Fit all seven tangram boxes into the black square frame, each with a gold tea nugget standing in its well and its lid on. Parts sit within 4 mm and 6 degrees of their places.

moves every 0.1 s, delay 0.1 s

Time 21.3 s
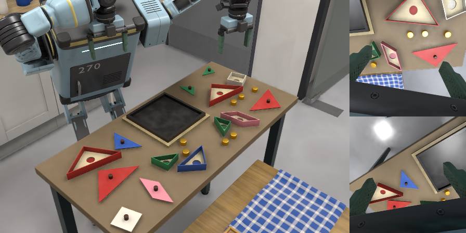C537 R444661552500600499587500550110e383621508 L558666574501600500587499550110e544624650

hold
B501500505
B505499516
B510497532
B514496547
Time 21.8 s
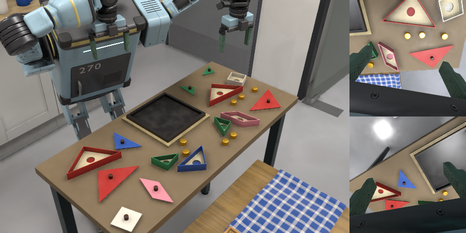C537 R446660552501600499585500552110e386621507 L560666578501600500585499553110e544624652

B518495558
B520495565
B521495569
B520495568
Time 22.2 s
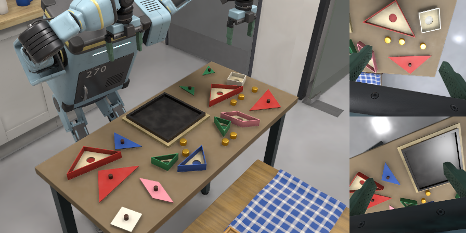C537 R461661551501600500574500567110e407621497 L567666597501600500574499567110e539624666

B519495563
B516496554
B512497541
B508498526
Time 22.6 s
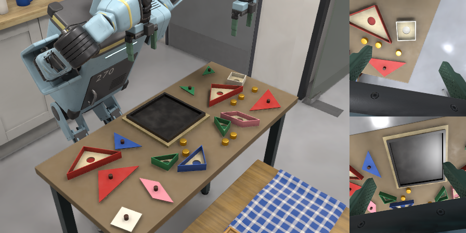C537 R475661553501600500561500579110e434621490 L572666618501600500561499579110e531624682

B503499511
hold
hold
hold
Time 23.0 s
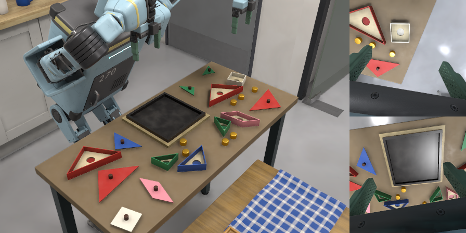C537 R477661554501600500558500581110e441621489 L572666622501600500558499581110e528624685

hold
hold
hold
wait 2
L500500501500499500500
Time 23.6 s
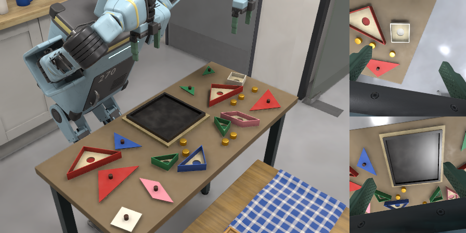C537 R477661554501600500558500581110e440621489 L572666622501600500558499581110e528624685

L501500504499498500500
L502499506499497499500
L502499509499496499500
L502499511498495499500e494501509
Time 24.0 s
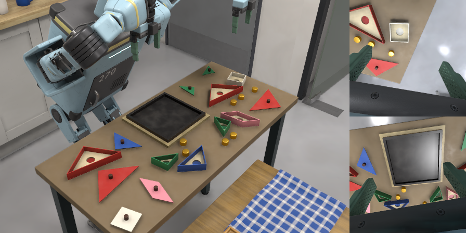C537 R477661554501600500558500581110e440621489 L572666623501600499556500583110e527625687

L502499513498493499500e493501510
L502499514498492499500e493503512
L503500516497492500500e493506514
L503501517496491500500e492507515
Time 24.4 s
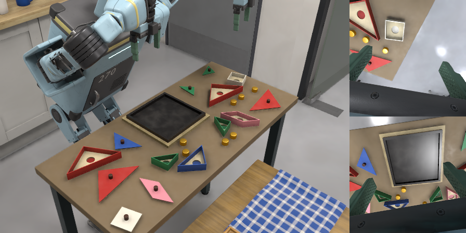C537 R477661554501600500558500581110e440621489 L573665629503600497547501588110e525626691

L503502518496490500500e492509516
L502503519495489500500e492512517
L502504518495489500500e492513517
L502506517495489500500e492515517
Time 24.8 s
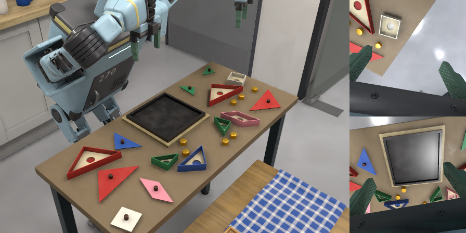C537 R477661554501600500558500581110e440622489 L574666637504599490533508594110e521630699

L501507516494488501500e492517517
L500509514493488502500e493519516
L501511511493489502500e494520515
L501512508493490502500e497522513
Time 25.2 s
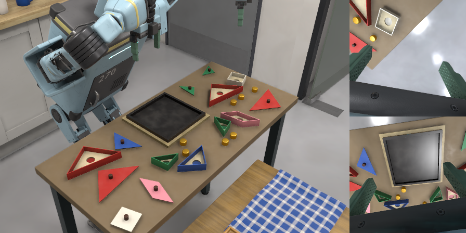C537 R477661554501600500558500581110e440622489 L575669645506598481516517597110e518638706

L500514505493491503500e498524511
L499518502494493504500e501526508
L499521500495495504500e502525506
L500522497496497503500e503524504
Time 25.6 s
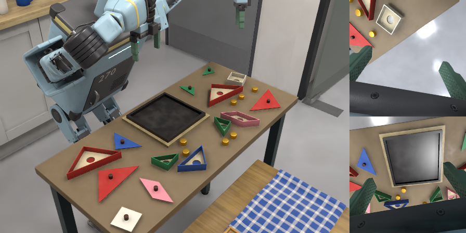C537 R477661554501600500558500581110e441622489 L575676647505596472501528596110e517649711

L499522493497499503500e506526501
L498522489497501503500e509526498
L497521484498502504500e510523495
L496521481499503504500e513520492
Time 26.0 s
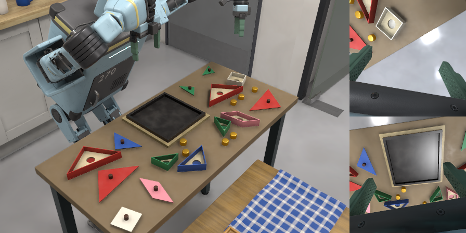C537 R477661554501600500558500581110e440621489 L575685645501594466497534594110e520659711

L495522479500504504500e514521491
Re499499500 L495520477501505503500e515518488
L494519476502506502500e515514487
L492517472503508502500e518512483
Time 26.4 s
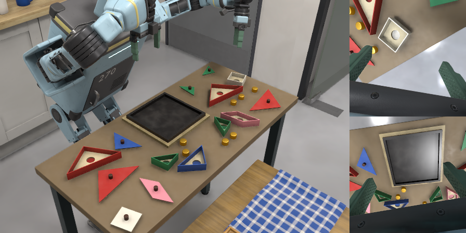C537 R477661554501600500558500581110e440621489 L573695637494594466500534594110e525668707

L492514472503508501500e518508481
L493511474504508500500e516504482
L493509476505508499500e516502481
L494507477505507498500e515499481
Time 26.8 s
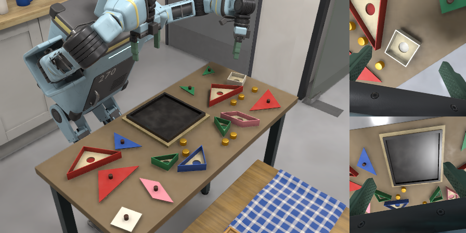C537 R477660554501600500558500581110e440621489 L570701625488595471511530595110e533672699

L494505478505507498500e514498481
L494503480505507498500e512494483
L494502483506506497500e511492483
L495501485506506496500e510492484
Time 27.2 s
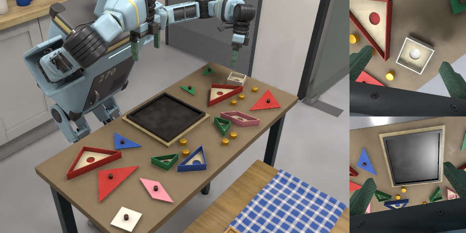C537 R477661554501600500558500581110e440621489 L567704615488597480522522595110e539670691

L496500486505506496500e509492485
L497500489505505496500e508491485
L498498491505504496500e506489488
L499498493505503496500e505488489
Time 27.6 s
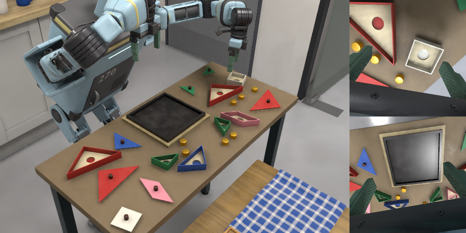C537 R477661554501600500558500581110e440621489 L565704609492599490531512594110e543667684

L499499494505503496500e504490491
L499499495504503497500e504492490
L500498496503502498500e503493492
L500498497502502498500e502496495
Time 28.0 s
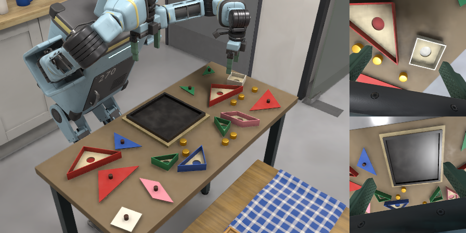C537 R477661554501600500558500581110e440621489 L565704606497600497536504593110e545662680

L500499498502501498500
hold
hold
hold
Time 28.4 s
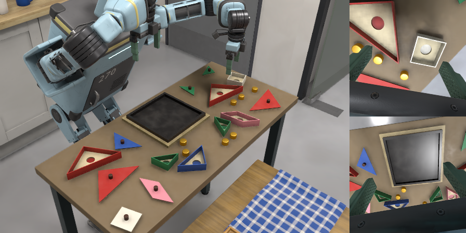C537 R477661554501600500558500581110e440621489 L565703605500600500537500593110e546661678

R502500494500503500500 L501504500500501499500
R504502487500508500500 L503511501
R508508474500515500500 L507523501
R512516463500521500460 L509531502500501500460e499508504
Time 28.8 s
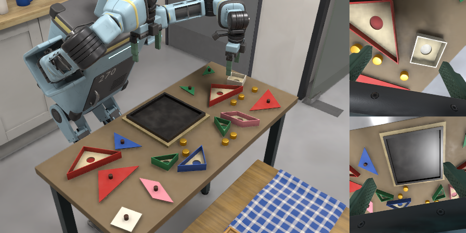C537 R478661552501600500563500578110e439622488 L565705605501600500538500592110e546662678

R515528452500527500460 L507529501500501500460e499505503
R517538445500531500460 L505521501499501499460
R518544442500533500460 L502511500500500499460
R518546442500533500460 L500503500500500500460
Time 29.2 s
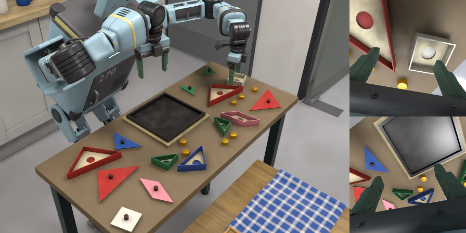C537 R484672532500600500588500548076e432630477 L568717606501600500539500592081e546665679

R518546442499533500460e485525482 L500500500500500500460
R519546441499534500469e487521486 L500500500500500500463
R519546442500534499500
R518546443500533499500
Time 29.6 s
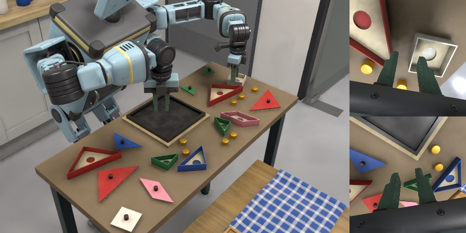C537 R492693506499600500600501498018e426641469 L568718606501600500539500592024e546665679

R516545449499529500500 L500500500
R514540458499524500500
R511529471499517499500
R507517483499510499500
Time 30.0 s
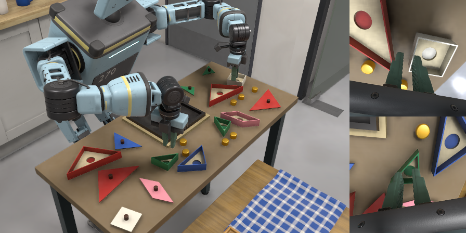C537 R499712484499600500590501456016e425651466 L568718606501600500539500592016e546665679

R503508492
R502502498500501499500
hold
hold
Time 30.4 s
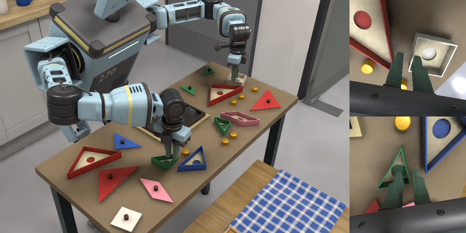C537 R501717479500600500585500447016e426654466 L568718606501600500539500592016e546665679

hold
hold
R498504499 L501504503500499500500
R497509499500501501500 L502509506500499501500
R498512499 L502512506500499501500
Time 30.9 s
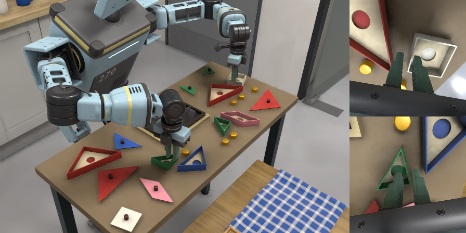C537 R500718479500600500585500447016e425654465 L569719607501600500539500592016e546665679

R500511499 L502511504
R500509500e500500500 L501510502
R500507500 L500508500
R500504500 L500505500
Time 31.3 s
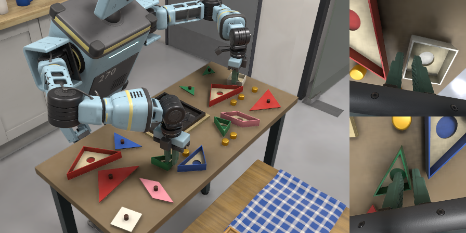C537 R500723479500600500585500447016e426656465 L569724608500600500538500592016e545667681

R500502500 L500503500
hold
hold
R500500500500500500484 L500499500500500500484
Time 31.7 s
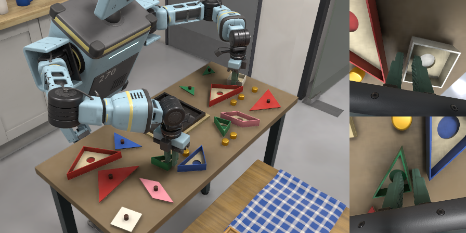C537 R500724479500600500585500447016e426656465 L569725608500600500538500592016e545668681

hold
hold
hold
hold
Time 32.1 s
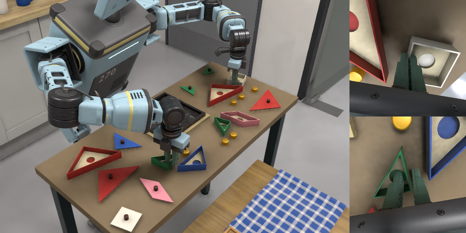C537 R500724479500600500585500447016e426656465 L569725608500600500538500592001e545668681

hold
hold
hold
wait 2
L500493500
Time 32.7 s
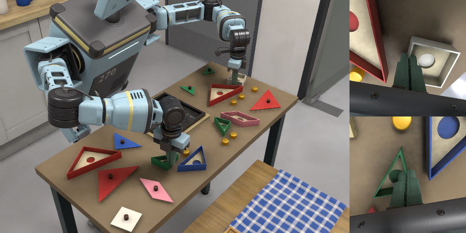C537 R500724479500600500585500447001e426656465 L569725608500600500538500592001e545668681

L499485499500499500500
L493476493
L485472486500498500500
L475478476500496500500e507489482
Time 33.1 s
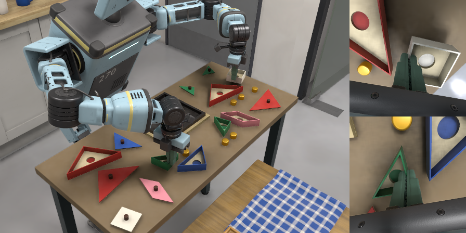C537 R500724479500600500585500447001e426656465 L567717606500600500537500593001e545666680

L466489467500494500500e509490475
L459496461500493500500
L455499458500493500500
L454501457500493500500
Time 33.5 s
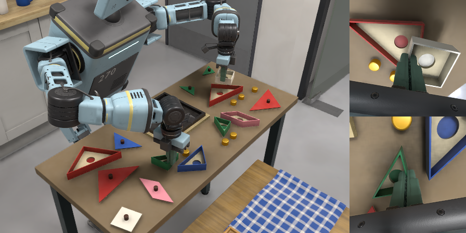C537 R500724479500600500585500447001e426656465 L552712591500600500528500596001e549662669

L454499456500493500500e507493449
L454500456500493500500
L453500456499493500500
L454501457499492500500
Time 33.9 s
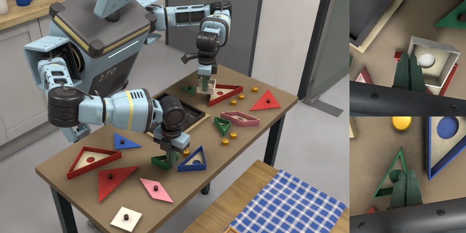C537 R500724479500600500585500447001e426656465 L531712571501600500518500598001e553660647

L455499457500492500500e491495441
L454500457500493500500e486493441
L454500456499493500500e481494442
L454499456499493500500
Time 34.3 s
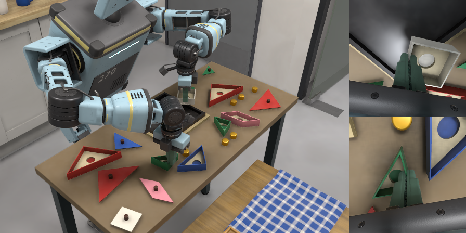C537 R500724479500600500585500447001e426656465 L511712552500600500507500600001e549659622

L455501458500493500500
L460505462499493500500
L466509468499495500500
L477510478499497500500
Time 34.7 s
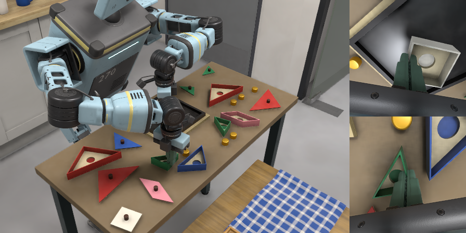C537 R500724479500600500585500447001e426656465 L493714534500600500496500600001e538658598

L486509487500498500500e488502485
L494505494
hold
L501500500499500500500
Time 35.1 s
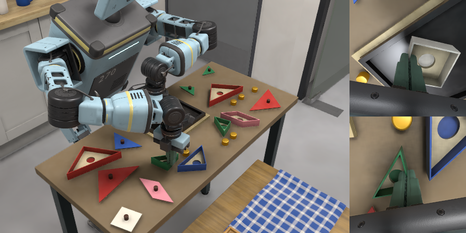C537 R500724479500600500585500447001e426656465 L487716529500600501494499600001e532660590

hold
hold
L500502501500499500500
L500503502
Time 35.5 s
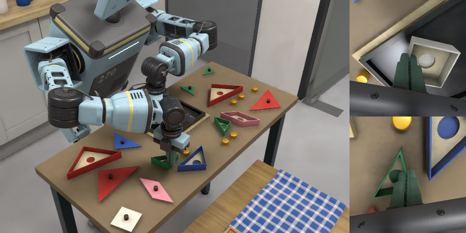C537 R500724479500600500585500447001e426656465 L487717529500600500493500600001e532660590

L500505502
L500506501
L500506500
L499505499
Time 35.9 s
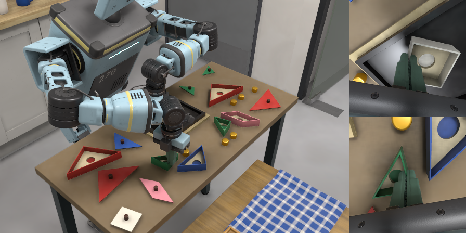C537 R500724479500600500585500447001e426656465 L487719529500600500493500600001e532661591

L499505499
L499506499
L500506499
L500505500
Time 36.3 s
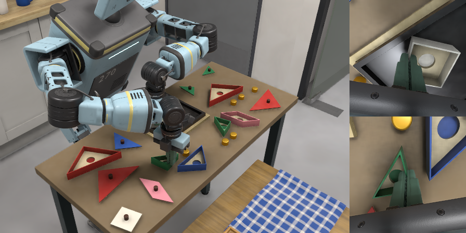C537 R500724479500600500585500447001e426656465 L487721529500600500493500600001e532662590

hold
L500500500
hold
hold
hold
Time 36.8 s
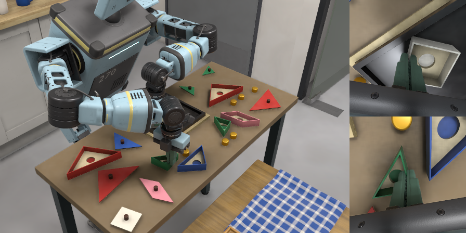C537 R500724479500600500585500447001e426656465 L487722529500600500493500600001e532663590

hold
hold
L500500500500500500511
hold
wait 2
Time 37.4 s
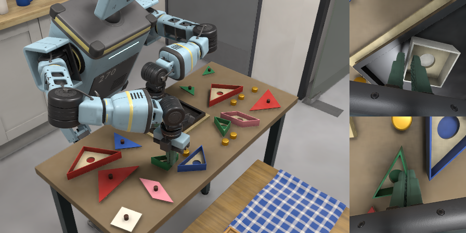C537 R500724479500600500585500447001e426656465 L487722529500600500493500600012e532663590

L500498500
L500492500
L501485500
L502482501
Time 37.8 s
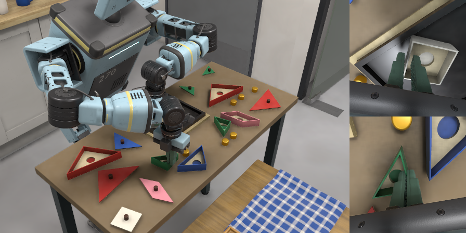C537 R500724479500600500585500447001e426656465 L487719529500600500493500600012e532662590

L508484502500499500500
L518491505
R500497500 L531498509500499500500
R500491501 L546500513500498500500
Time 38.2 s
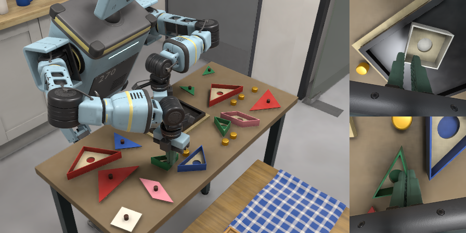C537 R500724479500600500585500447001e426656465 L493714531500600500492500600012e534659593

R500481505500499500500 L556500515500498500504e522500533
R499470513500497500500 L561500517500498500500e521499536
R498466525500494500500 L563500517500497500500
R496475540500490501500 L562500517500497500500
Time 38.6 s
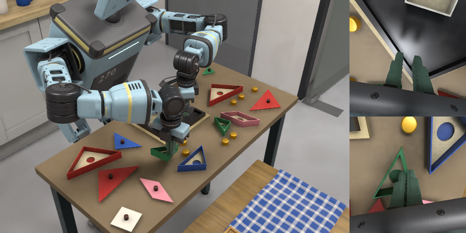C537 R499714483500600500586500449001e425653466 L517714538500600500488500599016e543659607

R495486552500487501500 L563500517500497500500
R495494560500485500500 L563499517500497500500
R495498563500484500500e522491513 L560501516500498500500e507502523
R494500564500484500500e526490516 L554505515500498500500e505501516
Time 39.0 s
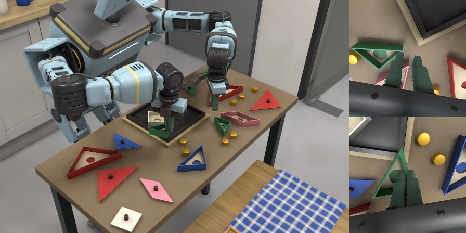C537 R497708506500600499595500468001e430648469 L545714546500600499484501599016e549661621

R494500564500485500500e529492519 L544507512
R494500564501485500500e532493523 L529508508500499499500
R494501561501485501500 L516508504500499499500
R494504555501486500500 L507504501
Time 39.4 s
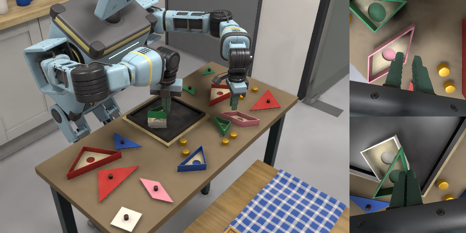C537 R495708535500600499600500491001e442644477 L562717551500600500482500598016e551663626

R495508544500489500500
R497508529500493500500
R499507517501496500500
R499504507
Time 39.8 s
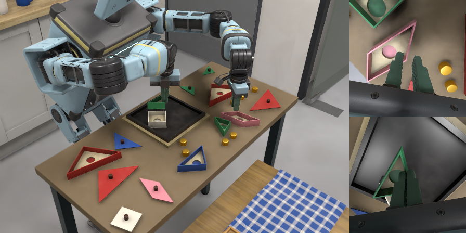C537 R493711551500600499600500506001e454644487 L563718551500600499482501598016e551663626

R500501501
hold
hold
R500501500
R501502500 L500502500
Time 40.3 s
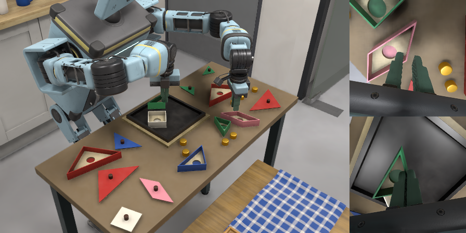C537 R493712552500600499600500507001e455645488 L563718551500600499482501598016e551663626

R502504499500501500500 L500505500
R502505499 L500506500500499501500
R500505500 L500505500
R500505500 L500505500
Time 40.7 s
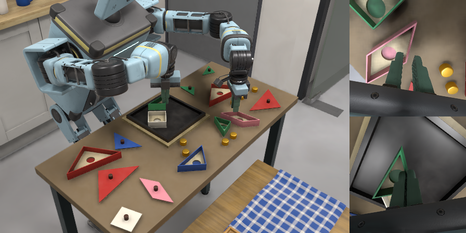C537 R494713552500600500600500506001e455646488 L563719551500600499481500598016e551664626

R500505499 L500505500
R500506498 L500505500
R500506499 L500505500
R500505500 L500506500
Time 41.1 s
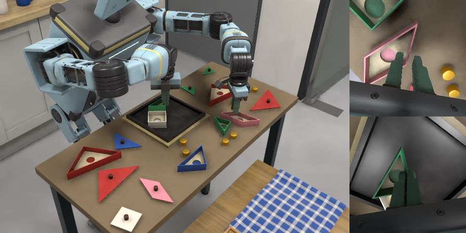C537 R494715552500600499600500506001e455647487 L563722551500600499481501598016e551665626

R500505500 L500506500
R500505500 L500505500
R500505500 L499504500
R500505500
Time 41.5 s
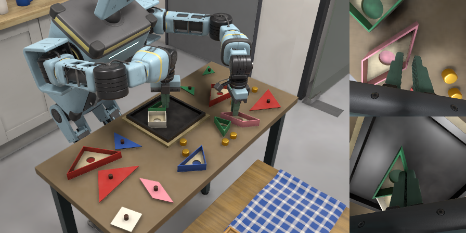C537 R494718552500600499600500506001e456648487 L563724551500600499481500598016e551667626

R500506500 L500501500500500500484
R500506500
R500505500
hold
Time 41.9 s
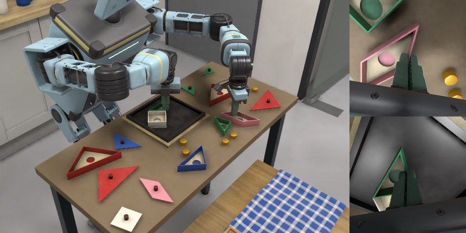C537 R494720552500600499600500506001e456650487 L562725551500600500481500598002e551667626

hold
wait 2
R500500500500500500511
hold
hold
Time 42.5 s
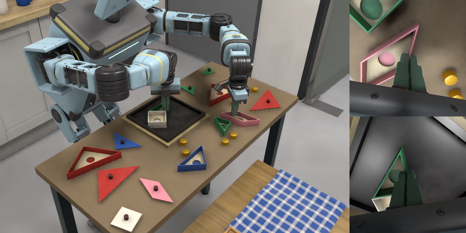C537 R494721552500600499600500506004e456650487 L562725551500600499481500598001e551667626

hold
R500497500
R500492500
R500486499e497489501
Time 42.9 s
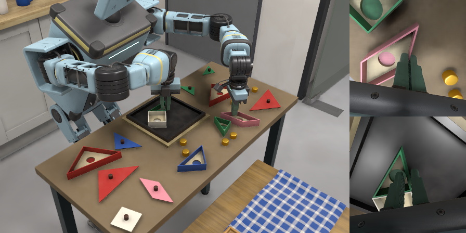C537 R494720552500600500600500506012e456650487 L562725551500600499481500598001e551667626

R501482498
R504484494
R508492484
R514497471 L500497500
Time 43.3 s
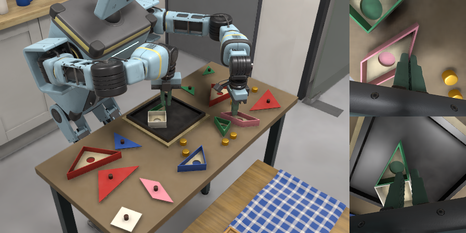C537 R495713550500600500600500506012e455646487 L562725551500600499481500598001e551667626

R521500458500499500500 L500491500
R526501450500499499504 L496482501500502500500
R528501445500499499500e487507487 L488471503500508500500
R529500443e491506491 L477467506500517500500
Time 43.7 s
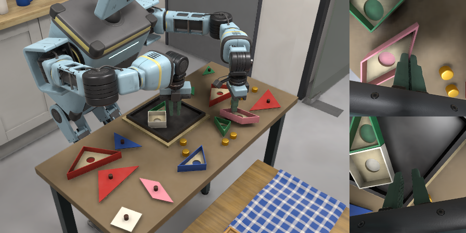C537 R505713531500600500600500507016e449649481 L561719551500600499484501599001e551665627

R529499443500499500500e495507494 L463474510500526500500
R529500443e499508497 L451486513501534500500
R529500443499498500500e504508501 L444494516501539500500
R528502445e508509504 L440499516501542501500e500496503
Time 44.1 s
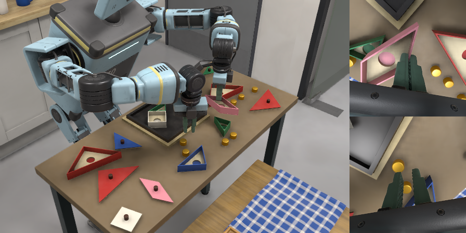C537 R517713505500600500600500508016e446652477 L543709555500600499526500596001e551660631

R526505452e511510507 L438500516501544501500
R521507461 L438500516501544500500
R514509474500499499500 L437501517501544501500
R508507486 L441502516501541501500
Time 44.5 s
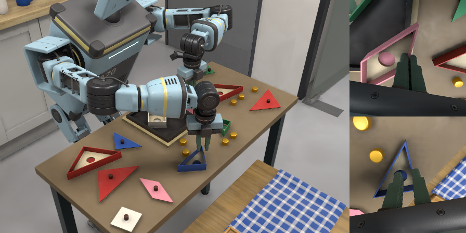C537 R527716486499600500600501509016e450656480 L517709562501600500580499560001e551658631

R504504495 L447505514501537501500
L458508511500530501500
L471508507500520501500
L483507504500511500500
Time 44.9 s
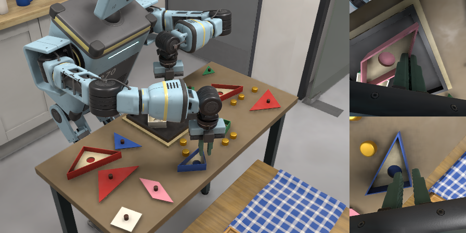C537 R528717483500600500599500510016e452658481 L496711568500600499599500514001e549660623

Le498498495
L498501500500501501500
hold
hold
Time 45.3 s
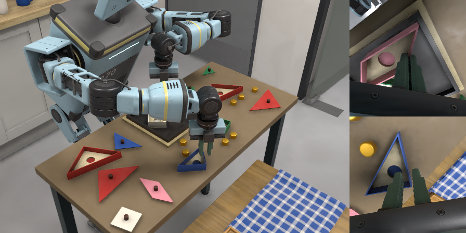C537 R528717483500600500599500510016e452658481 L493712568500600499600500507001e549660620

R500501500 L500501500
R500503500 L500503500
R500505500 L500505500500499500500
R500505500 L500505501
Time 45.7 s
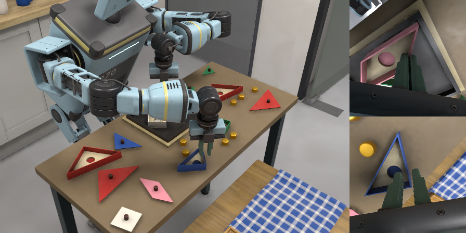C537 R528718483500600500599500510016e452658481 L493713568500600499600500507001e549661620

R500505499 L500505500
R499505499 L500505499
R499505500 L501505499
R500505500 L501505498
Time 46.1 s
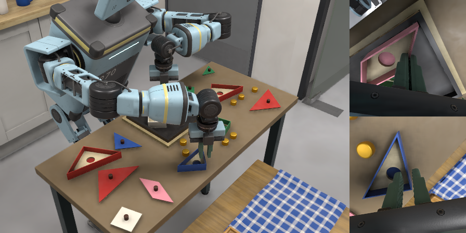C537 R528720483500600500599500510016e452660480 L493716568500600499600500508001e549662620

R500505500 L501505498
R500505500 L501506499
R500505500 L500506500
R500505500 L500506501
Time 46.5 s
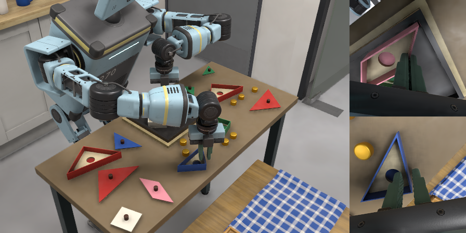C537 R528722483500600500599500510016e452661480 L493718567500600499600500508001e549664620

R500504500 L500505500
R500502500 L500505500
R500501500499500500484 L499505500
R500500500 L500506500
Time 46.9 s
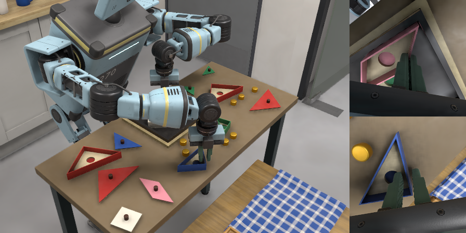C537 R528724483500600500599500510016e452662480 L493721568500600500600500508001e549665620

L500505500
hold
hold
L500500500
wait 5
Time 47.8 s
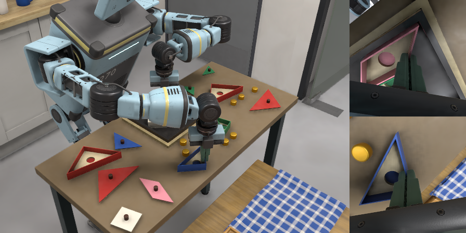C537 R528724483500600499599500510001e452661480 L493722567500600499600500508001e549666620

L500499500
L500497500
hold
L500500501500500499500
L500503501
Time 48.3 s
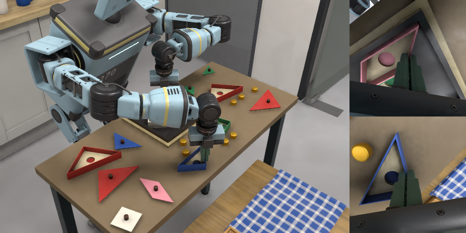C537 R528724483500600499599500510001e452661480 L493721567500600499600500508001e549666620

L500504500
L500504500
L500503500
L500500500
hold
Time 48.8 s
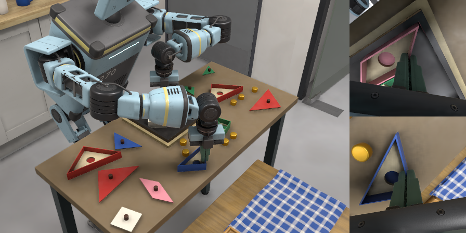C537 R528724483500600499599500510001e452661480 L493722568500600499600500508001e549666620

hold
hold
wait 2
R500492500 L500500500500500500511
R499483501500501500500
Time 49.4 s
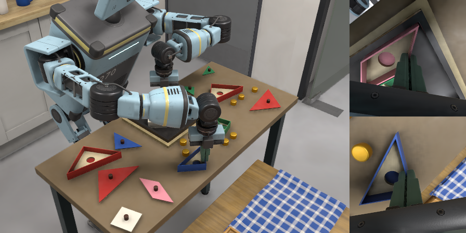C537 R528723483500600499599500510001e452661480 L493721568500600499600500508001e549666619

R495472504500505500500
R489465510500512500500 L500499500
R478470519500524500500 L500492500
R468483527500534501500e476480487 L501484500e500496501
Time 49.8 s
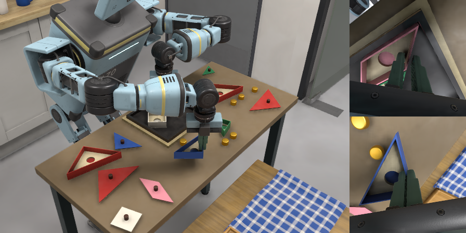C537 R525710486501600499600499496001e449655479 L493721568500600499600500508012e549666620

R464493530501539501500e474479487 L505478497500501500500e500488502
R463498532501540500500e477482490 L509474494500503500500e500481504
R462501533501541501500 L516477489500505500500
R462500533500542501500 L526486483500507500500
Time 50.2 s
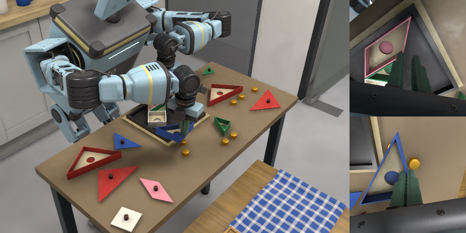C537 R509707500500600499582499442001e439647474 L496711566500600499600500505012e549661621

R461501533500543501500 L534494478501508500500
R462500533501542501500e484484498 L539497474500510500500
R462500534501542500500 L543499472500511500500
R461500534500543500500e489481503 L545500471500511500504
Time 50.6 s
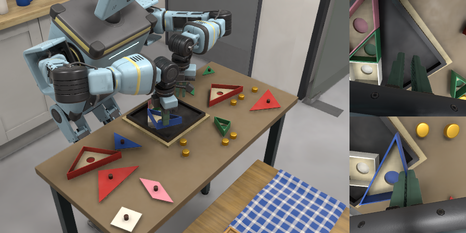C537 R492708514500600500531500405001e431641472 L512708556500600499600500491012e549660622

R461500534501543501500e491478506 L546500470500512499500
R462501533501542501500e494479508 L546500470500512499500
R463504532500541501500e498480510 L549502468500513500500
R465507531500539501500 L553505465500514500500
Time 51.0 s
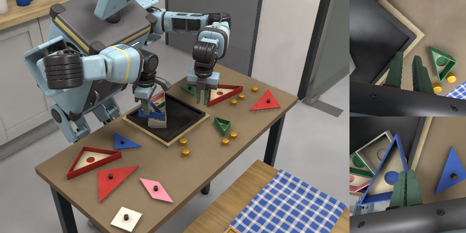C537 R475708529500600500469500405001e427632474 L532708543499600500597500474016e548662618

R474509523501530501500e505494506 L549513468500513499500
R484509514501519500500e505501502 L540521474499511499500
R492506506500510500500 L526521482499507499500
L514516490499503499500
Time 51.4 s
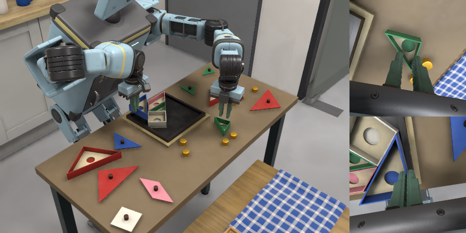C537 R465712538500600500435500424001e428628477 L552715531499600500590501457016e544665608

R500500501 L505509495
L501503498500501499500
hold
hold
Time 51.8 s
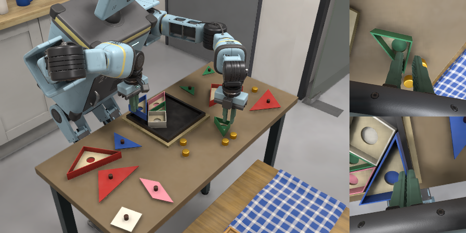C537 R465712538500600500434500425001e429628477 L554718529500600500589500455016e543667605

hold
R500501501 L501502500
R501504501 L501504501
R501505501 L501505501500499500500
R500505501 L501505501
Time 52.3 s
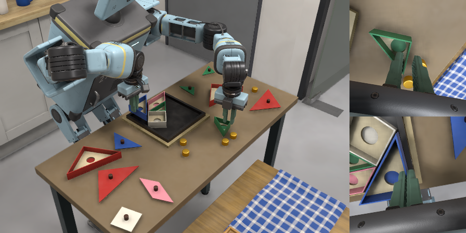C537 R465713538500600500434500425001e430628477 L554719530500600500589500455016e543667605

R500505500 L500505501
R501505500 L500505501
R502505500 L500506500
R502505500 L500506500
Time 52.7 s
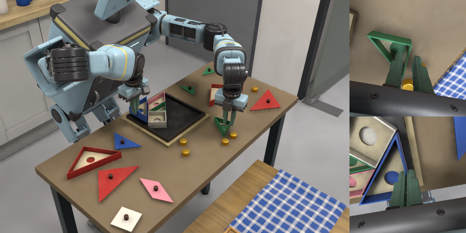C537 R466715539500600500434500425001e431629477 L555721530500600500590500456016e543668606

R501505500 L500505500e500499501
R500505500 L500505500
R499505500 L500505500
R500505500 L500506500
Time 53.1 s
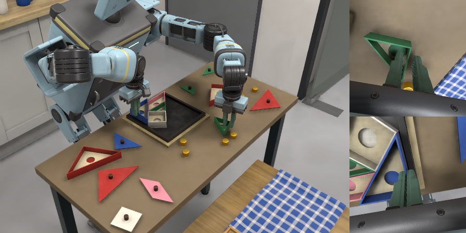C537 R466717539500600500434500425001e432630478 L555723530500600500590500456016e543669606

R500505500500500499500
R500505500 L500501500499500500484
R500505500
R500505500
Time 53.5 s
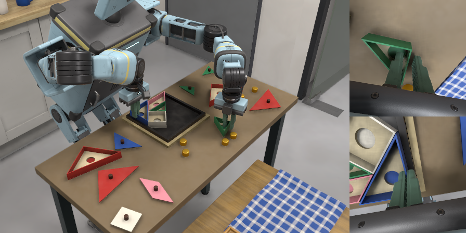C537 R466720539501600500434501425001e433631477 L555725530500600499590499456014e543670606

R500503500
R500501500
hold
hold
hold
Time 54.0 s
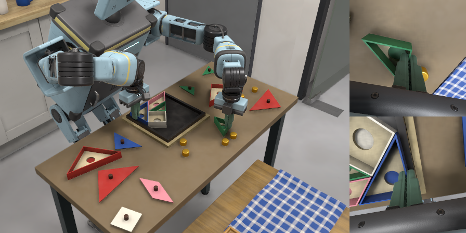C537 R466721539501600500434501425001e434632477 L555725530500600499590499456001e543670606

hold
R500500500500500500511
hold
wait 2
R500497500 L500497499
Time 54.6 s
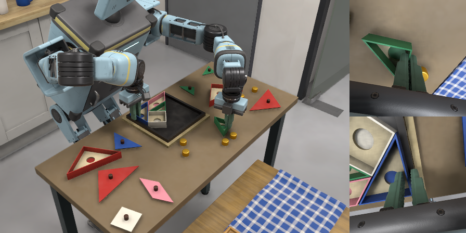C537 R466721539501600500434501425012e434632477 L555725530500600499590499456001e543670606

R500489500 L500490499
R500480498500499500500 L495480500500498500500
R499471494500497500500 L486470499500496500500
R497471486500492500500 L474470498500493500500
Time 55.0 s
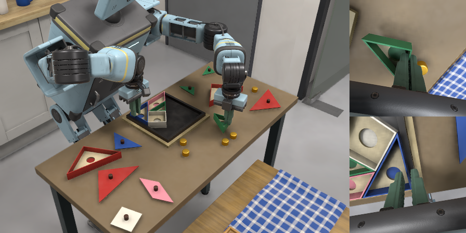C537 R466715538501600500435501424012e431630477 L553719530500600499591500458001e543668606

R493481472500485500500e463502484 L459478496500490500500e497486496
R488492458500477500500e453517476 L448489495501487500500
R484497447501470500500e443540469 L441496493501485500500
R480499442500466500504e439557470 L438500493500484500500
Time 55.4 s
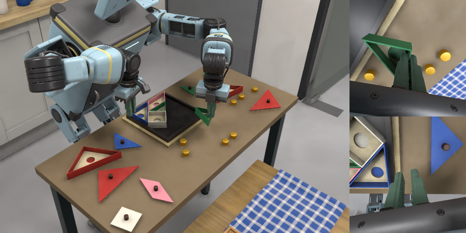C537 R462707524501600500458501409012e415632470 L534710528500600499596499473001e542662604

R477500443499466500500e439557479 L440500494500484500500
R474501445499466500500e439543492 L444500495500485500500
R472504447499467500500 L451503495500487500500
R471507449499468500500 L459506496500488501500
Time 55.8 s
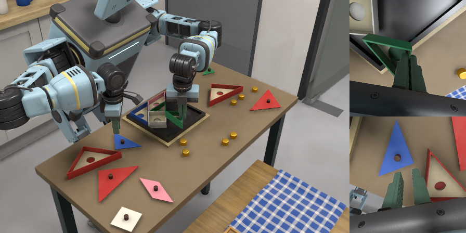C537 R451708499500600501508501400016e388654461 L508710524501600499600499496001e537661596

R471514452499469500500 L470506497500491501500
R472521458499472500500 L481506498500495500500
R479519471499480500500 L491504499
R487514483500487500500
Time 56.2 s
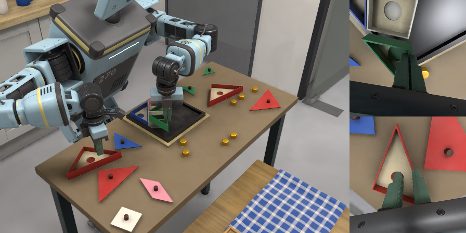C537 R438714479500600500548500412016e365664465 L497713523501600500600499507001e532662591

R495507492
hold
R500500500499500500500
hold
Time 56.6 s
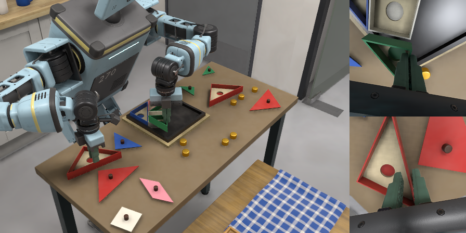C537 R436717476500600500555500417016e360666467 L496713523501600500600499507001e532663590

R500501500 L500501500
R500503500 L500503500499499501500
R500504501 L500504499
R500505501 L500505499
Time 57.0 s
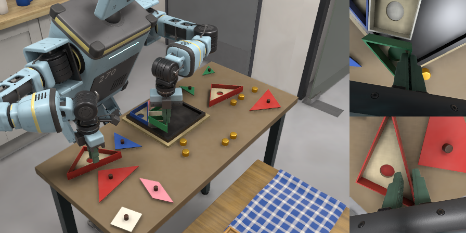C537 R436718476500600500555500417016e360666467 L496714523500600499600500508001e532663590

R499505500 L499505500
R499505500 L499505502
R499505501 L500505502
R500505501 L500506501
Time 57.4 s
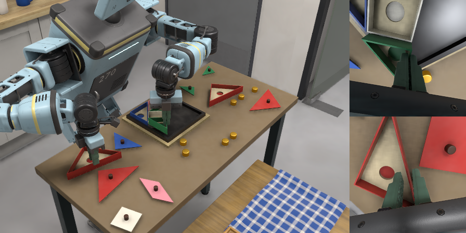C537 R436720476500600500555500417016e360667467 L496716523500600499600500508001e533665591

R500505500 L500506500
R500506500 L500505500
R500506500 L500505500
R500505500 L500506499
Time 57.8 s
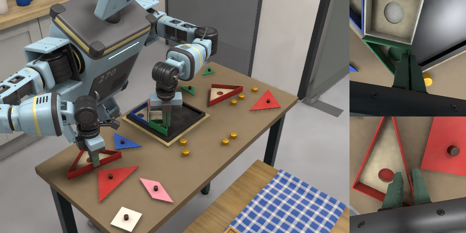C537 R436723477500600500555500417016e360667467 L496718523500600499600500508001e533666591

R500505500 L499506499
L499506499
L500505500
hold
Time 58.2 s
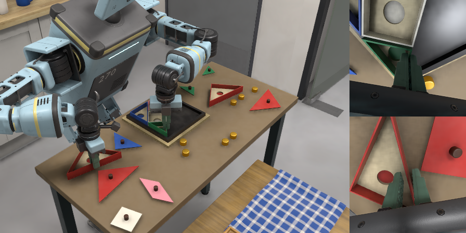C537 R436724477500600500555500417016e360668467 L496721523500600499600500508001e533668590

hold
R500500500500500500484 L500500500
hold
hold
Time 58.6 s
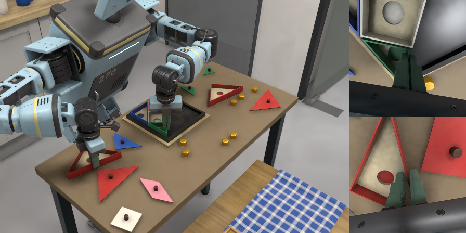C537 R436724477500600500555500417003e360668467 L496722523500600499600500508001e533668591

hold
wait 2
L500500500500500501511
hold
L500500500500500500500
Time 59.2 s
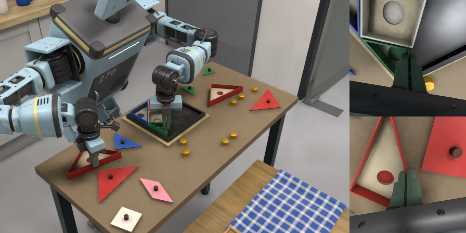C537 R436724477500600500555500416001e360668467 L496722523499600499600501508008e533668591

hold
R500496500 L500497500
R501488500 L500491500e500491500
R506477504 L500485500
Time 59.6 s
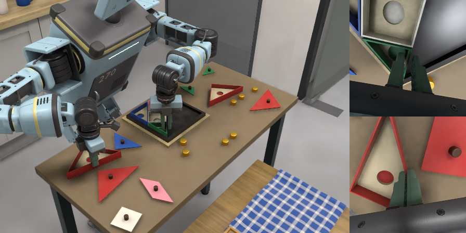C537 R436723477500600500555500417001e360668467 L496721523499600499600501508012e533668591

R514465510499499500500 L501481501
R527466518500497500500e533481488 L506484506500502500500e501495501
R540477527500496500500e549476485 L514492512500506500500e510495513
R549488533500495500500e562477486 L523498521500510500500
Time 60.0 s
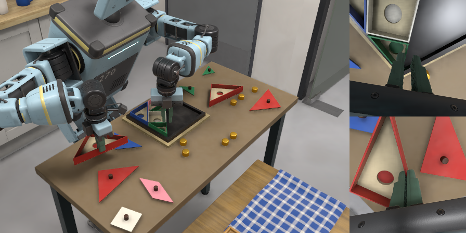C537 R444709482501600499557499418001e368663464 L498713525500600499600500505012e533664592

R553496537500495501500e570481490 L533501531500514500500
R556499539500495500500e574482497 L540499537500518500504
R556500539501495500500 L544500540501520500500
R556500538501494500500 L545500542501520500500
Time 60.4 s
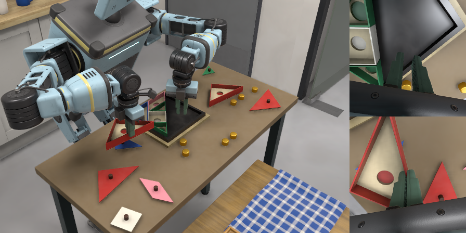C537 R468708499500600499564500423001e398654460 L513713539500600498598500482016e543663606

R556500538500494499500 L545500542501520500500
R556500538500495499500e565493523 L545500542501521500500
R556500538500495499500e561494528 L545500542501521500500
R553502536500494499500e556499531 L545500542501521500500
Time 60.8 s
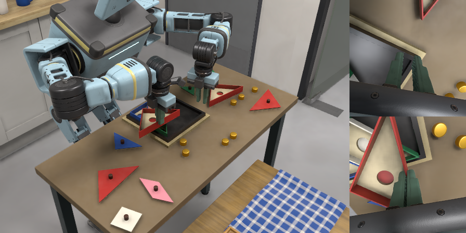C537 R493708515500600500570500428001e429650468 L532714558500600499588500453016e551665629

R548507533500495499500e548505530 L545500542500521500500
R537510525500496499500e536507525 L542503539500519500500
R525510515e522504517 L537507533500516500500
R513507507e512503509 L527510525501513500500
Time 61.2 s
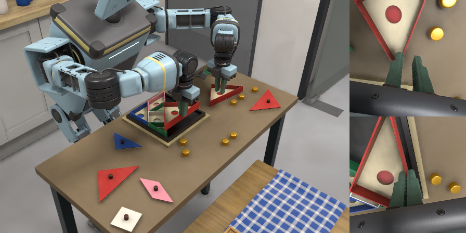C537 R512711529500600499574500433001e450651481 L552715576500600499571500429016e553667650

R505503502 L517509516501509500500
R501501499501499500500 L509506509500505500500
L504503503
R499500500500500500500
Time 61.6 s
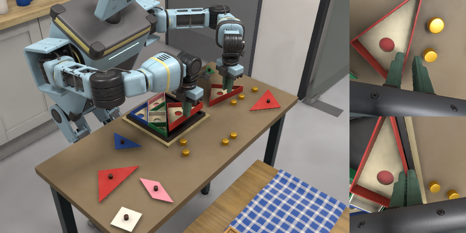C537 R514712530500600500575500434001e453652483 L558718582499600499562500421016e552669658

hold
R500500500
R500501499 L500501500
R499503499 L500503500
R499505499 L500504500
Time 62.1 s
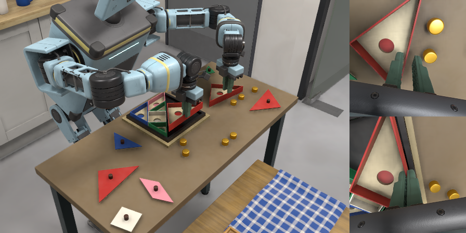C537 R514712530500600500575500434001e453652483 L558718582499600499562500421016e552669658

R499505499 L500505501500499500500
R499505500 L500505501
R499505500 L499505500
R499505500 L499505500
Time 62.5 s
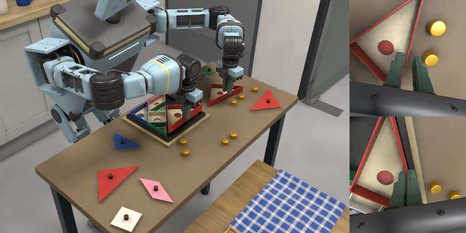C537 R513714529500600500575500434001e453654483 L558720583500600500562500422016e552670659

R499505500 L500505500
R499505500 L500505500e500498499
R499505500 L500505500
R500505500 L500505500
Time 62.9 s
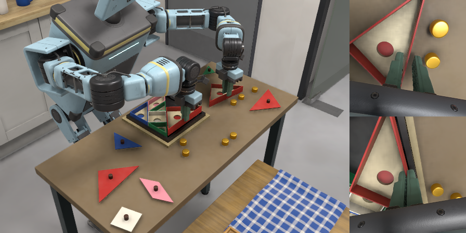C537 R513717529500600500575500434001e453655483 L558723583499600500562500422016e552670659

R500505500 L500505500
R500505500 L500504500
R500505500
R500505500 L500500500500500500484
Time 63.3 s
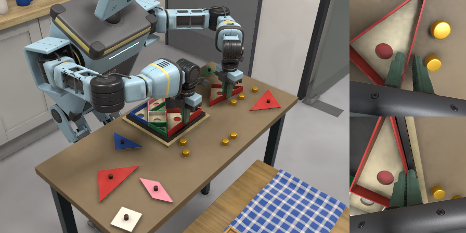C537 R513719529500600500575500434001e453656482 L558725583499600499562500422016e552671659

R500505500
R500504500
hold
hold
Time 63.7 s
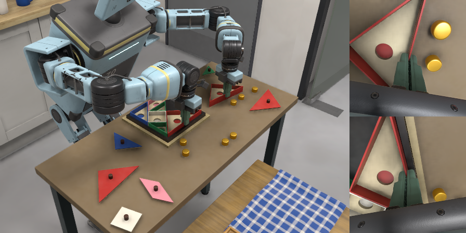C537 R513721529500600500575500434001e453657482 L558725583499600499562500422001e552671659

hold
hold
R500500500500500500511
hold
hold
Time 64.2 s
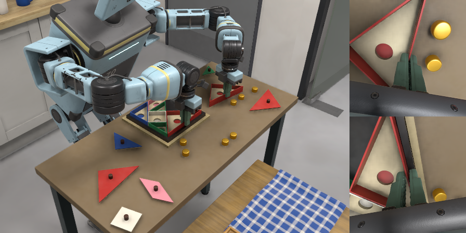C537 R513721529500600500575500434012e453657482 L558725583500600499562500422001e552671659

hold
R500497500 L500496500
R500492500 L500490500
R501487500 L497481499500496500500
R501483499 L491471497500490500500
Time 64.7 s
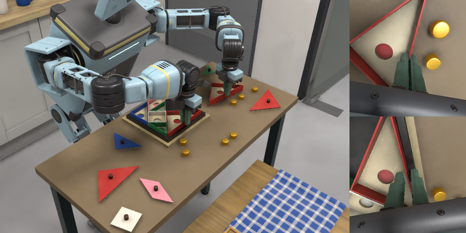C537 R513719529500600500575500434012e453656482 L558723583500600499562500422001e552670659

R505484497500501500500 L482470494500481500500
R513492492 L472478490501471499500
R522498486500501500500 L466489488501463500500e501490484
R530500481 L463496487500459500500e501492483
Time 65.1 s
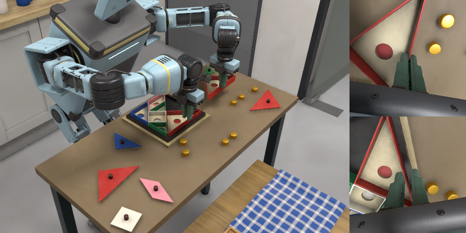C537 R516714528500600500574500433012e454654483 L551711580500600500582500442001e552666656

R536500478500502500528 L462500487499458500500e501495482
R540502476500503500500 L462502487500458500500
R542501474 L462499487500457500500
R539506476499501499500 L461500487499457500500
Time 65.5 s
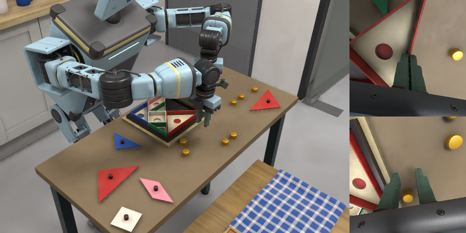C537 R531714518499600500572500431032e460656490 L534711574500600500600500501001e553663647

R534511479499502499500 L462500487499457500500e498494474
R525512484 L466502488500462500500e498494475
R517510489 L471504490500468500500e498496479
R509506494 L480506493499478501500
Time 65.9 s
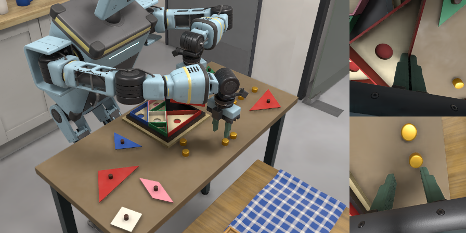C537 R545717509500600500571500429040e469662501 L518711568500600500581500559001e552661636

R504502498 L489505496499487500500
L496505499500494500500
hold
L500500500
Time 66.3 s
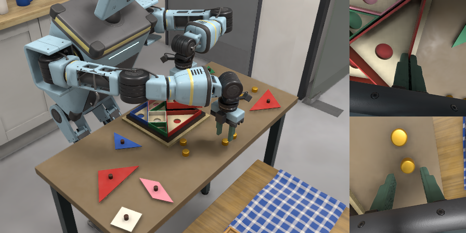C537 R547719508500600500571500429040e471663505 L512713566500600499565500576001e552661631

hold
hold
R500501500 L500502500
R500503500 L499504500500500501500
R500505500 L499505500
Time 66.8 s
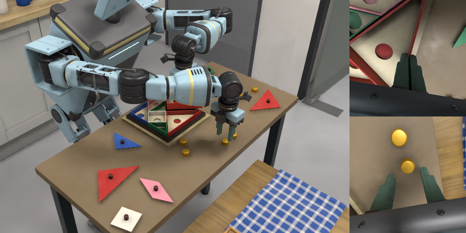C537 R547719508500600500571500429040e471663505 L512714566500600499565500576001e552661631

R500505500 L499505499
R500505499 L499505498
R500505499 L498505498
R501505500 L499505499
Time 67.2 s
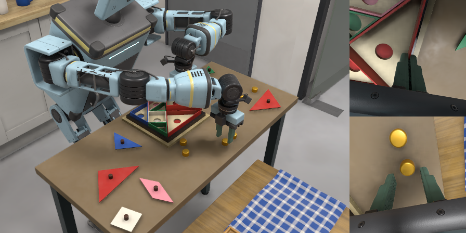C537 R547722507500600500571500429040e471664504 L511716565499600499565501576001e552663631

R501505500 L500505500
R500505500 L500506500
R500505500 L500506500
R500504500 L500505500
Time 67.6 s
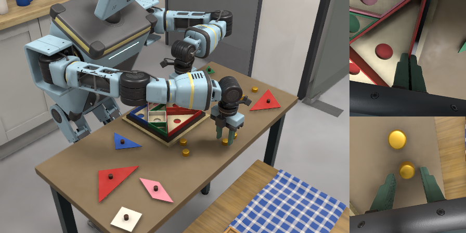C537 R548724507500600500571500429040e471665505 L511718565499600500565501576001e552664630

R500502500500501500479 L500505500
L500505500
L500505500
L500504500
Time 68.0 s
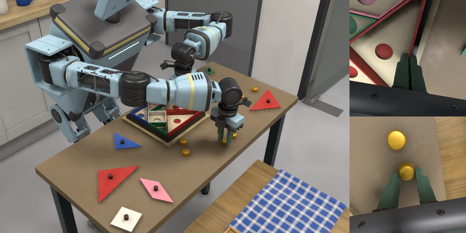C537 R548725507500600500570500429024e471666505 L511721565499600499565501576001e552666630

hold
hold
R500499500500500500494
hold
hold
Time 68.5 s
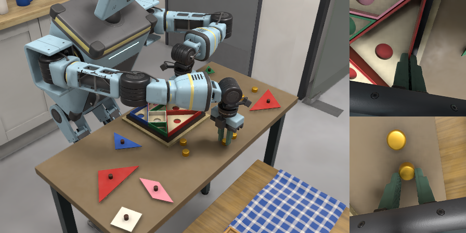C537 R548725507500600500570500429024e471666505 L511721565499600500565501576001e552666630

hold
L500500500500500500511
hold
hold
hold
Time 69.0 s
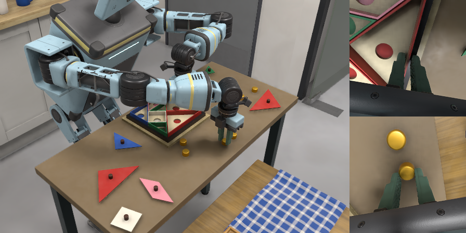C537 R548724507500600500570500429024e471666505 L511721565499600500565501576012e552666630

R500498500 L500498500
R499492500 L500492500
R496483501 L500486500
R488472503500499500500 L501483501
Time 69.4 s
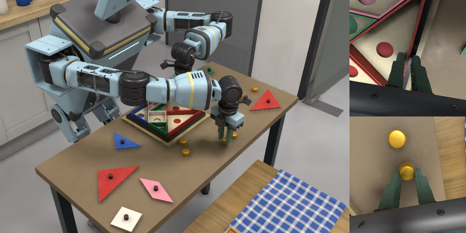C537 R547722507500600500570500429024e471665504 L511719565499600500565501576012e552666630

R478468505 L504484501
R468477507500499501500 L511492503
R461488509501499501500 L518498505
R455494511501499501500e468487466 L530500508500501500500e503498523
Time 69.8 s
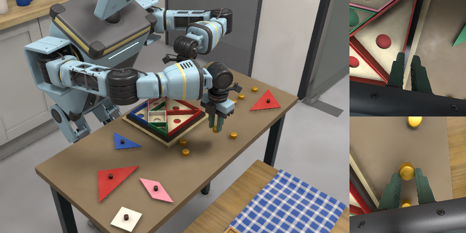C537 R536711510500600499571499430024e464657494 L514714566499600499565501576012e552663632

R448498512501498500500 L543500512500502500500
R442500514 L553500515500502500528
R439501515501498501500 L560501517500502500500
R440501514 L565500518500502499500
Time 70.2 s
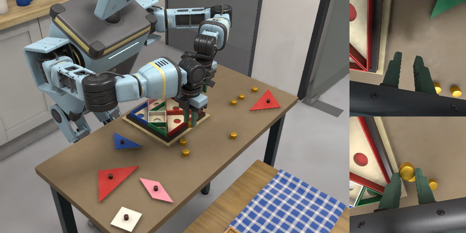C537 R513710516502600499573498431024e448653479 L534714572499600499567501574028e553663644

R446504513500498501500 L566500518501502499500
R457506510e476498488 L563503517501502500500e498499518
R472508507 L557509515500502500500
R485507504 L546512512
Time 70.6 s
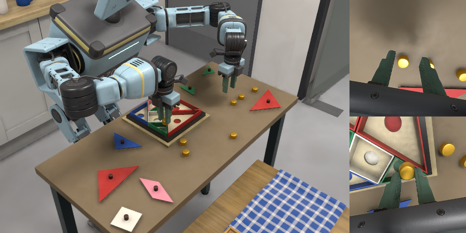C537 R492711521502600499574498433024e435651471 L562715580499600500569501572040e552665655

L531513509500501499500
R499501500 L517509504
L506504501
hold
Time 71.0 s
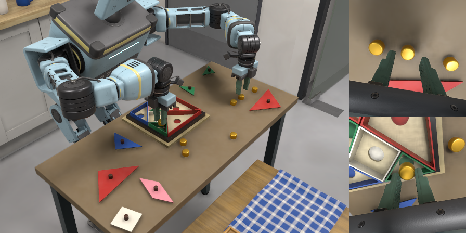C537 R490713521501600499574499433024e434652470 L574720584499600500570501571040e552667657

L500500499
hold
R500502500 L500502500
R500505500 L499507500
R499508500 L499510500
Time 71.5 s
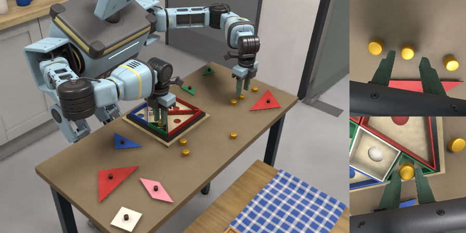C537 R490714521501600499574499433024e434652470 L574721584500600500570500571040e552667657

R499509500 L500511500
R500508500 L500511500
R500506500 L500509500
R500503500 L500506500
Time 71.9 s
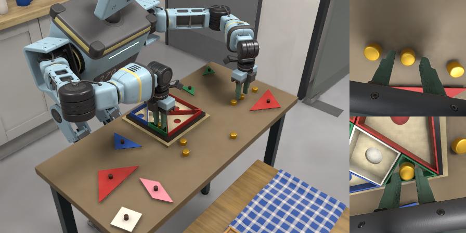C537 R490717521501600499574499433024e434654469 L574725584500600500570500571040e552669657

R500501500 L500504500
hold
hold
R500500500500500500510 L500500500500500500479
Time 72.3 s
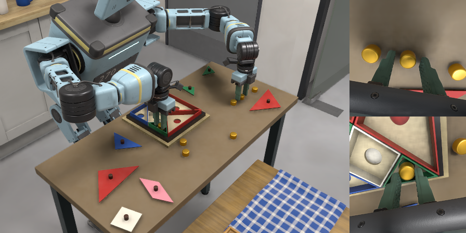C537 R490718521501600499574499433024e434655469 L574727584500600500570500571040e552670657

R500500500500500500505
hold
hold
hold
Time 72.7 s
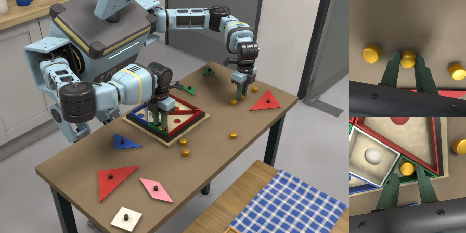C537 R490718521501600499574499433029e434655469 L574727584500600500570500571024e552670657

L500500500500500500493
L500500500500500500504
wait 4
R501496500500499500500 L500493500
R502492498500497500500 L498484499
R508490490500490500500 L490472496
R516492481500481500500 L481466493500499500500e500485498
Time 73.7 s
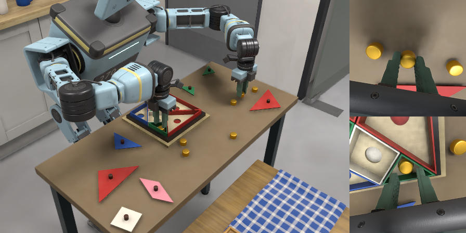C537 R490715520501600499577499436029e434654469 L573722584500600500570500572024e552669657

R524496472500471500500 L470473489e500485496
R529499466500464500500 L462484487
R532502463500461500511 L456492484500499500500
R532508463500461500500e510508504 L450497482500498500500
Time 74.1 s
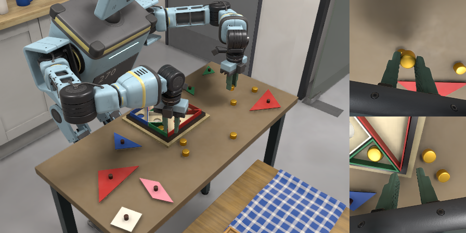C537 R501714507500600500597500477029e434656469 L559712578500600499569500572024e552663655

R528511466500465499500e512508505 L444499480
R520512476499474499500e509508504 L441499479500499501500
R512510485499484499500 L440499478500498501500
R506505494 L439500478500498500500
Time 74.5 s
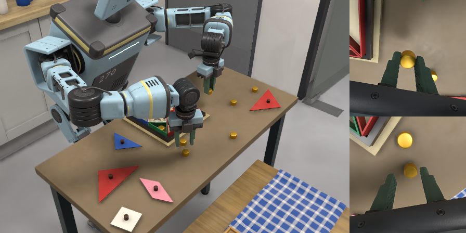C537 R512718495500600500598500522040e439659471 L535711569500600500567500574024e553662645

R501502499500498500500 L441502479e494494457
L448505482500499500500
L458507485
L472509490499499501500
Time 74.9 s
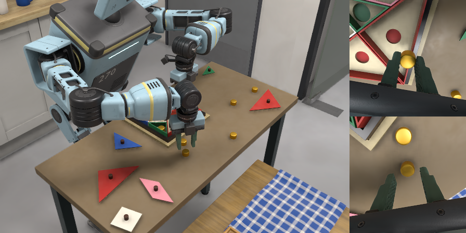C537 R512719494500600500597500526040e439660471 L510712560501600500566499575024e551660627

L484507494
L494504498
hold
hold
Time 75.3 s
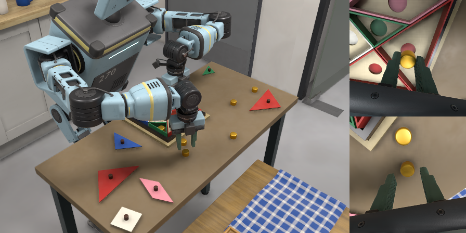C537 R512719494500600500597500526040e439660471 L504715558500600499565501576024e549662620

hold
R500505500 L500505500
R500509500 L500511500500499500500
R500511499 L500514500
R500511500 L500513501
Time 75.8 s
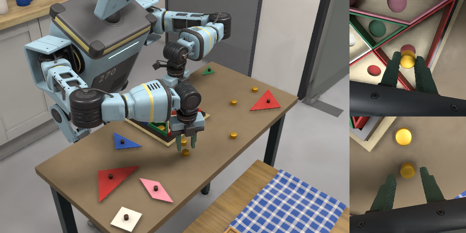C537 R512721494500600500597500525040e440661471 L504717558500600499565501576024e549663620

R500510500 L500510500
R500507500 L500508500
R500504500 L500506500
R500502500 L500503500
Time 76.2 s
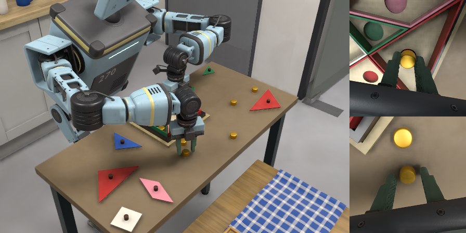C537 R512725494500600500597500525040e440663471 L504722558500600499565501576024e549666620

R500501500 L500501500
R500500500500500500480
hold
hold
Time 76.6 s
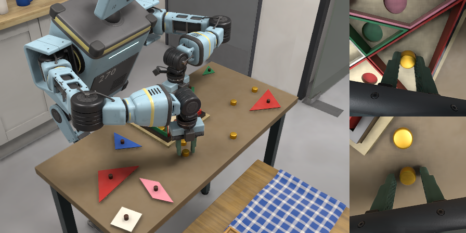C537 R512726494500600500597500525039e440664471 L504723558500600499565501576024e549666620

R500500500
hold
R500500500500500500494
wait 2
L500500500500500500510
L500500500500500500507
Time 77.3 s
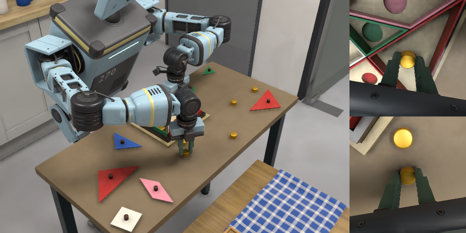C537 R512726494500600500597500525024e440664471 L504723558500600499565501576024e549666620

hold
hold
L500496500
L500490500
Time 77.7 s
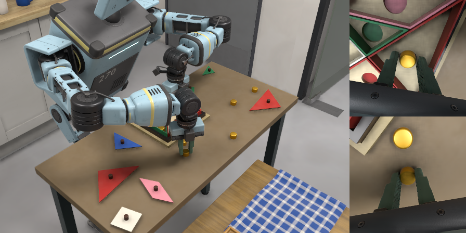C537 R512726494500600500597500525024e440664471 L504723558500600499565501576031e549666620

L500485500
L501481500
R500496500 L506483500
R500488501 L515491500e502494508
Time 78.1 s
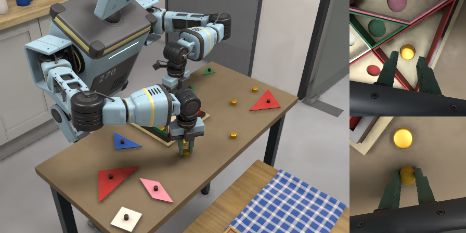C537 R512726494500600500597500525024e440664471 L505715558500600499565501576031e549663620

R496477506500501500500 L529498498500501500500e504497514
R490468515500502500500 L543500495e505499518
R483470528500504500500 L551500490500501500509
R475482541500506501500 L555500483500502500500
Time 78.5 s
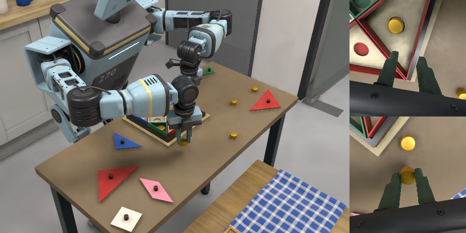C537 R510715499501600500597499523024e438659471 L520714556500600499566501576031e551662626

R468492550500507501500e498488501 L554500476500502500500
R465497555500508500500e501488503 L550500469500502500500
R466501554501507500500e506492505 L543501463500502499500
R471504547501506501500 L537501458500502499500
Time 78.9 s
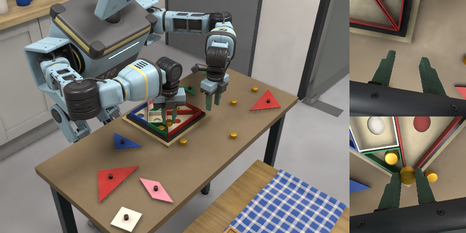C537 R496711521501600499599499513024e437654471 L543714545499600499568501573040e550663623

R477505537501506501500 L530503455
R485505525 L523507457499501499500
R490506516501502500500 L517511460499501499500
R495504508 L511510469500501499500
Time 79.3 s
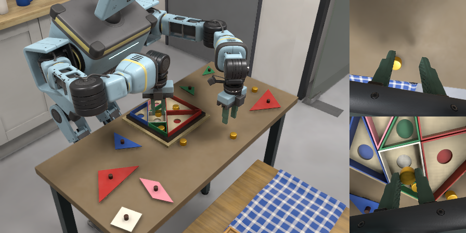C537 R487713535501600500600499506024e441652474 L556717528499600499569501572040e543665605

L506509478500501499500
R500500501 L502506489
L500503496
hold
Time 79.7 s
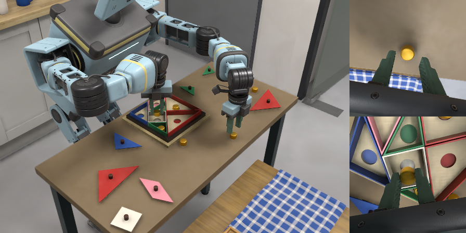C537 R486714536501600500600499505024e442653474 L558720520499600500570501571040e535667593

hold
hold
hold
R500506500 L500505500
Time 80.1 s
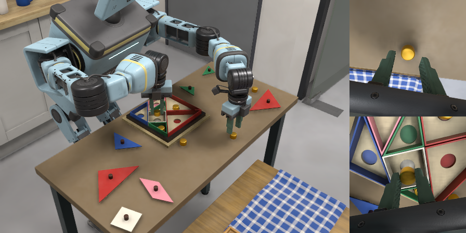C537 R486714537501600500600499505024e442653474 L558720520500600500570501571040e535667593

R499512500 L501509500
R499514500 L501512500
R500513500 L500511500e500502500
R500511500 L500509500
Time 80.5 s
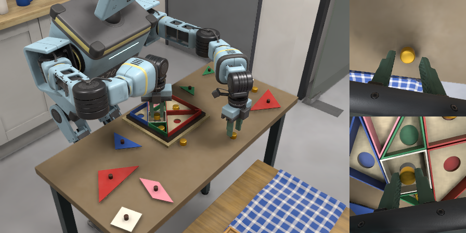C537 R486719537501600500600499505024e442655474 L558724520500600500570501571040e535669593

R500508500 L500506500
R500506500 L499505500
R500504500 L500503500
hold
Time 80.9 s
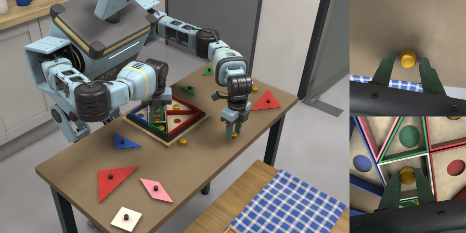C537 R486722537501600500600499505024e443657474 L558727520500600500570501571040e535669593

hold
L500500500500500500480
hold
hold
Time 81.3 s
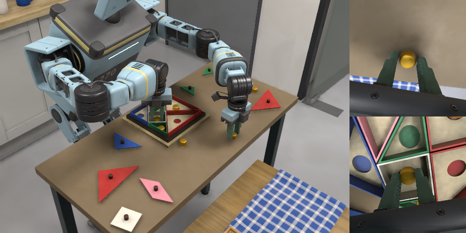C537 R486722537501600500600499505024e443658474 L558727520500600500570501571025e535670593

L500500500500500500493
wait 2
R500500500500500500510
R500500500500500500507
hold
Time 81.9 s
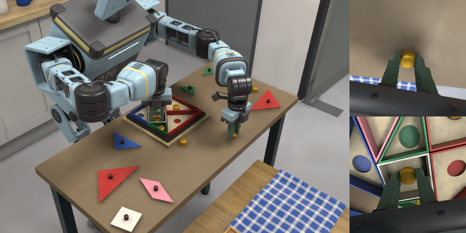C537 R486722537501600500600499505033e443658474 L558727520500600500570501571024e535670593

hold
R500496500 L500496500
R500488500 L499490500
R500478499 L495480502
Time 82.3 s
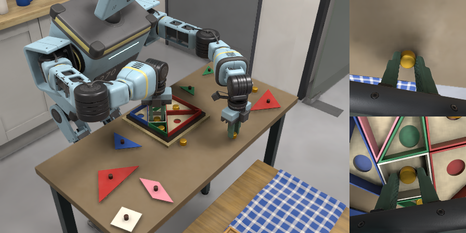C537 R486721537501600500600499505031e443657474 L558726520500600500570501571024e535669593

R499469497e495480500 L488471505
R495469490 L477470509500499500500
R490479479499498500500 L463479513500498500500
R483491466500497501500 L453490516
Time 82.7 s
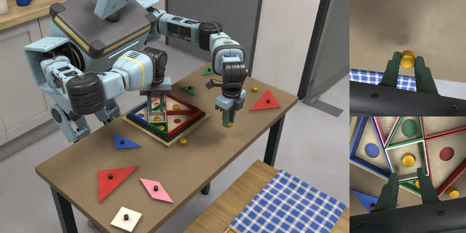C537 R485709533501600500600499506031e439650473 L551714523500600499569501572024e538663597

R477497453500496500500 L446495518501498501500e510495516
R473500445500495500497 L442499520501497501500e507494512
R471500441500495500500 L440500521500497501500
R471499441500495500500e438509488 L445501519500498501500
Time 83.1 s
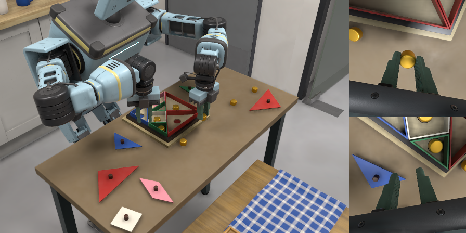C537 R474707512501600500599499512028e419653464 L527712530500600499567500574024e542661605

R471500440499495501500e440508493 L452505517501498501500
R471503440499495501500e445510498 L463507512
R471508440499495500500 L476507508
R473514444499495500500 L488505504
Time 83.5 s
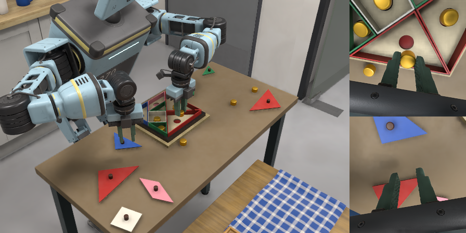C537 R461708486500600500598500520028e392658460 L508714536500600500565501576024e542661605

R476523450500496500500 L495503502500499500500
R482524460500497500500
R488519474499498500500
R494511486
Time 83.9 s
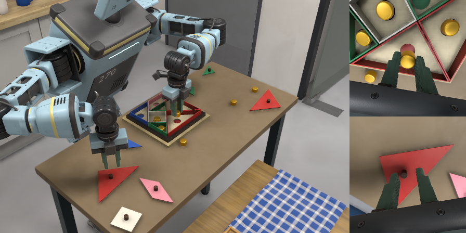C537 R451717466500600500597499525028e376664462 L506715537500600500564501577024e542662604

R498504495
hold
hold
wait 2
R501500501
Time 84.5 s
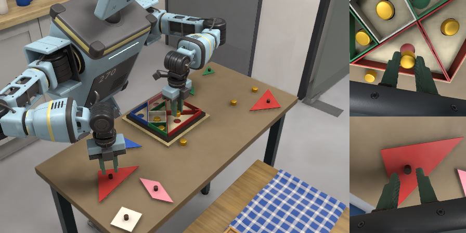C537 R450719464500600500597500525028e374665462 L506715537499600500564501576024e542662604

hold
hold
hold
R500505500 L500505500
R499511500 L500511500
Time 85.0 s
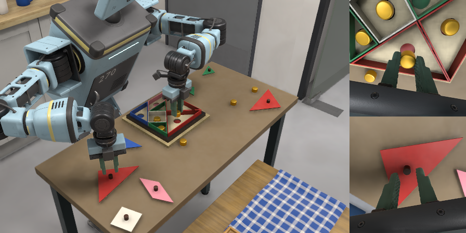C537 R451719464500600500597500525028e374665462 L506715537499600500564501576024e542662604

R499513500 L500514500500501501500
R500511500 L500514500
R500508500 L501511500
R500505500500500500481 L501508500
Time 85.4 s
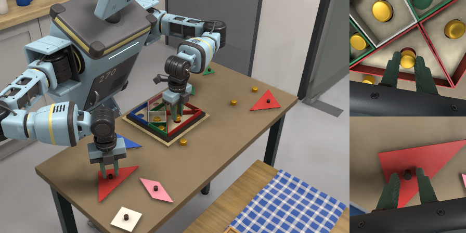C537 R450724464500600500597500525028e374667462 L506720537499600500565501576024e542665604

L500506500
L500504500
hold
hold
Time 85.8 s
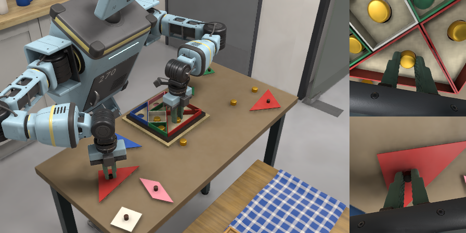C537 R450725464500600500597500525013e374667462 L506723537499600500565501576024e543667605

R500493500500500500495 L500500500500500500510
R502483502 L500500500500500500507
R507470508e507489498
R514461517e516484496 L500499500
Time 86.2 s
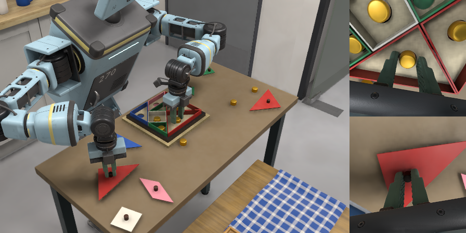C537 R451722464500600500597500525013e374666462 L506723537499600500565501576033e543667605

R523463529500501501500e528484494 L500492500
R531471539500502501500e539484495 L501483500
R537483546500502500500e547484496 L502472501
R539494550500503500500e554487499 L505467504
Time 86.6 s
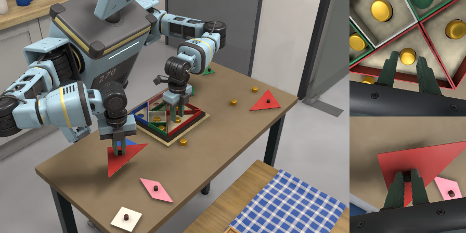C537 R460707476500600499597500524013e386659460 L506719537499600499565501576031e542665605

R540499551e558489503 L516474510
R540500551501502499500e559491508 L528486516
R541500551501503499500e559491513 L542495524500501500500
R541500551500503500500e560491518 L552498531500502500509
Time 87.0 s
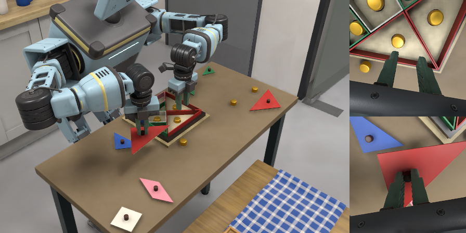C537 R478705498500600499598500520013e411654462 L513708541499600499565501576031e545660611

R541500551500502500500e559493523 L556500535500502500500
R540501550500502499500e555495527 L558501535500502500500
R535505545500502499500e548498528 L558505534501502500500e508503543
R530508538500502499500e540502526 L557509534500502499500
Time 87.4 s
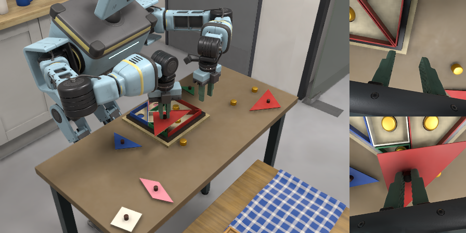C537 R496705521500600499599500517013e437651472 L537708556499600499567502574040e552661631

R521510526e527503519 L552518531500502499500
R513510516 L545526527
R506506507 L532523518500501500500
L519515511
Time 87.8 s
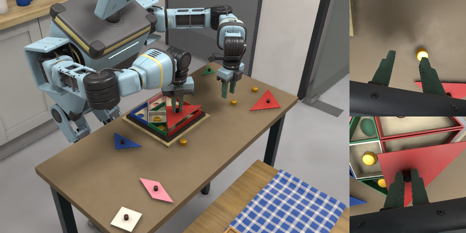C537 R506709533501600499599499515013e450652481 L559716570499600499569501572040e553665646

L508507505
hold
hold
hold
L500500500
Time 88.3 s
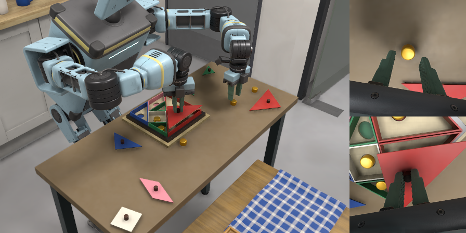C537 R506709534501600499599499515013e451652481 L565720573499600499570501572040e553667649

hold
R499500499
hold
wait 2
R499504504 L500505500
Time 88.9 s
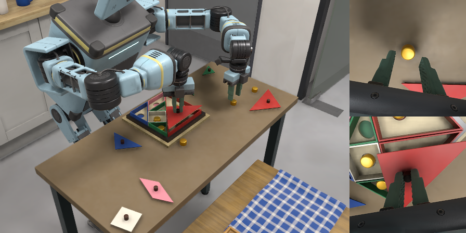C537 R506710533501600499599499515013e450652481 L565720573500600499570501572040e553667649

R498508508501501500500 L500509500
R499510507 L500512500
R500510503500500500500 L500511500500501500500
R500510501 L500510500
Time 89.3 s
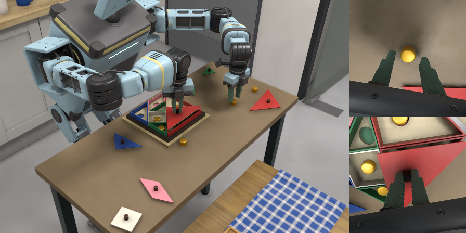C537 R505712536501600500599499514013e451653481 L565723573500600499570501572040e553669649

R500508500 L500507500
R500506500 L500504500
R500504500 L500502500
L500502500
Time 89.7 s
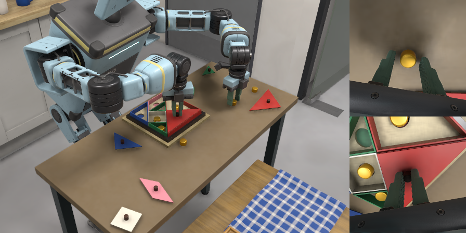C537 R505716536501600500599499514013e452655481 L565726573500600499570501571040e553670649

hold
hold
L500500500500500500480
hold
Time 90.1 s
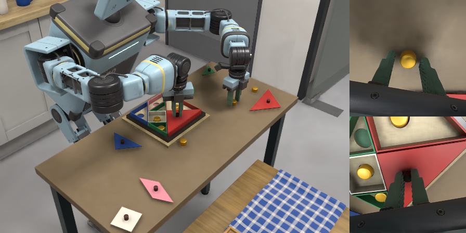C537 R505716536501600500599499514013e452656481 L565727573500600499570501571040e553670649

hold
hold
hold
L500500500500500500493
L500500500500500500504
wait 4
R500500499500500500511
hold
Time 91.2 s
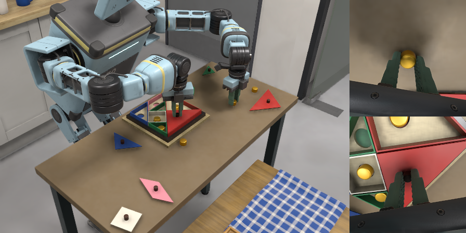C537 R505716536501600500599499514013e452656481 L565727573500600499570501571024e553670649

hold
hold
R500497501 L500495500
R500491501 L499487500
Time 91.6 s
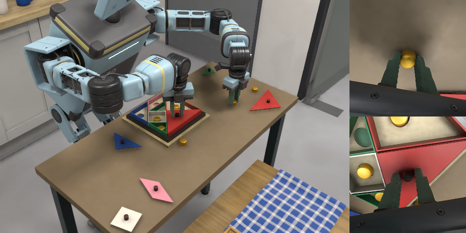C537 R505716536501600500599499514024e452656481 L565727573500600499570501571024e553670649

R500486500 L493477500
R500485499500499500500 L483467498500499500500
R501489494500495500500 L467467496e500484497
R503495486500487500500 L451478495501499500500e500487495
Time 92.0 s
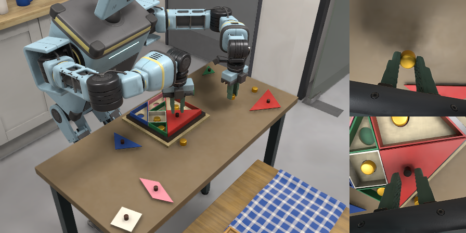C537 R505711536501600500599499515024e451653481 L561717573500600499570501572024e553667649

R505500475500477500500e491502492 L442490494501499500500e500492491
R508503464500467500500e487505489 L439497493500499500500e500495486
R509508457500462500517e487510487 L438500493500498500500e499497479
R510516456500460500500 L434501493e499497473
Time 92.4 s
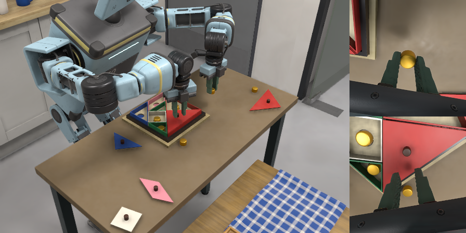C537 R508710525501600500589499546024e447654478 L538711570501600499569500573024e553662645

R508520461500464500500 L432500492500499501500e496495464
R505518473500474500500 L432501492500499501500e493494458
R504511484499485500500 L434502493500498501500
R502505494499494500500 L440505494
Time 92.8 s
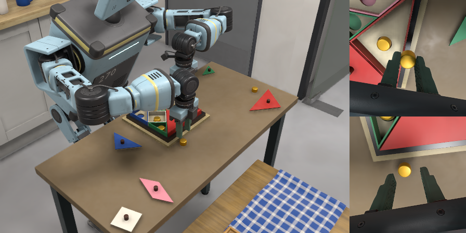C537 R511718509500600501555500583041e443660474 L508711566500600499567500574024e551660629

L451508495
R500500501 L467509497499499500500
L482508498
L493505499
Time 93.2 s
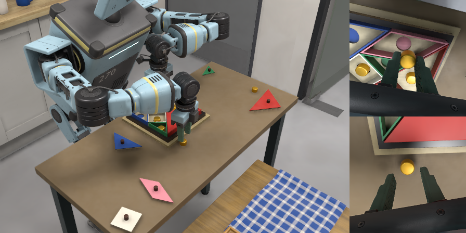C537 R511719507500600500551500586041e443661474 L487714564500600499566500575024e546660612

hold
R500500500 L500500500
hold
R500502500 L500502500
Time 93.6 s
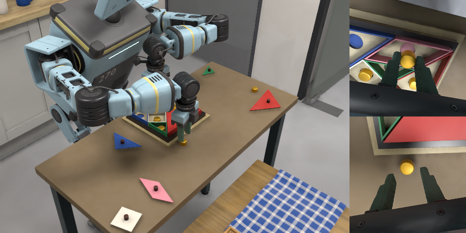C537 R511719508500600500551500586041e443661474 L485715564500600499565501576024e545661611

R500506500 L499506500500500501500
R499509500 L499511500
R499511500 L500513500
R500511499 L500512500
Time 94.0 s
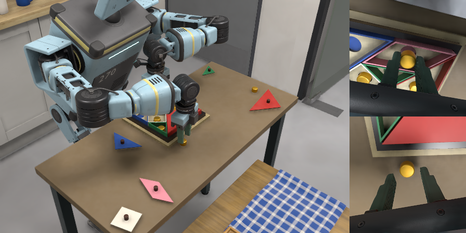C537 R511722508500600500551500586041e443662474 L485719564499600499565501576024e545663611

R500508499 L500509500
R500505500 L500506500
R500503500 L500504500
R500502500 L500503500
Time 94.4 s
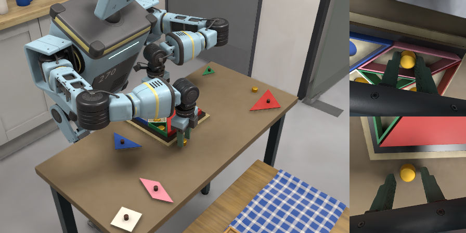C537 R511725507500600500551500586041e443664473 L485722564499600499565501576024e546665611

hold
hold
R500500500500499500479
hold
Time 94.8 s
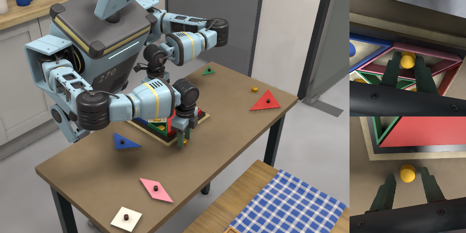C537 R511725507500600500551500586041e443664473 L485723564499600499565501576024e546666611

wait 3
R500500500500500500494
hold
hold
L500500500500500500510
L500500500500500500507
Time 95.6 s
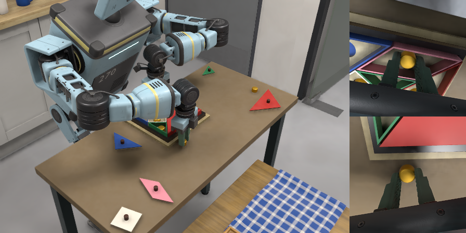C537 R511725507500600500550500587024e443664473 L485723564499600499565501576024e546666611

hold
hold
L500497500
L500490500
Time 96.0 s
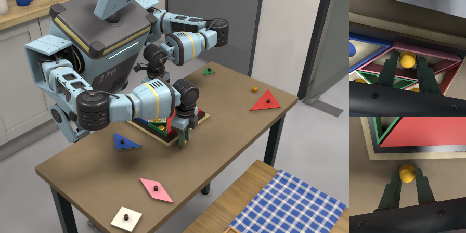C537 R511725507500600500550500587024e443664473 L485723564499600499565501576031e546666611

R500497500 L501481500
R500491500 L502470500
R498481502 L508467502
R494470506500498500500 L520477507e507484522
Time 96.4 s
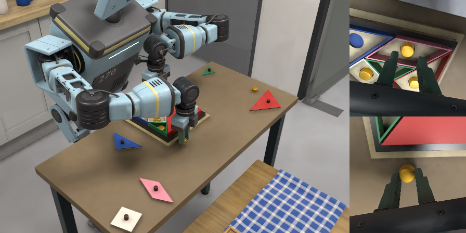C537 R511723507500600500550500587024e443664473 L485712564499600499566502575031e546661611

R487465512500495500500 L534489512e511494534
R477471521500490500500 L547496516501501500500
R468483530500486500500 L557499519501501500509
R459493537500483501500e491491496 L562501520500501500500
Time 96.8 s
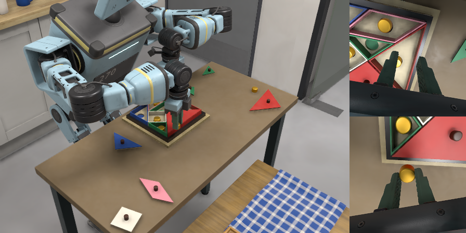C537 R503710515501600500540500592024e440657472 L502708570499600499566501575031e550658626

R454498541500481501500 L563500520500501500500
R452500543500480501500 L562500521
R454503541500481501500 L563500521500502499500
R459508537501483501500e507501503 L564500520e496501535
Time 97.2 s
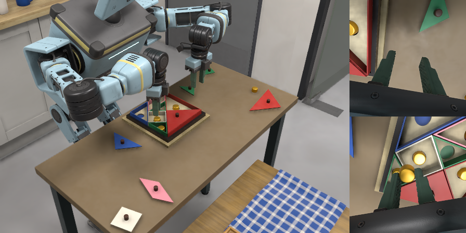C537 R484709532501600499513501599024e438654471 L530708579499600499567501574040e553662650

R467511530501486501500e509502505 L564500520
R478511520501491501500e509503506 L563500520500501499500
R488509512500495500500 L563503520501502500500
R495505505500497500500 L564507519
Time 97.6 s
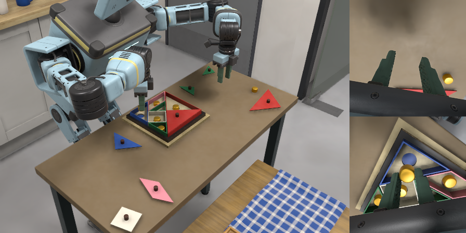C537 R472713543501600499495501600024e441655473 L558708589499600499569501573040e551663664

L562513519500501499500
L556521517
L545525513500501499500
L530521508
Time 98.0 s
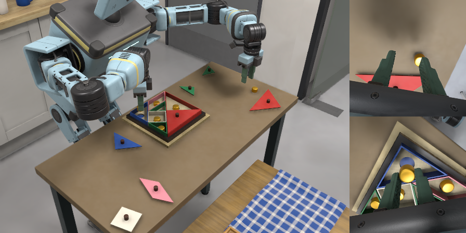C537 R471714544501600499493501600024e442655474 L583715598499600500570501572040e550666666

L517513504
L507506500
hold
L500500499
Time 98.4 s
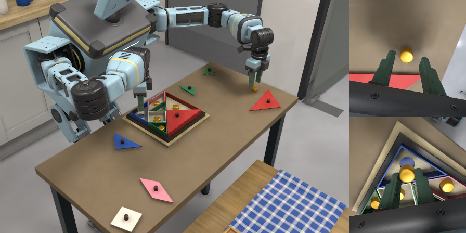C537 R471714544501600499493501600024e442655474 L590720600500600500570501571040e551669665

hold
R500502500 L500502500
R499507500500501500500 L499506500
R499512500 L499510500
R500514500 L499511500
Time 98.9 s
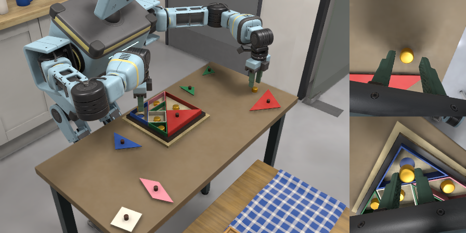C537 R471715544500600499494501600024e442656474 L590721600500600500570500571040e551669665

R500513500 L500510500
R500510500 L500506500
R500508500 L500503500500500500480
R500505500
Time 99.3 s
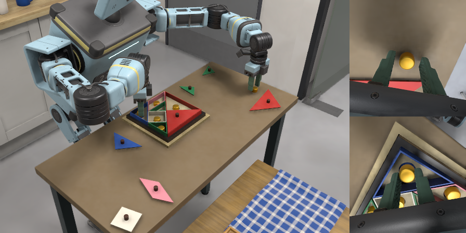C537 R471721544500600499494501600024e443660473 L590725600500600500570500571040e551671665

R500503500 L500501500
L500500500500500500493
hold
hold
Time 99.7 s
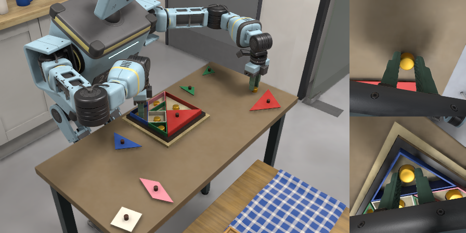C537 R471722544500600499494501600024e443661473 L590726600500600500570500571024e550671665

hold
hold
R500500500500500500510
R500500500500500500507
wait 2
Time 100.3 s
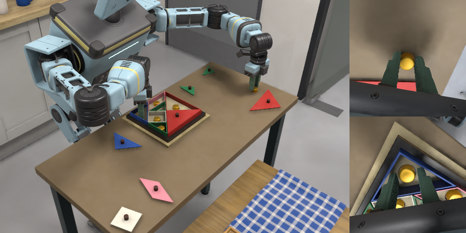C537 R471722544501600499494501600031e443661473 L590726600500600500570500571024e550671665

R500497500 L500498500
R500491500 L500491500
R500485500 L496482499e500490502
R500481499e497486500 L489470496e500485501
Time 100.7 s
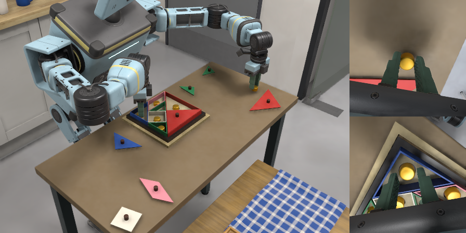C537 R471720544501600499494501600031e443660473 L589723600500600500570500571024e551671665

R500482495500501500500 L479466491
R500490485500503500500 L466471484500499500500
R499499472500506500500 L455484480
R499500457500509500500 L448491476500499500500
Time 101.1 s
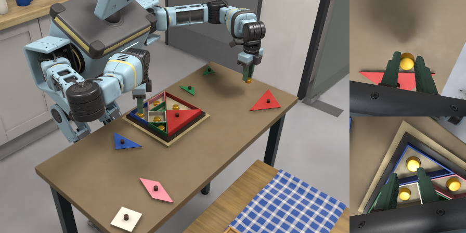C537 R471714540500600499497501600031e439656472 L578711595500600500569500572024e550665665

R499500445500511500497 L443497474e503497486
R499500438500512500500e445505480 L442500474500499501500e503495483
R499500435500513500500e445504485 L442501474500499501500
R499500434500513500500e450505490 L443500474500499500500
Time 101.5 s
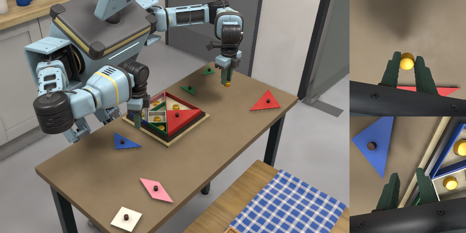C537 R470714515500600500514500599028e418659462 L553709583500600500568500573024e552664660

R498501434499513500500e457505494 L444501475500499501500
R499500434499514500500 L443500474500499501500
R499499434499514500500 L443499474
R499500433499513500500 L443500474500498500500
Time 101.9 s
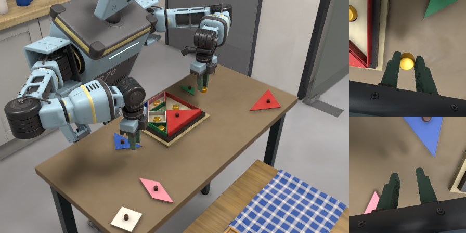C537 R469714486500600500534500594028e399661459 L528709571500600500567500574024e553662646

R499500433499513500500 L443500474
R499500434500513500500 L444501475e489493450
R500500434500513500500 L446503476499499501500
R500500434499514500500 L452507479
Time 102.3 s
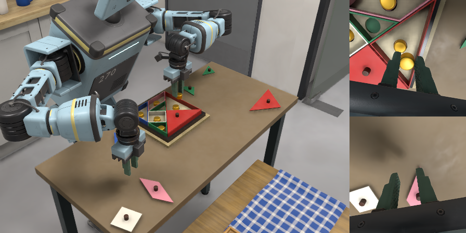C537 R468714456500600501552499585028e392663459 L503709560500600500566500575024e550660623

R500502437499513500500e510497500 L463510483
R501507443499511500500e514500500 L476509488500499500500
R502511454498509499500e516504499 L486507493
R501513469499507500500e512505500 L494504498
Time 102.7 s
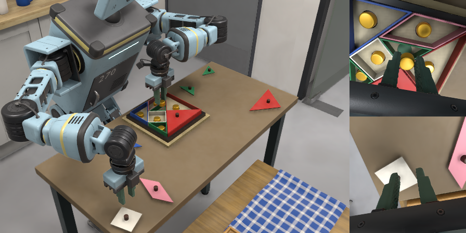C537 R467716430500600501567499574028e396663459 L489713553500600500565500576024e544661607

R502508483499504500500
R502504494
R502501499 L501500500
hold
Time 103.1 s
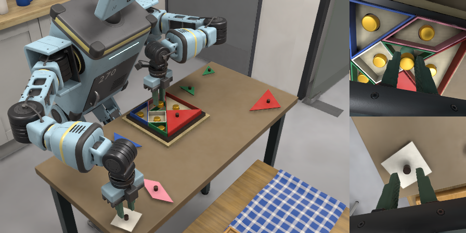C537 R467719424500600500571500570028e400665459 L488713553500600500565501576024e543661606

hold
L500500500
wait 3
R499504501 L500504500
R499509501 L500508500
R498511500 L500509500
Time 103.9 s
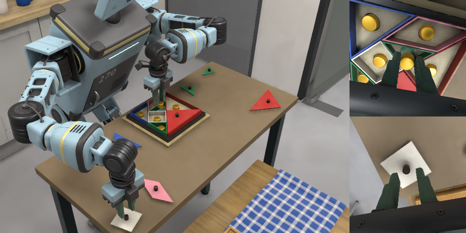C537 R467719424500600500571500571028e400665459 L488714553500600500565501576024e543662606

R499510500 L500508500499500501500
R500508500 L500506500
R500506500 L500504500500500500500
R500505500 L500502500
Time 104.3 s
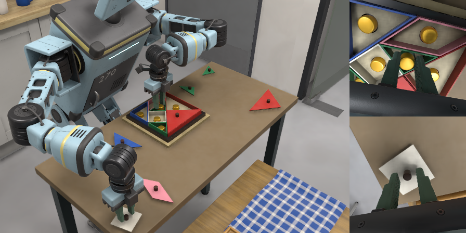C537 R467724424500600500571500571028e399667459 L488718552499600499565502576024e543664606

hold
R500501500
R500500500500500500481 L500500500500500500510
L500500500500500500505
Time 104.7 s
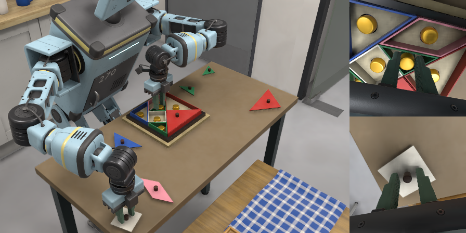C537 R467725424500600500571500571028e399667459 L488718552499600499565501576024e543664606

hold
hold
hold
R500500500500500500495
hold
R500500500500500500504
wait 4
R500493500 L500496500
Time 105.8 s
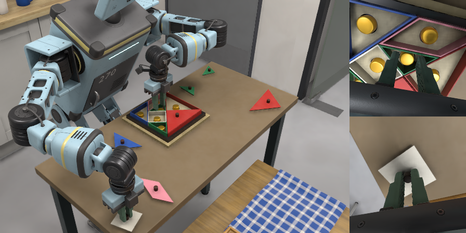C537 R467725424500600500571500571013e399667459 L488718552499600499565501576029e543664606

R501484502 L501492502
R502471510500499500500 L506489509
R504462520500498500500 L513490517500501500500
R506463534500496500500 L522494528e515495535
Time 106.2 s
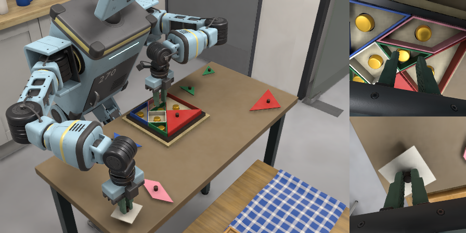C537 R468716427500600500570500571013e399665459 L490715555499600499565501576029e544663608

R509470547500494500500 L530498539500501500500e518496550
R511482557500493500500 L535500546501501500500e518500561
R512493562501493501500 L537500550501501500500e514505568
R512500563501493501500 L538500552501502500500e508505574
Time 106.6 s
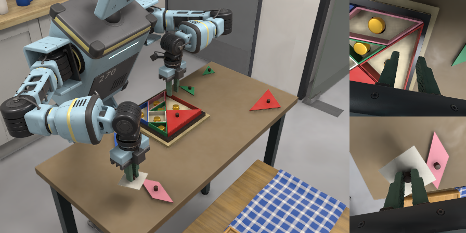C537 R472705448500600499563501577013e396660459 L503714573499600499566501575029e551662628

R512500564501493500500 L537499552
R512500564501492500500e517494501 L536499553500501500500
R511501564501492500500e522493502 L536500553500501500500
R511501563501493500500e527494503 L535500553501501500500
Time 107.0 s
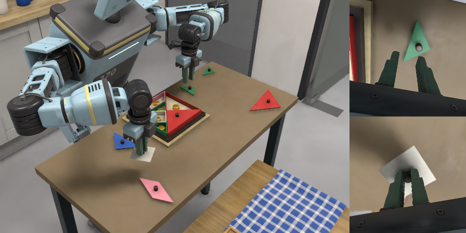C537 R477705475500600499554501584013e401658460 L519713596499600499568501573029e551664662

R512501563501493500500e532494504 L535501554501502499500
R512500563501492500500e538493508 L535501554
R512500563501492500500e541493511 L533502553501501500500
R512500562501493500500 L529507548501501500500
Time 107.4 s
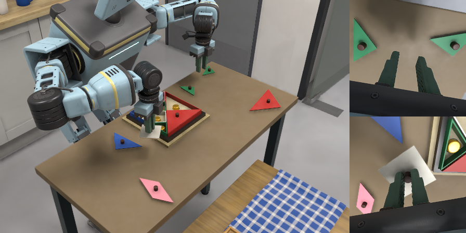C537 R482705503500600499544501590013e415655462 L534714620500600499570500572029e538666693

R511501560500493500500 L525513541
R510505555500493500500 L518513529500501500500
R509510546501495500500e536498519 L510510517
R506510532501497500500e525499514 L505506507
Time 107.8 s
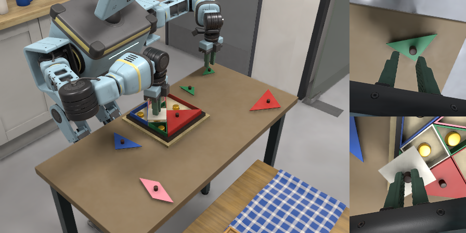C537 R487707529500600499535501594013e435653470 L543719636500600499571501571029e523668709

R504508518501498500500
R502505508
R501502502500499499500
hold
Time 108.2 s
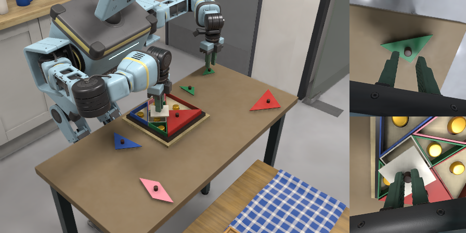C537 R489710536500600500532500595013e443654475 L544720637500600500571500571029e522669710

R499500500500500500500
L499501500
R496504501 L499504501
R492508502500500501500 L498508502
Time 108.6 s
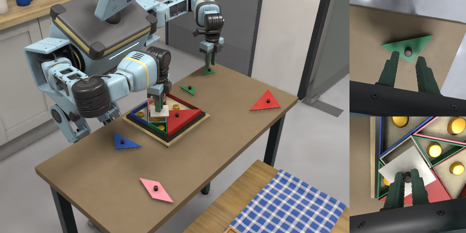C537 R488710536501600500532500595013e443654474 L544720637500600500571500571029e522669710

R493510502 L498510501
R497511501 L499510501
R499510500 L500509501
R500506500 L500507500
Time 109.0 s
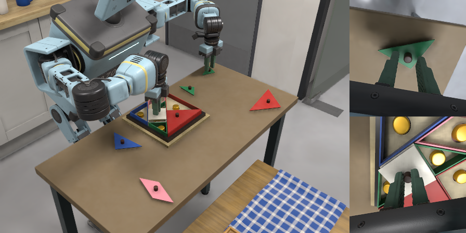C537 R486715537500600500532500595013e443656474 L543724638500600500571500571029e521669711

R500503500 L500504500
R500502500 L500502500500500499480
R500503500 L500501500
R500503499 L500500500500500500500
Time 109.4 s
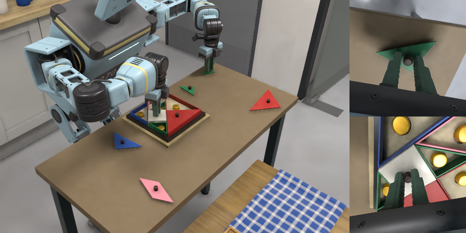C537 R486716537500600500532500595013e443657474 L543726638501600500571499571015e521669711

R500502500 L500500500
hold
L500500500500500500495
hold
R500501500500500500512
hold
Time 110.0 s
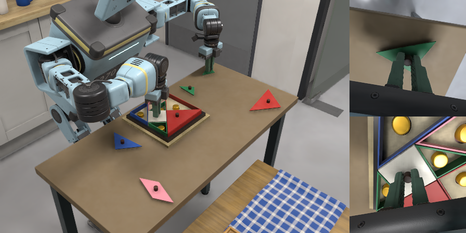C537 R486717537500600500532500595013e443658474 L543726638501600500571500571013e521669711

hold
hold
R500499500 L500499500
R500494500 L500493500
R500489500 L499484498
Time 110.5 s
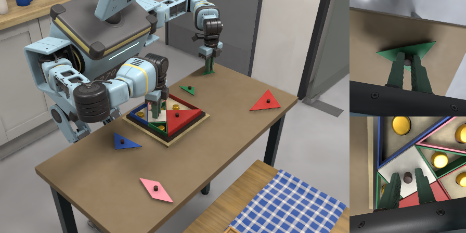C537 R486717537500600500532500595025e443658474 L543726638501600500571500571013e521669711

R500484499 L495471491500501500500
R500483496 L489462481500502500500
R500489487500501500500 L482463468501504500500
R501497476500502500500e491500495 L476471456501505500500e538489460
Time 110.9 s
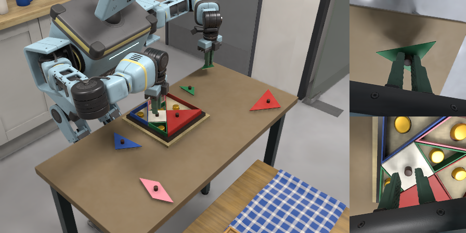C537 R486711536500600500532500595025e442655474 L541714634501600499572500570013e525668708

R501500462500503500500e474502485 L472484449500506500500
R501500450501504500504e467503483 L469494445500506500500
R501500443500504500500 L466499443500506501500
R502501439500504500500 L466500444499506501500
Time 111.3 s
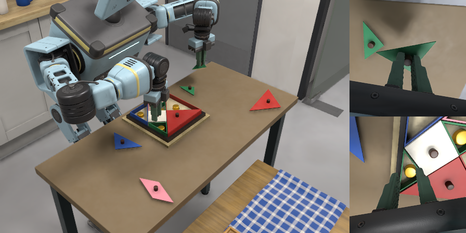C537 R486709520500600500536500593029e431655468 L529706612501600500577499563013e542663686

R502500438500504500500 L466500444499506500500
R502500439500504500500 L466501445499506500500
R502500439499504499500e477501494 L466501445499507500500
R502501438499504499500 L466500445499507500500
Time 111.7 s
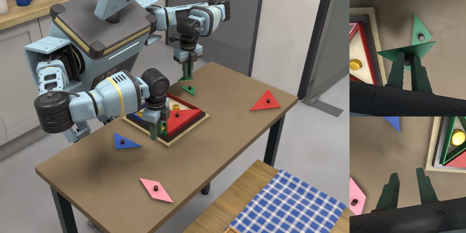C537 R487710494499600501542500591029e417659462 L515706587501600500583500556013e552660653

R502503438499504500500 L465500445500507500500e491491429
R501508440500504500500 L465502447500506501500
R501515447500503500500 L468505452499505501500
R502520456499503500500 L473509459499505500500
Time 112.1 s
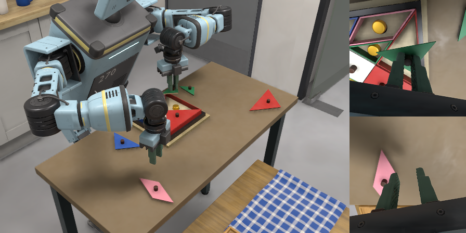C537 R487711466500600501547499588029e411660461 L499706563500600500588500548013e549657621

R502518470 L482511472499504500500
R501513482499501499500 L489509483
R501506493 L496505492499501500500
hold
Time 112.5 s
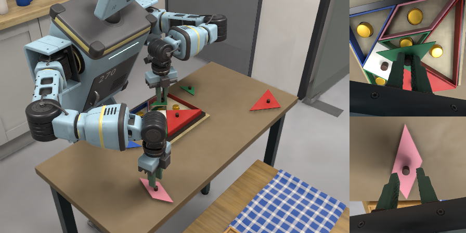C537 R488719452500600501550500587029e412664460 L491710550500600499590501543013e543659606

hold
hold
hold
R500505500 L498504504
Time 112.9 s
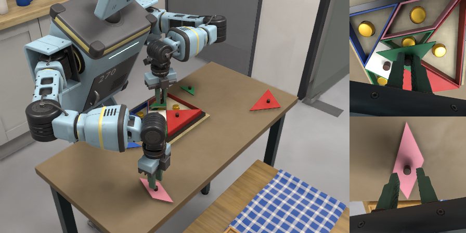C537 R488719452500600500550500587029e412664460 L490710549500600499591501542013e542659605

R500510500 L497508508500499501500
R500513500 L498510506
R500512500 L499510502
R499509499 L499509501
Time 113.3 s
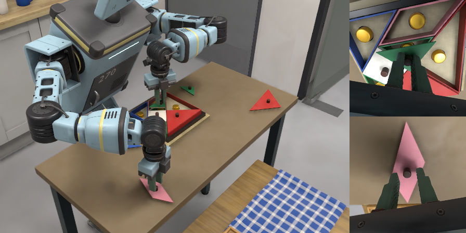C537 R488723452500600500550500587029e412666460 L490713551499600499590501543013e543661606

R500504499500501500480 L500506500
R500501500 L500503500
L500502501
L500503501
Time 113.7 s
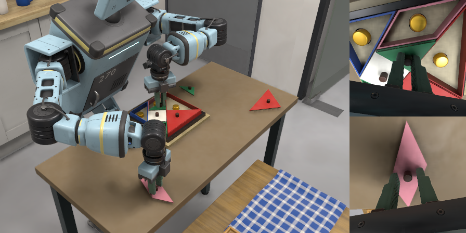C537 R488725451500600500551500586029e412667460 L489716551499600499590501543013e543663606

L500503500
L500502500
L500501500
hold
R500500500500500500495
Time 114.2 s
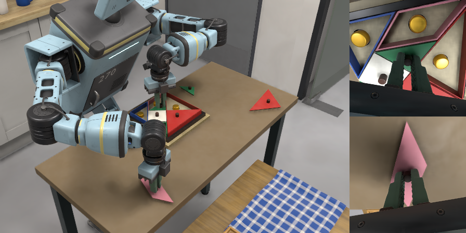C537 R488725451500600500551500586013e412667460 L489717552499600499590501543013e543663606

hold
hold
L500501500500500500511
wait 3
R500497500 L500496500
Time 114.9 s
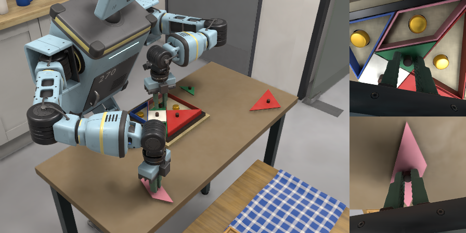C537 R488725451500600500551500586013e412667460 L489717552499600499590501543024e543664606

R500490500 L500489500
R500479505500501500500 L502483500e500487502
R500467513500504500500e498482501 L506479501500499500500
R499463525500508501500 L516483504500497500500
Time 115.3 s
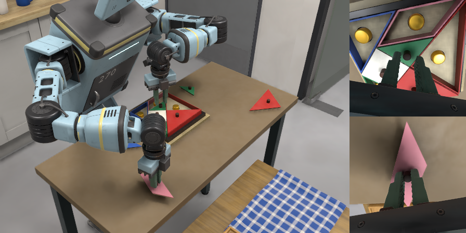C537 R488719453500600500552500585013e411665460 L490712552499600499590501543024e543661607

R499465539500512501500 L530492506500495500500
R499477550500516501500 L544499509500493500500
R499487557501519500500 L556499511500491500500
R498495562501520500500 L564500512500490500505
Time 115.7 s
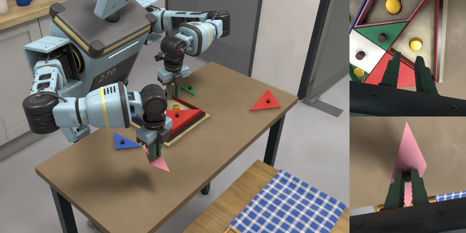C537 R487706471500600499568501573013e411658461 L505709555499600499586501551024e547659616

R498499562501520500500e513493503 L565501512500490500500
R498500562501520500500e518490506 L565500513500490500500
R498500562501520500500 L565500513500490499500
R499500562500521500500 L565500512500490499500
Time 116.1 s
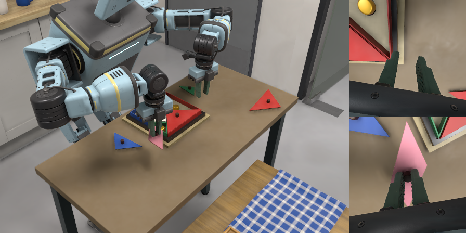C537 R486705498501600500587500549013e417655463 L534709561499600499577502564029e552661634

R498501562501521500500 L565501512501490500500e501499518
R498500562501521500500 L565500512500490499500
R498499561500520500500 L565500512500490499500
R498500562500520500500e540488525 L565503512500490499500
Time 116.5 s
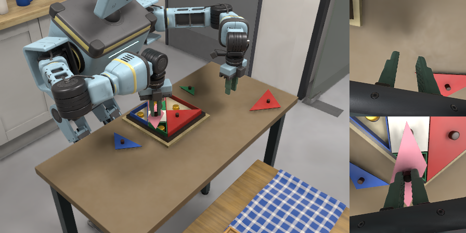C537 R486705525501600499598499520013e431650469 L563709567499600499566501575029e553661642

R499500561501521500500e540485531 L566506512500490499500e500501495
R498503557501520500500 L562513511500490499500
R499507549500517500500 L555519508500491499500
R499511537500513500500 L543525506500494499500
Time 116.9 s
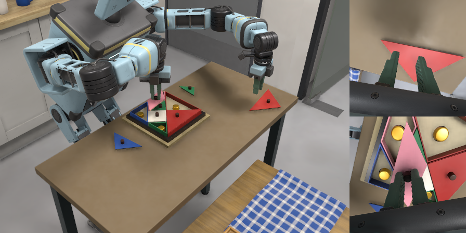C537 R485706551501600499600499491013e448644482 L590713573499600499554501584029e553663640

R500510524501508500500 L528519503500496499500
R499506513501504500500 L515511501
R499503505 L504504499500499499500
L500501499
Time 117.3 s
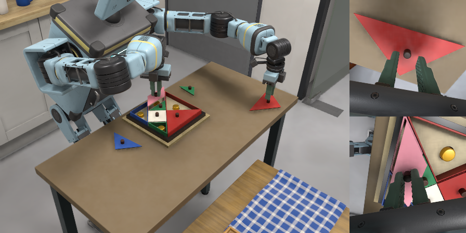C537 R485709560501600499598499480013e457645490 L601720575499600500550500587029e552667634

L500500499
hold
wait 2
R500499499 L499499499
hold
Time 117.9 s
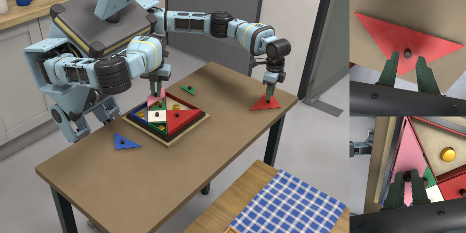C537 R485710560501600500598499481013e457645490 L601720575500600500549500587029e552667634

L500500499
hold
hold
R500504504 L500505500
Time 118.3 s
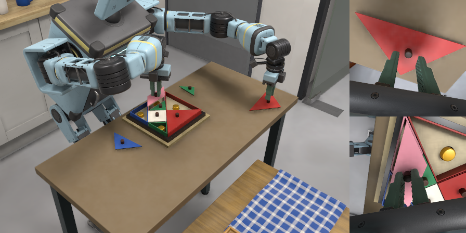C537 R485709560501600500598499481013e457645490 L601720575500600500549500587029e552667634

R501509508 L499510500
R501511507 L500513501
R501511504 L500512501
R500510501 L500508500
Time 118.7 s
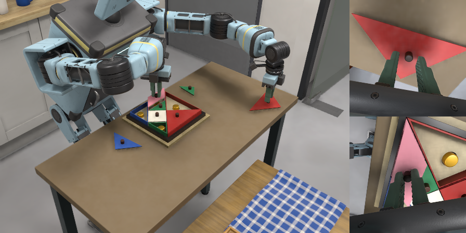C537 R485713562501600499598499480013e459646492 L601724575500600500549500587029e552669634

R500508500 L500504499500500500480
R499505500
R500504500
R500502500
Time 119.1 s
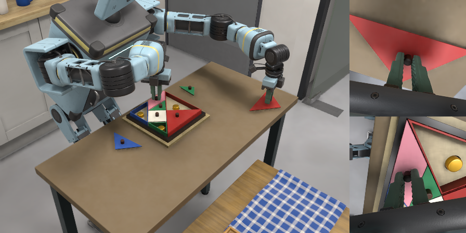C537 R485716563501600500598499481013e460648492 L601726575500600500549500587013e552670634

hold
L500500500500500500495
hold
L500500500500500500504
hold
L500500501
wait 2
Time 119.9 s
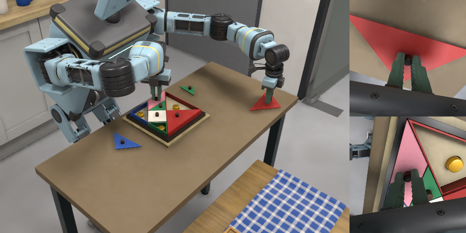C537 R485716563501600499598499481013e460648492 L601726575500600500549500587012e552670634

hold
R500501500500500500511 L500493500
L498484500500501500500
L491471499500505500500
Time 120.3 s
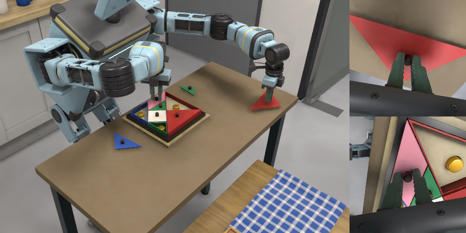C537 R485717563501600499598499481024e460648492 L601724575500600500549500587012e552670634

R500499500 L480463497500510500500e501480510
R500493500e498492501 L466463494500517500500
R500487500 L453469492500523500500
R499484498 L445481491500527501500
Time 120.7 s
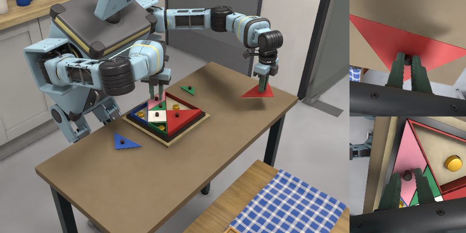C537 R485715563501600499598499481024e460647492 L590709573501600499566500575012e553662639

R497485495500499500500 L439493489501530501500
R492491485500496500500 L437499488501531501500
R486497472500494500500 L436500488500532501500e500499497
R479500458500491500500 L437501489500532501500e499496492
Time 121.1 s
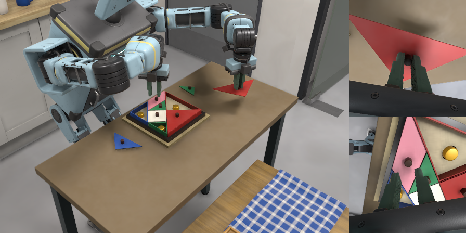C537 R482710558501600499599499484024e456644489 L563706568501600499592500539012e553661643

R473500448500488500505 L437500488500532501500
R470500443500486501500 L436500487500532501500
R469502441500486501500 L436502488501531501500
R469502441500486500500 L437500489500531500500
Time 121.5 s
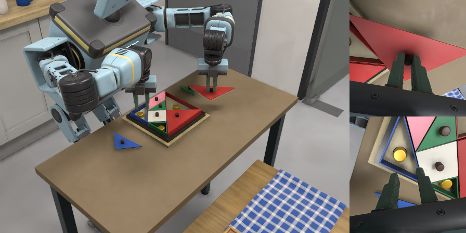C537 R471710535501600500600499503029e435648472 L536705562500600499600500492012e552660638

R470505443500487500500e427516477 L439501489500530500500e494496468
R475513450499489500500e437516486 L445505490500527501500
R480520460499491500500 L454509492501523501500
R487519474499494501500 L469510494500517501500
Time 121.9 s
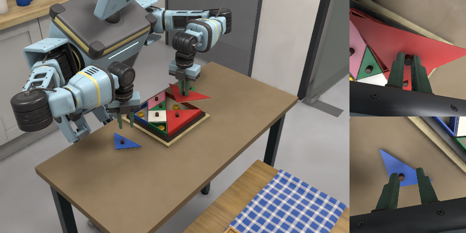C537 R458714512501600500598499521029e404655460 L510707557500600499587500451012e550659624

R493514487500497501500 L481509496500510501500
R498507495500498500500 L492505499500504500500
hold
L500500500500500500500
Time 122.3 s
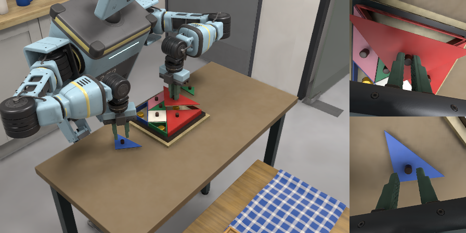C537 R455719506500600500597499526029e395660459 L503710556500600499580500439012e548661617

R501500500
R501501500 L501501500
R500505500 L503504503
R500508501 L504508506
R500510501500501500500 L504511505
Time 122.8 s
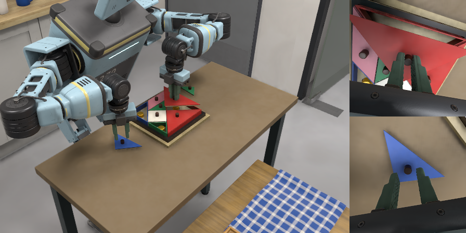C537 R456720506501600500597499526029e395661459 L503711556500600499580500440012e548662618

R500510501 L502511503
R500509500 L500509501
R500506500 L500506500
R500504500 L501504500
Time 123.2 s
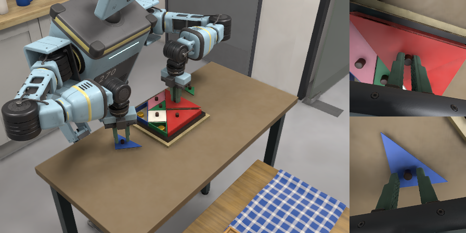C537 R456724507500600500597500525029e396663459 L504715558500600499580500440012e549665620

R500502500500500500480
R500501500 L500502500
L500503500
L500503500
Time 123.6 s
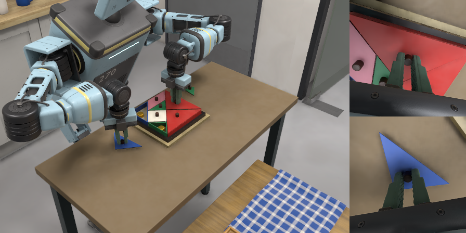C537 R456725507501600500597500525013e396663459 L505716558500600499580500440012e549665620

hold
R500500500500500500495
hold
L500500500500500500512
hold
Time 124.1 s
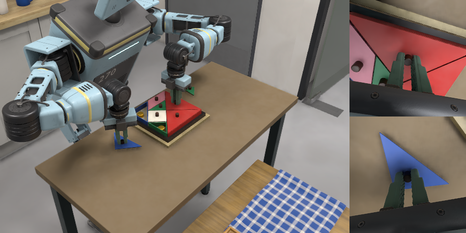C537 R456725507501600500597500525013e396663459 L505717558500600499580500440012e549666620

hold
hold
L500499500
R500494500 L500492500
R501487501500501500500 L500484501
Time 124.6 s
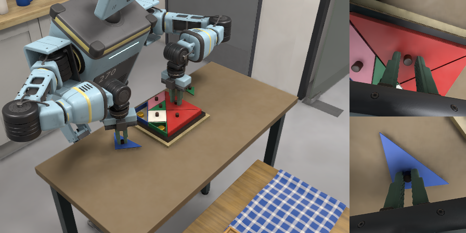C537 R456725507501600500597500525013e396663459 L505717558500600499580500440024e549666620

R503476507500505500500 L502475505500498500500
R505467515500510500500e516479502 L504470510500495500500
R509467527500519501500 L509479524500489500500
R513474537500527501500e541471508 L515491538500482500500
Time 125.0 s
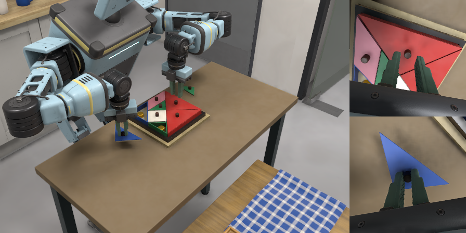C537 R457715510501600500598499517013e399658460 L505707560500600499582500442024e549660622

R517486545500532501500e552471514 L521503550501476500500e510502556
R518494549500535500500e557474520 L523509556500473500504e506503567
R516500546500534500500e553481522 L522521556500474500500
R513503539500529500500e544487521 L519532551500477501500
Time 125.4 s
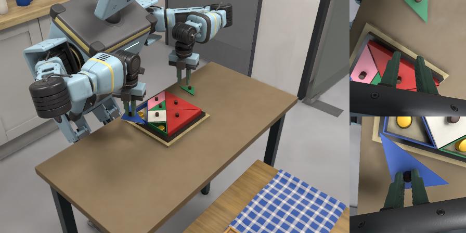C537 R464708528500600499596500472013e421646466 L513707580500600499596500473025e553660646

R510504527501521499500 L513530536501483501500
R506504517501513499500 L508521522501489500500
R502503507500506500500 L504511510
R500501501500502500500 L501504503
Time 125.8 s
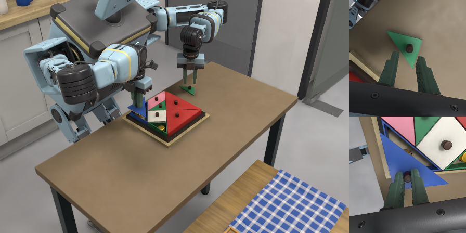C537 R468710542501600500582499442013e435642473 L519719597499600499600501500028e550667667

R500500500 L500501500500500500500
L500500499
hold
hold
R502504503 L500505501
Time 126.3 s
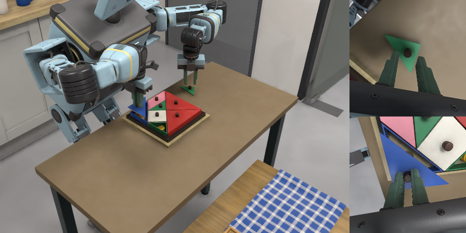C537 R468710542501600500580499441013e436642474 L520720598500600500600500501028e550668668

R504509506501500499500 L499510502
R504511506 L499512501
R502510503 L500511500
R500509501 L500508500
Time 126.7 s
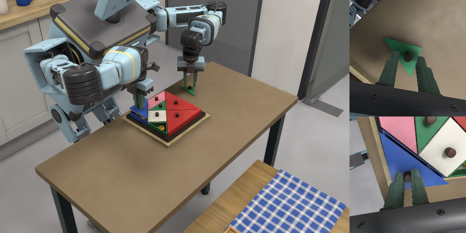C537 R470713544501600501580499441013e438644475 L520723598500600500600500501028e550669669

R499508500 L500505500500500500480
R499506500
R500504500
L500500500
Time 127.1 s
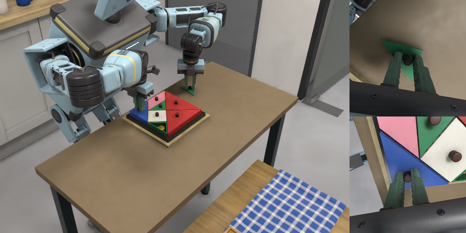C537 R469716544502600501580499441013e440646475 L520726598500600500600500500013e550671669

hold
L500500500500500500495
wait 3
R500501500500500500511
hold
hold
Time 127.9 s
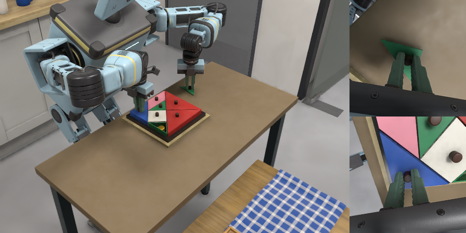C537 R470717544502600500580499441017e440646475 L520726598500600500600500500012e550671669

hold
L500496500
L500490500
R500496500 L498480496500499500500
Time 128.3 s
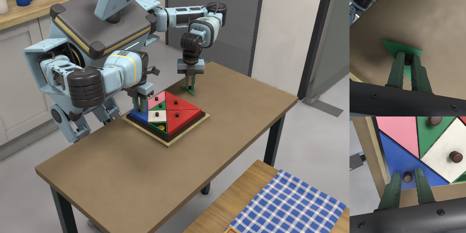C537 R470717544502600500580499441024e440646475 L520725598500600500600500500012e550670669

R500489500 L495468488
R500479497e492486500 L491463476500499500500e507478467
R499469494e485481498 L487467464e506477452
R498469485 L483477453500498500500e504482440
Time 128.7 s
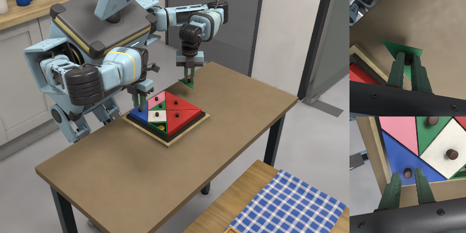C537 R470712544502600500580499441024e438643475 L518713593500600499600500502012e551664661

R496480472 L480489446500497500500e500489434
R494490457 L478497442500498500500e495494433
R492496445 L478500442499498500500e489496436
R490500438500500501536 L478500442499498500500e484496439
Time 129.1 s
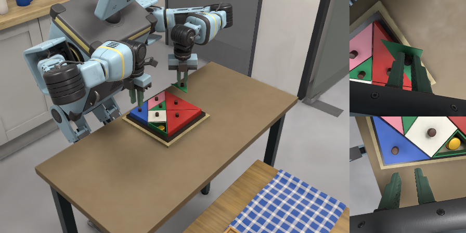C537 R468702532502600500581499441024e424641469 L509706570499600500600501505012e552658633

R489501436 L478501442499498500500e480497442
R490500436499500500500 L479501442499497499500e476498445
R491500436 L479501442e472498448
R491502439 L480502447499498500500
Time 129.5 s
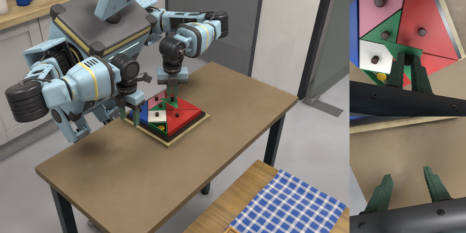C537 R463702504501600501580500441058e399650461 L500706545499600500600501509012e543657607

R492505445 L483507453499498500500
R494507458 L488510464
R497508473 L493510477499499500500
R499506486 L497507488
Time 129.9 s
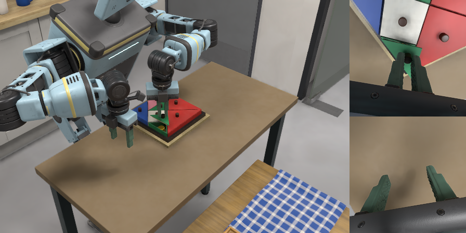C537 R459704481501600501580500441060e386656461 L492709524499600500599500511012e531658590

R500503495
hold
L500500500
hold
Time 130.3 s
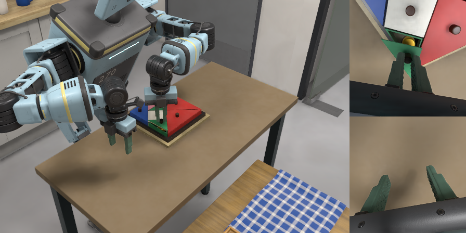C537 R459706477500600500580500441060e384657461 L492710521499600499599501512012e529659587

hold
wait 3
L500502505500502500500
L500505509500503500500
R501500501 L500506507
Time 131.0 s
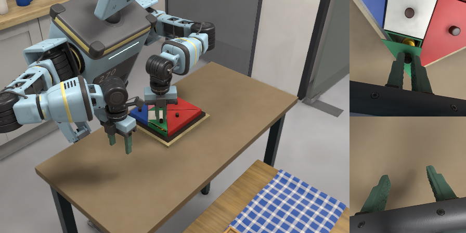C537 R459706477500600500580500441060e384657461 L491711522499600499600501510012e530659588

L500506503
R500500500 L500507501
L500508500
L500506500
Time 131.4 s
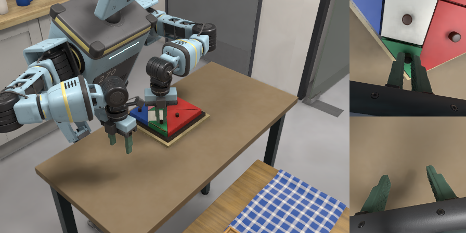C537 R459706478500600500580500441060e384657461 L491714524499600500600501509012e531661589

L500504500500501500500
hold
hold
L500501500500500500511
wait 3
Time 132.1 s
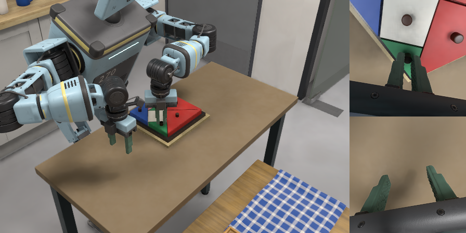C537 R459706478500600500580500441060e384657461 L491715524499600499600501508012e531662589

hold
hold
hold
hold
L500498500
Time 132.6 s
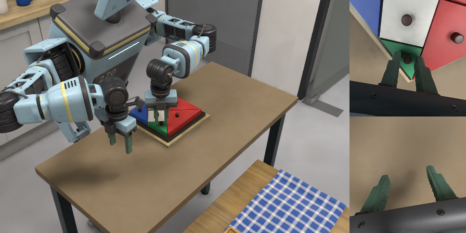C537 R459706478500600500580500441060e384657461 L491716524499600499600501508023e531662589

L500492500
L501484502e501488503
L506474509e504482507
L513469518
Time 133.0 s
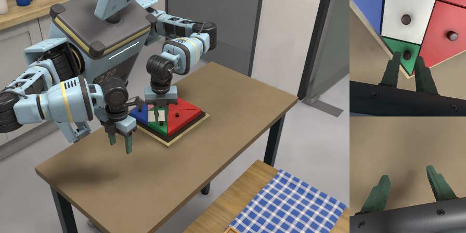C537 R459706477500600500580500441060e384657461 L492710524499600499600501508023e531660590

L524476531
L532487542501500500536
L536495549
L538499552e528501556
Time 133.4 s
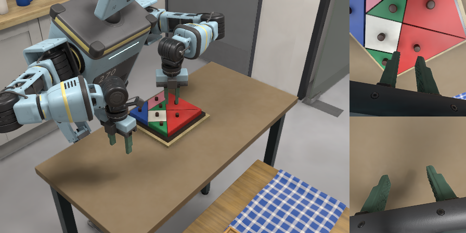C537 R459706478501600500580500441060e384657461 L503702539499600499600501508033e540655602

L539500553e524502560
L540500554e519505562
L540501554e514507564
L539500553e508506564
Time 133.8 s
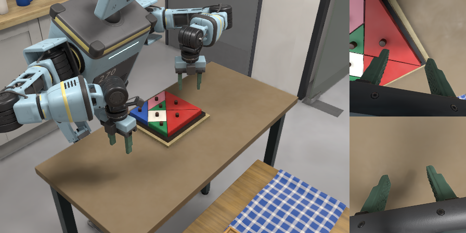C537 R459706478501600500580500441060e384657461 L520701563500600499600500508059e550657628

L539500553e502505564
L539500553
L539501553501501500500
L538501551
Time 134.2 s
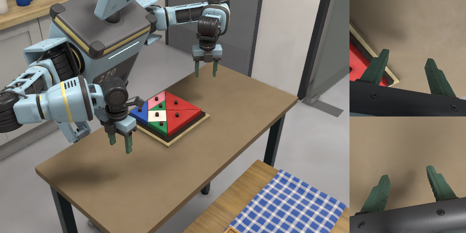C537 R459706478501600500580500441060e384657461 L537702587500600500600500508059e552660657

L535504547
L530508540
L521510528
L513509516
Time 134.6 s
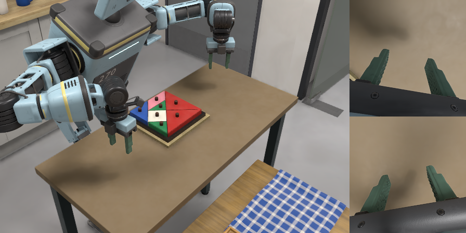C537 R459706478501600500580500441060e384657461 L551704607500600500600500507059e546664679

L506506507
hold
L500500500
hold
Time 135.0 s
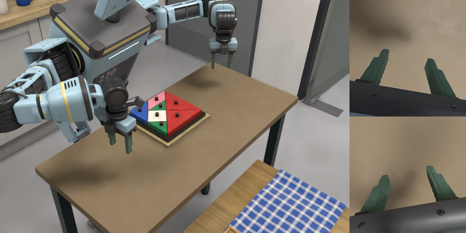C537 R459706478500600500580500441060e384657461 L553706609500600500600500507059e544665684

hold
hold
hold
hold
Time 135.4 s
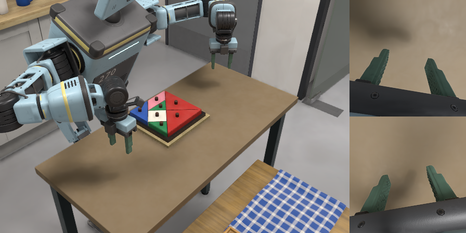C537 R459706478500600500580500441060e384657461 L553706609500600500600500507059e544665684

hold
hold
hold
hold
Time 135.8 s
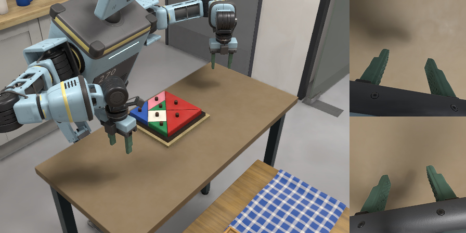C537 R459706478500600500580500441060e384657461 L553706609500600500600500507059e544665684

done
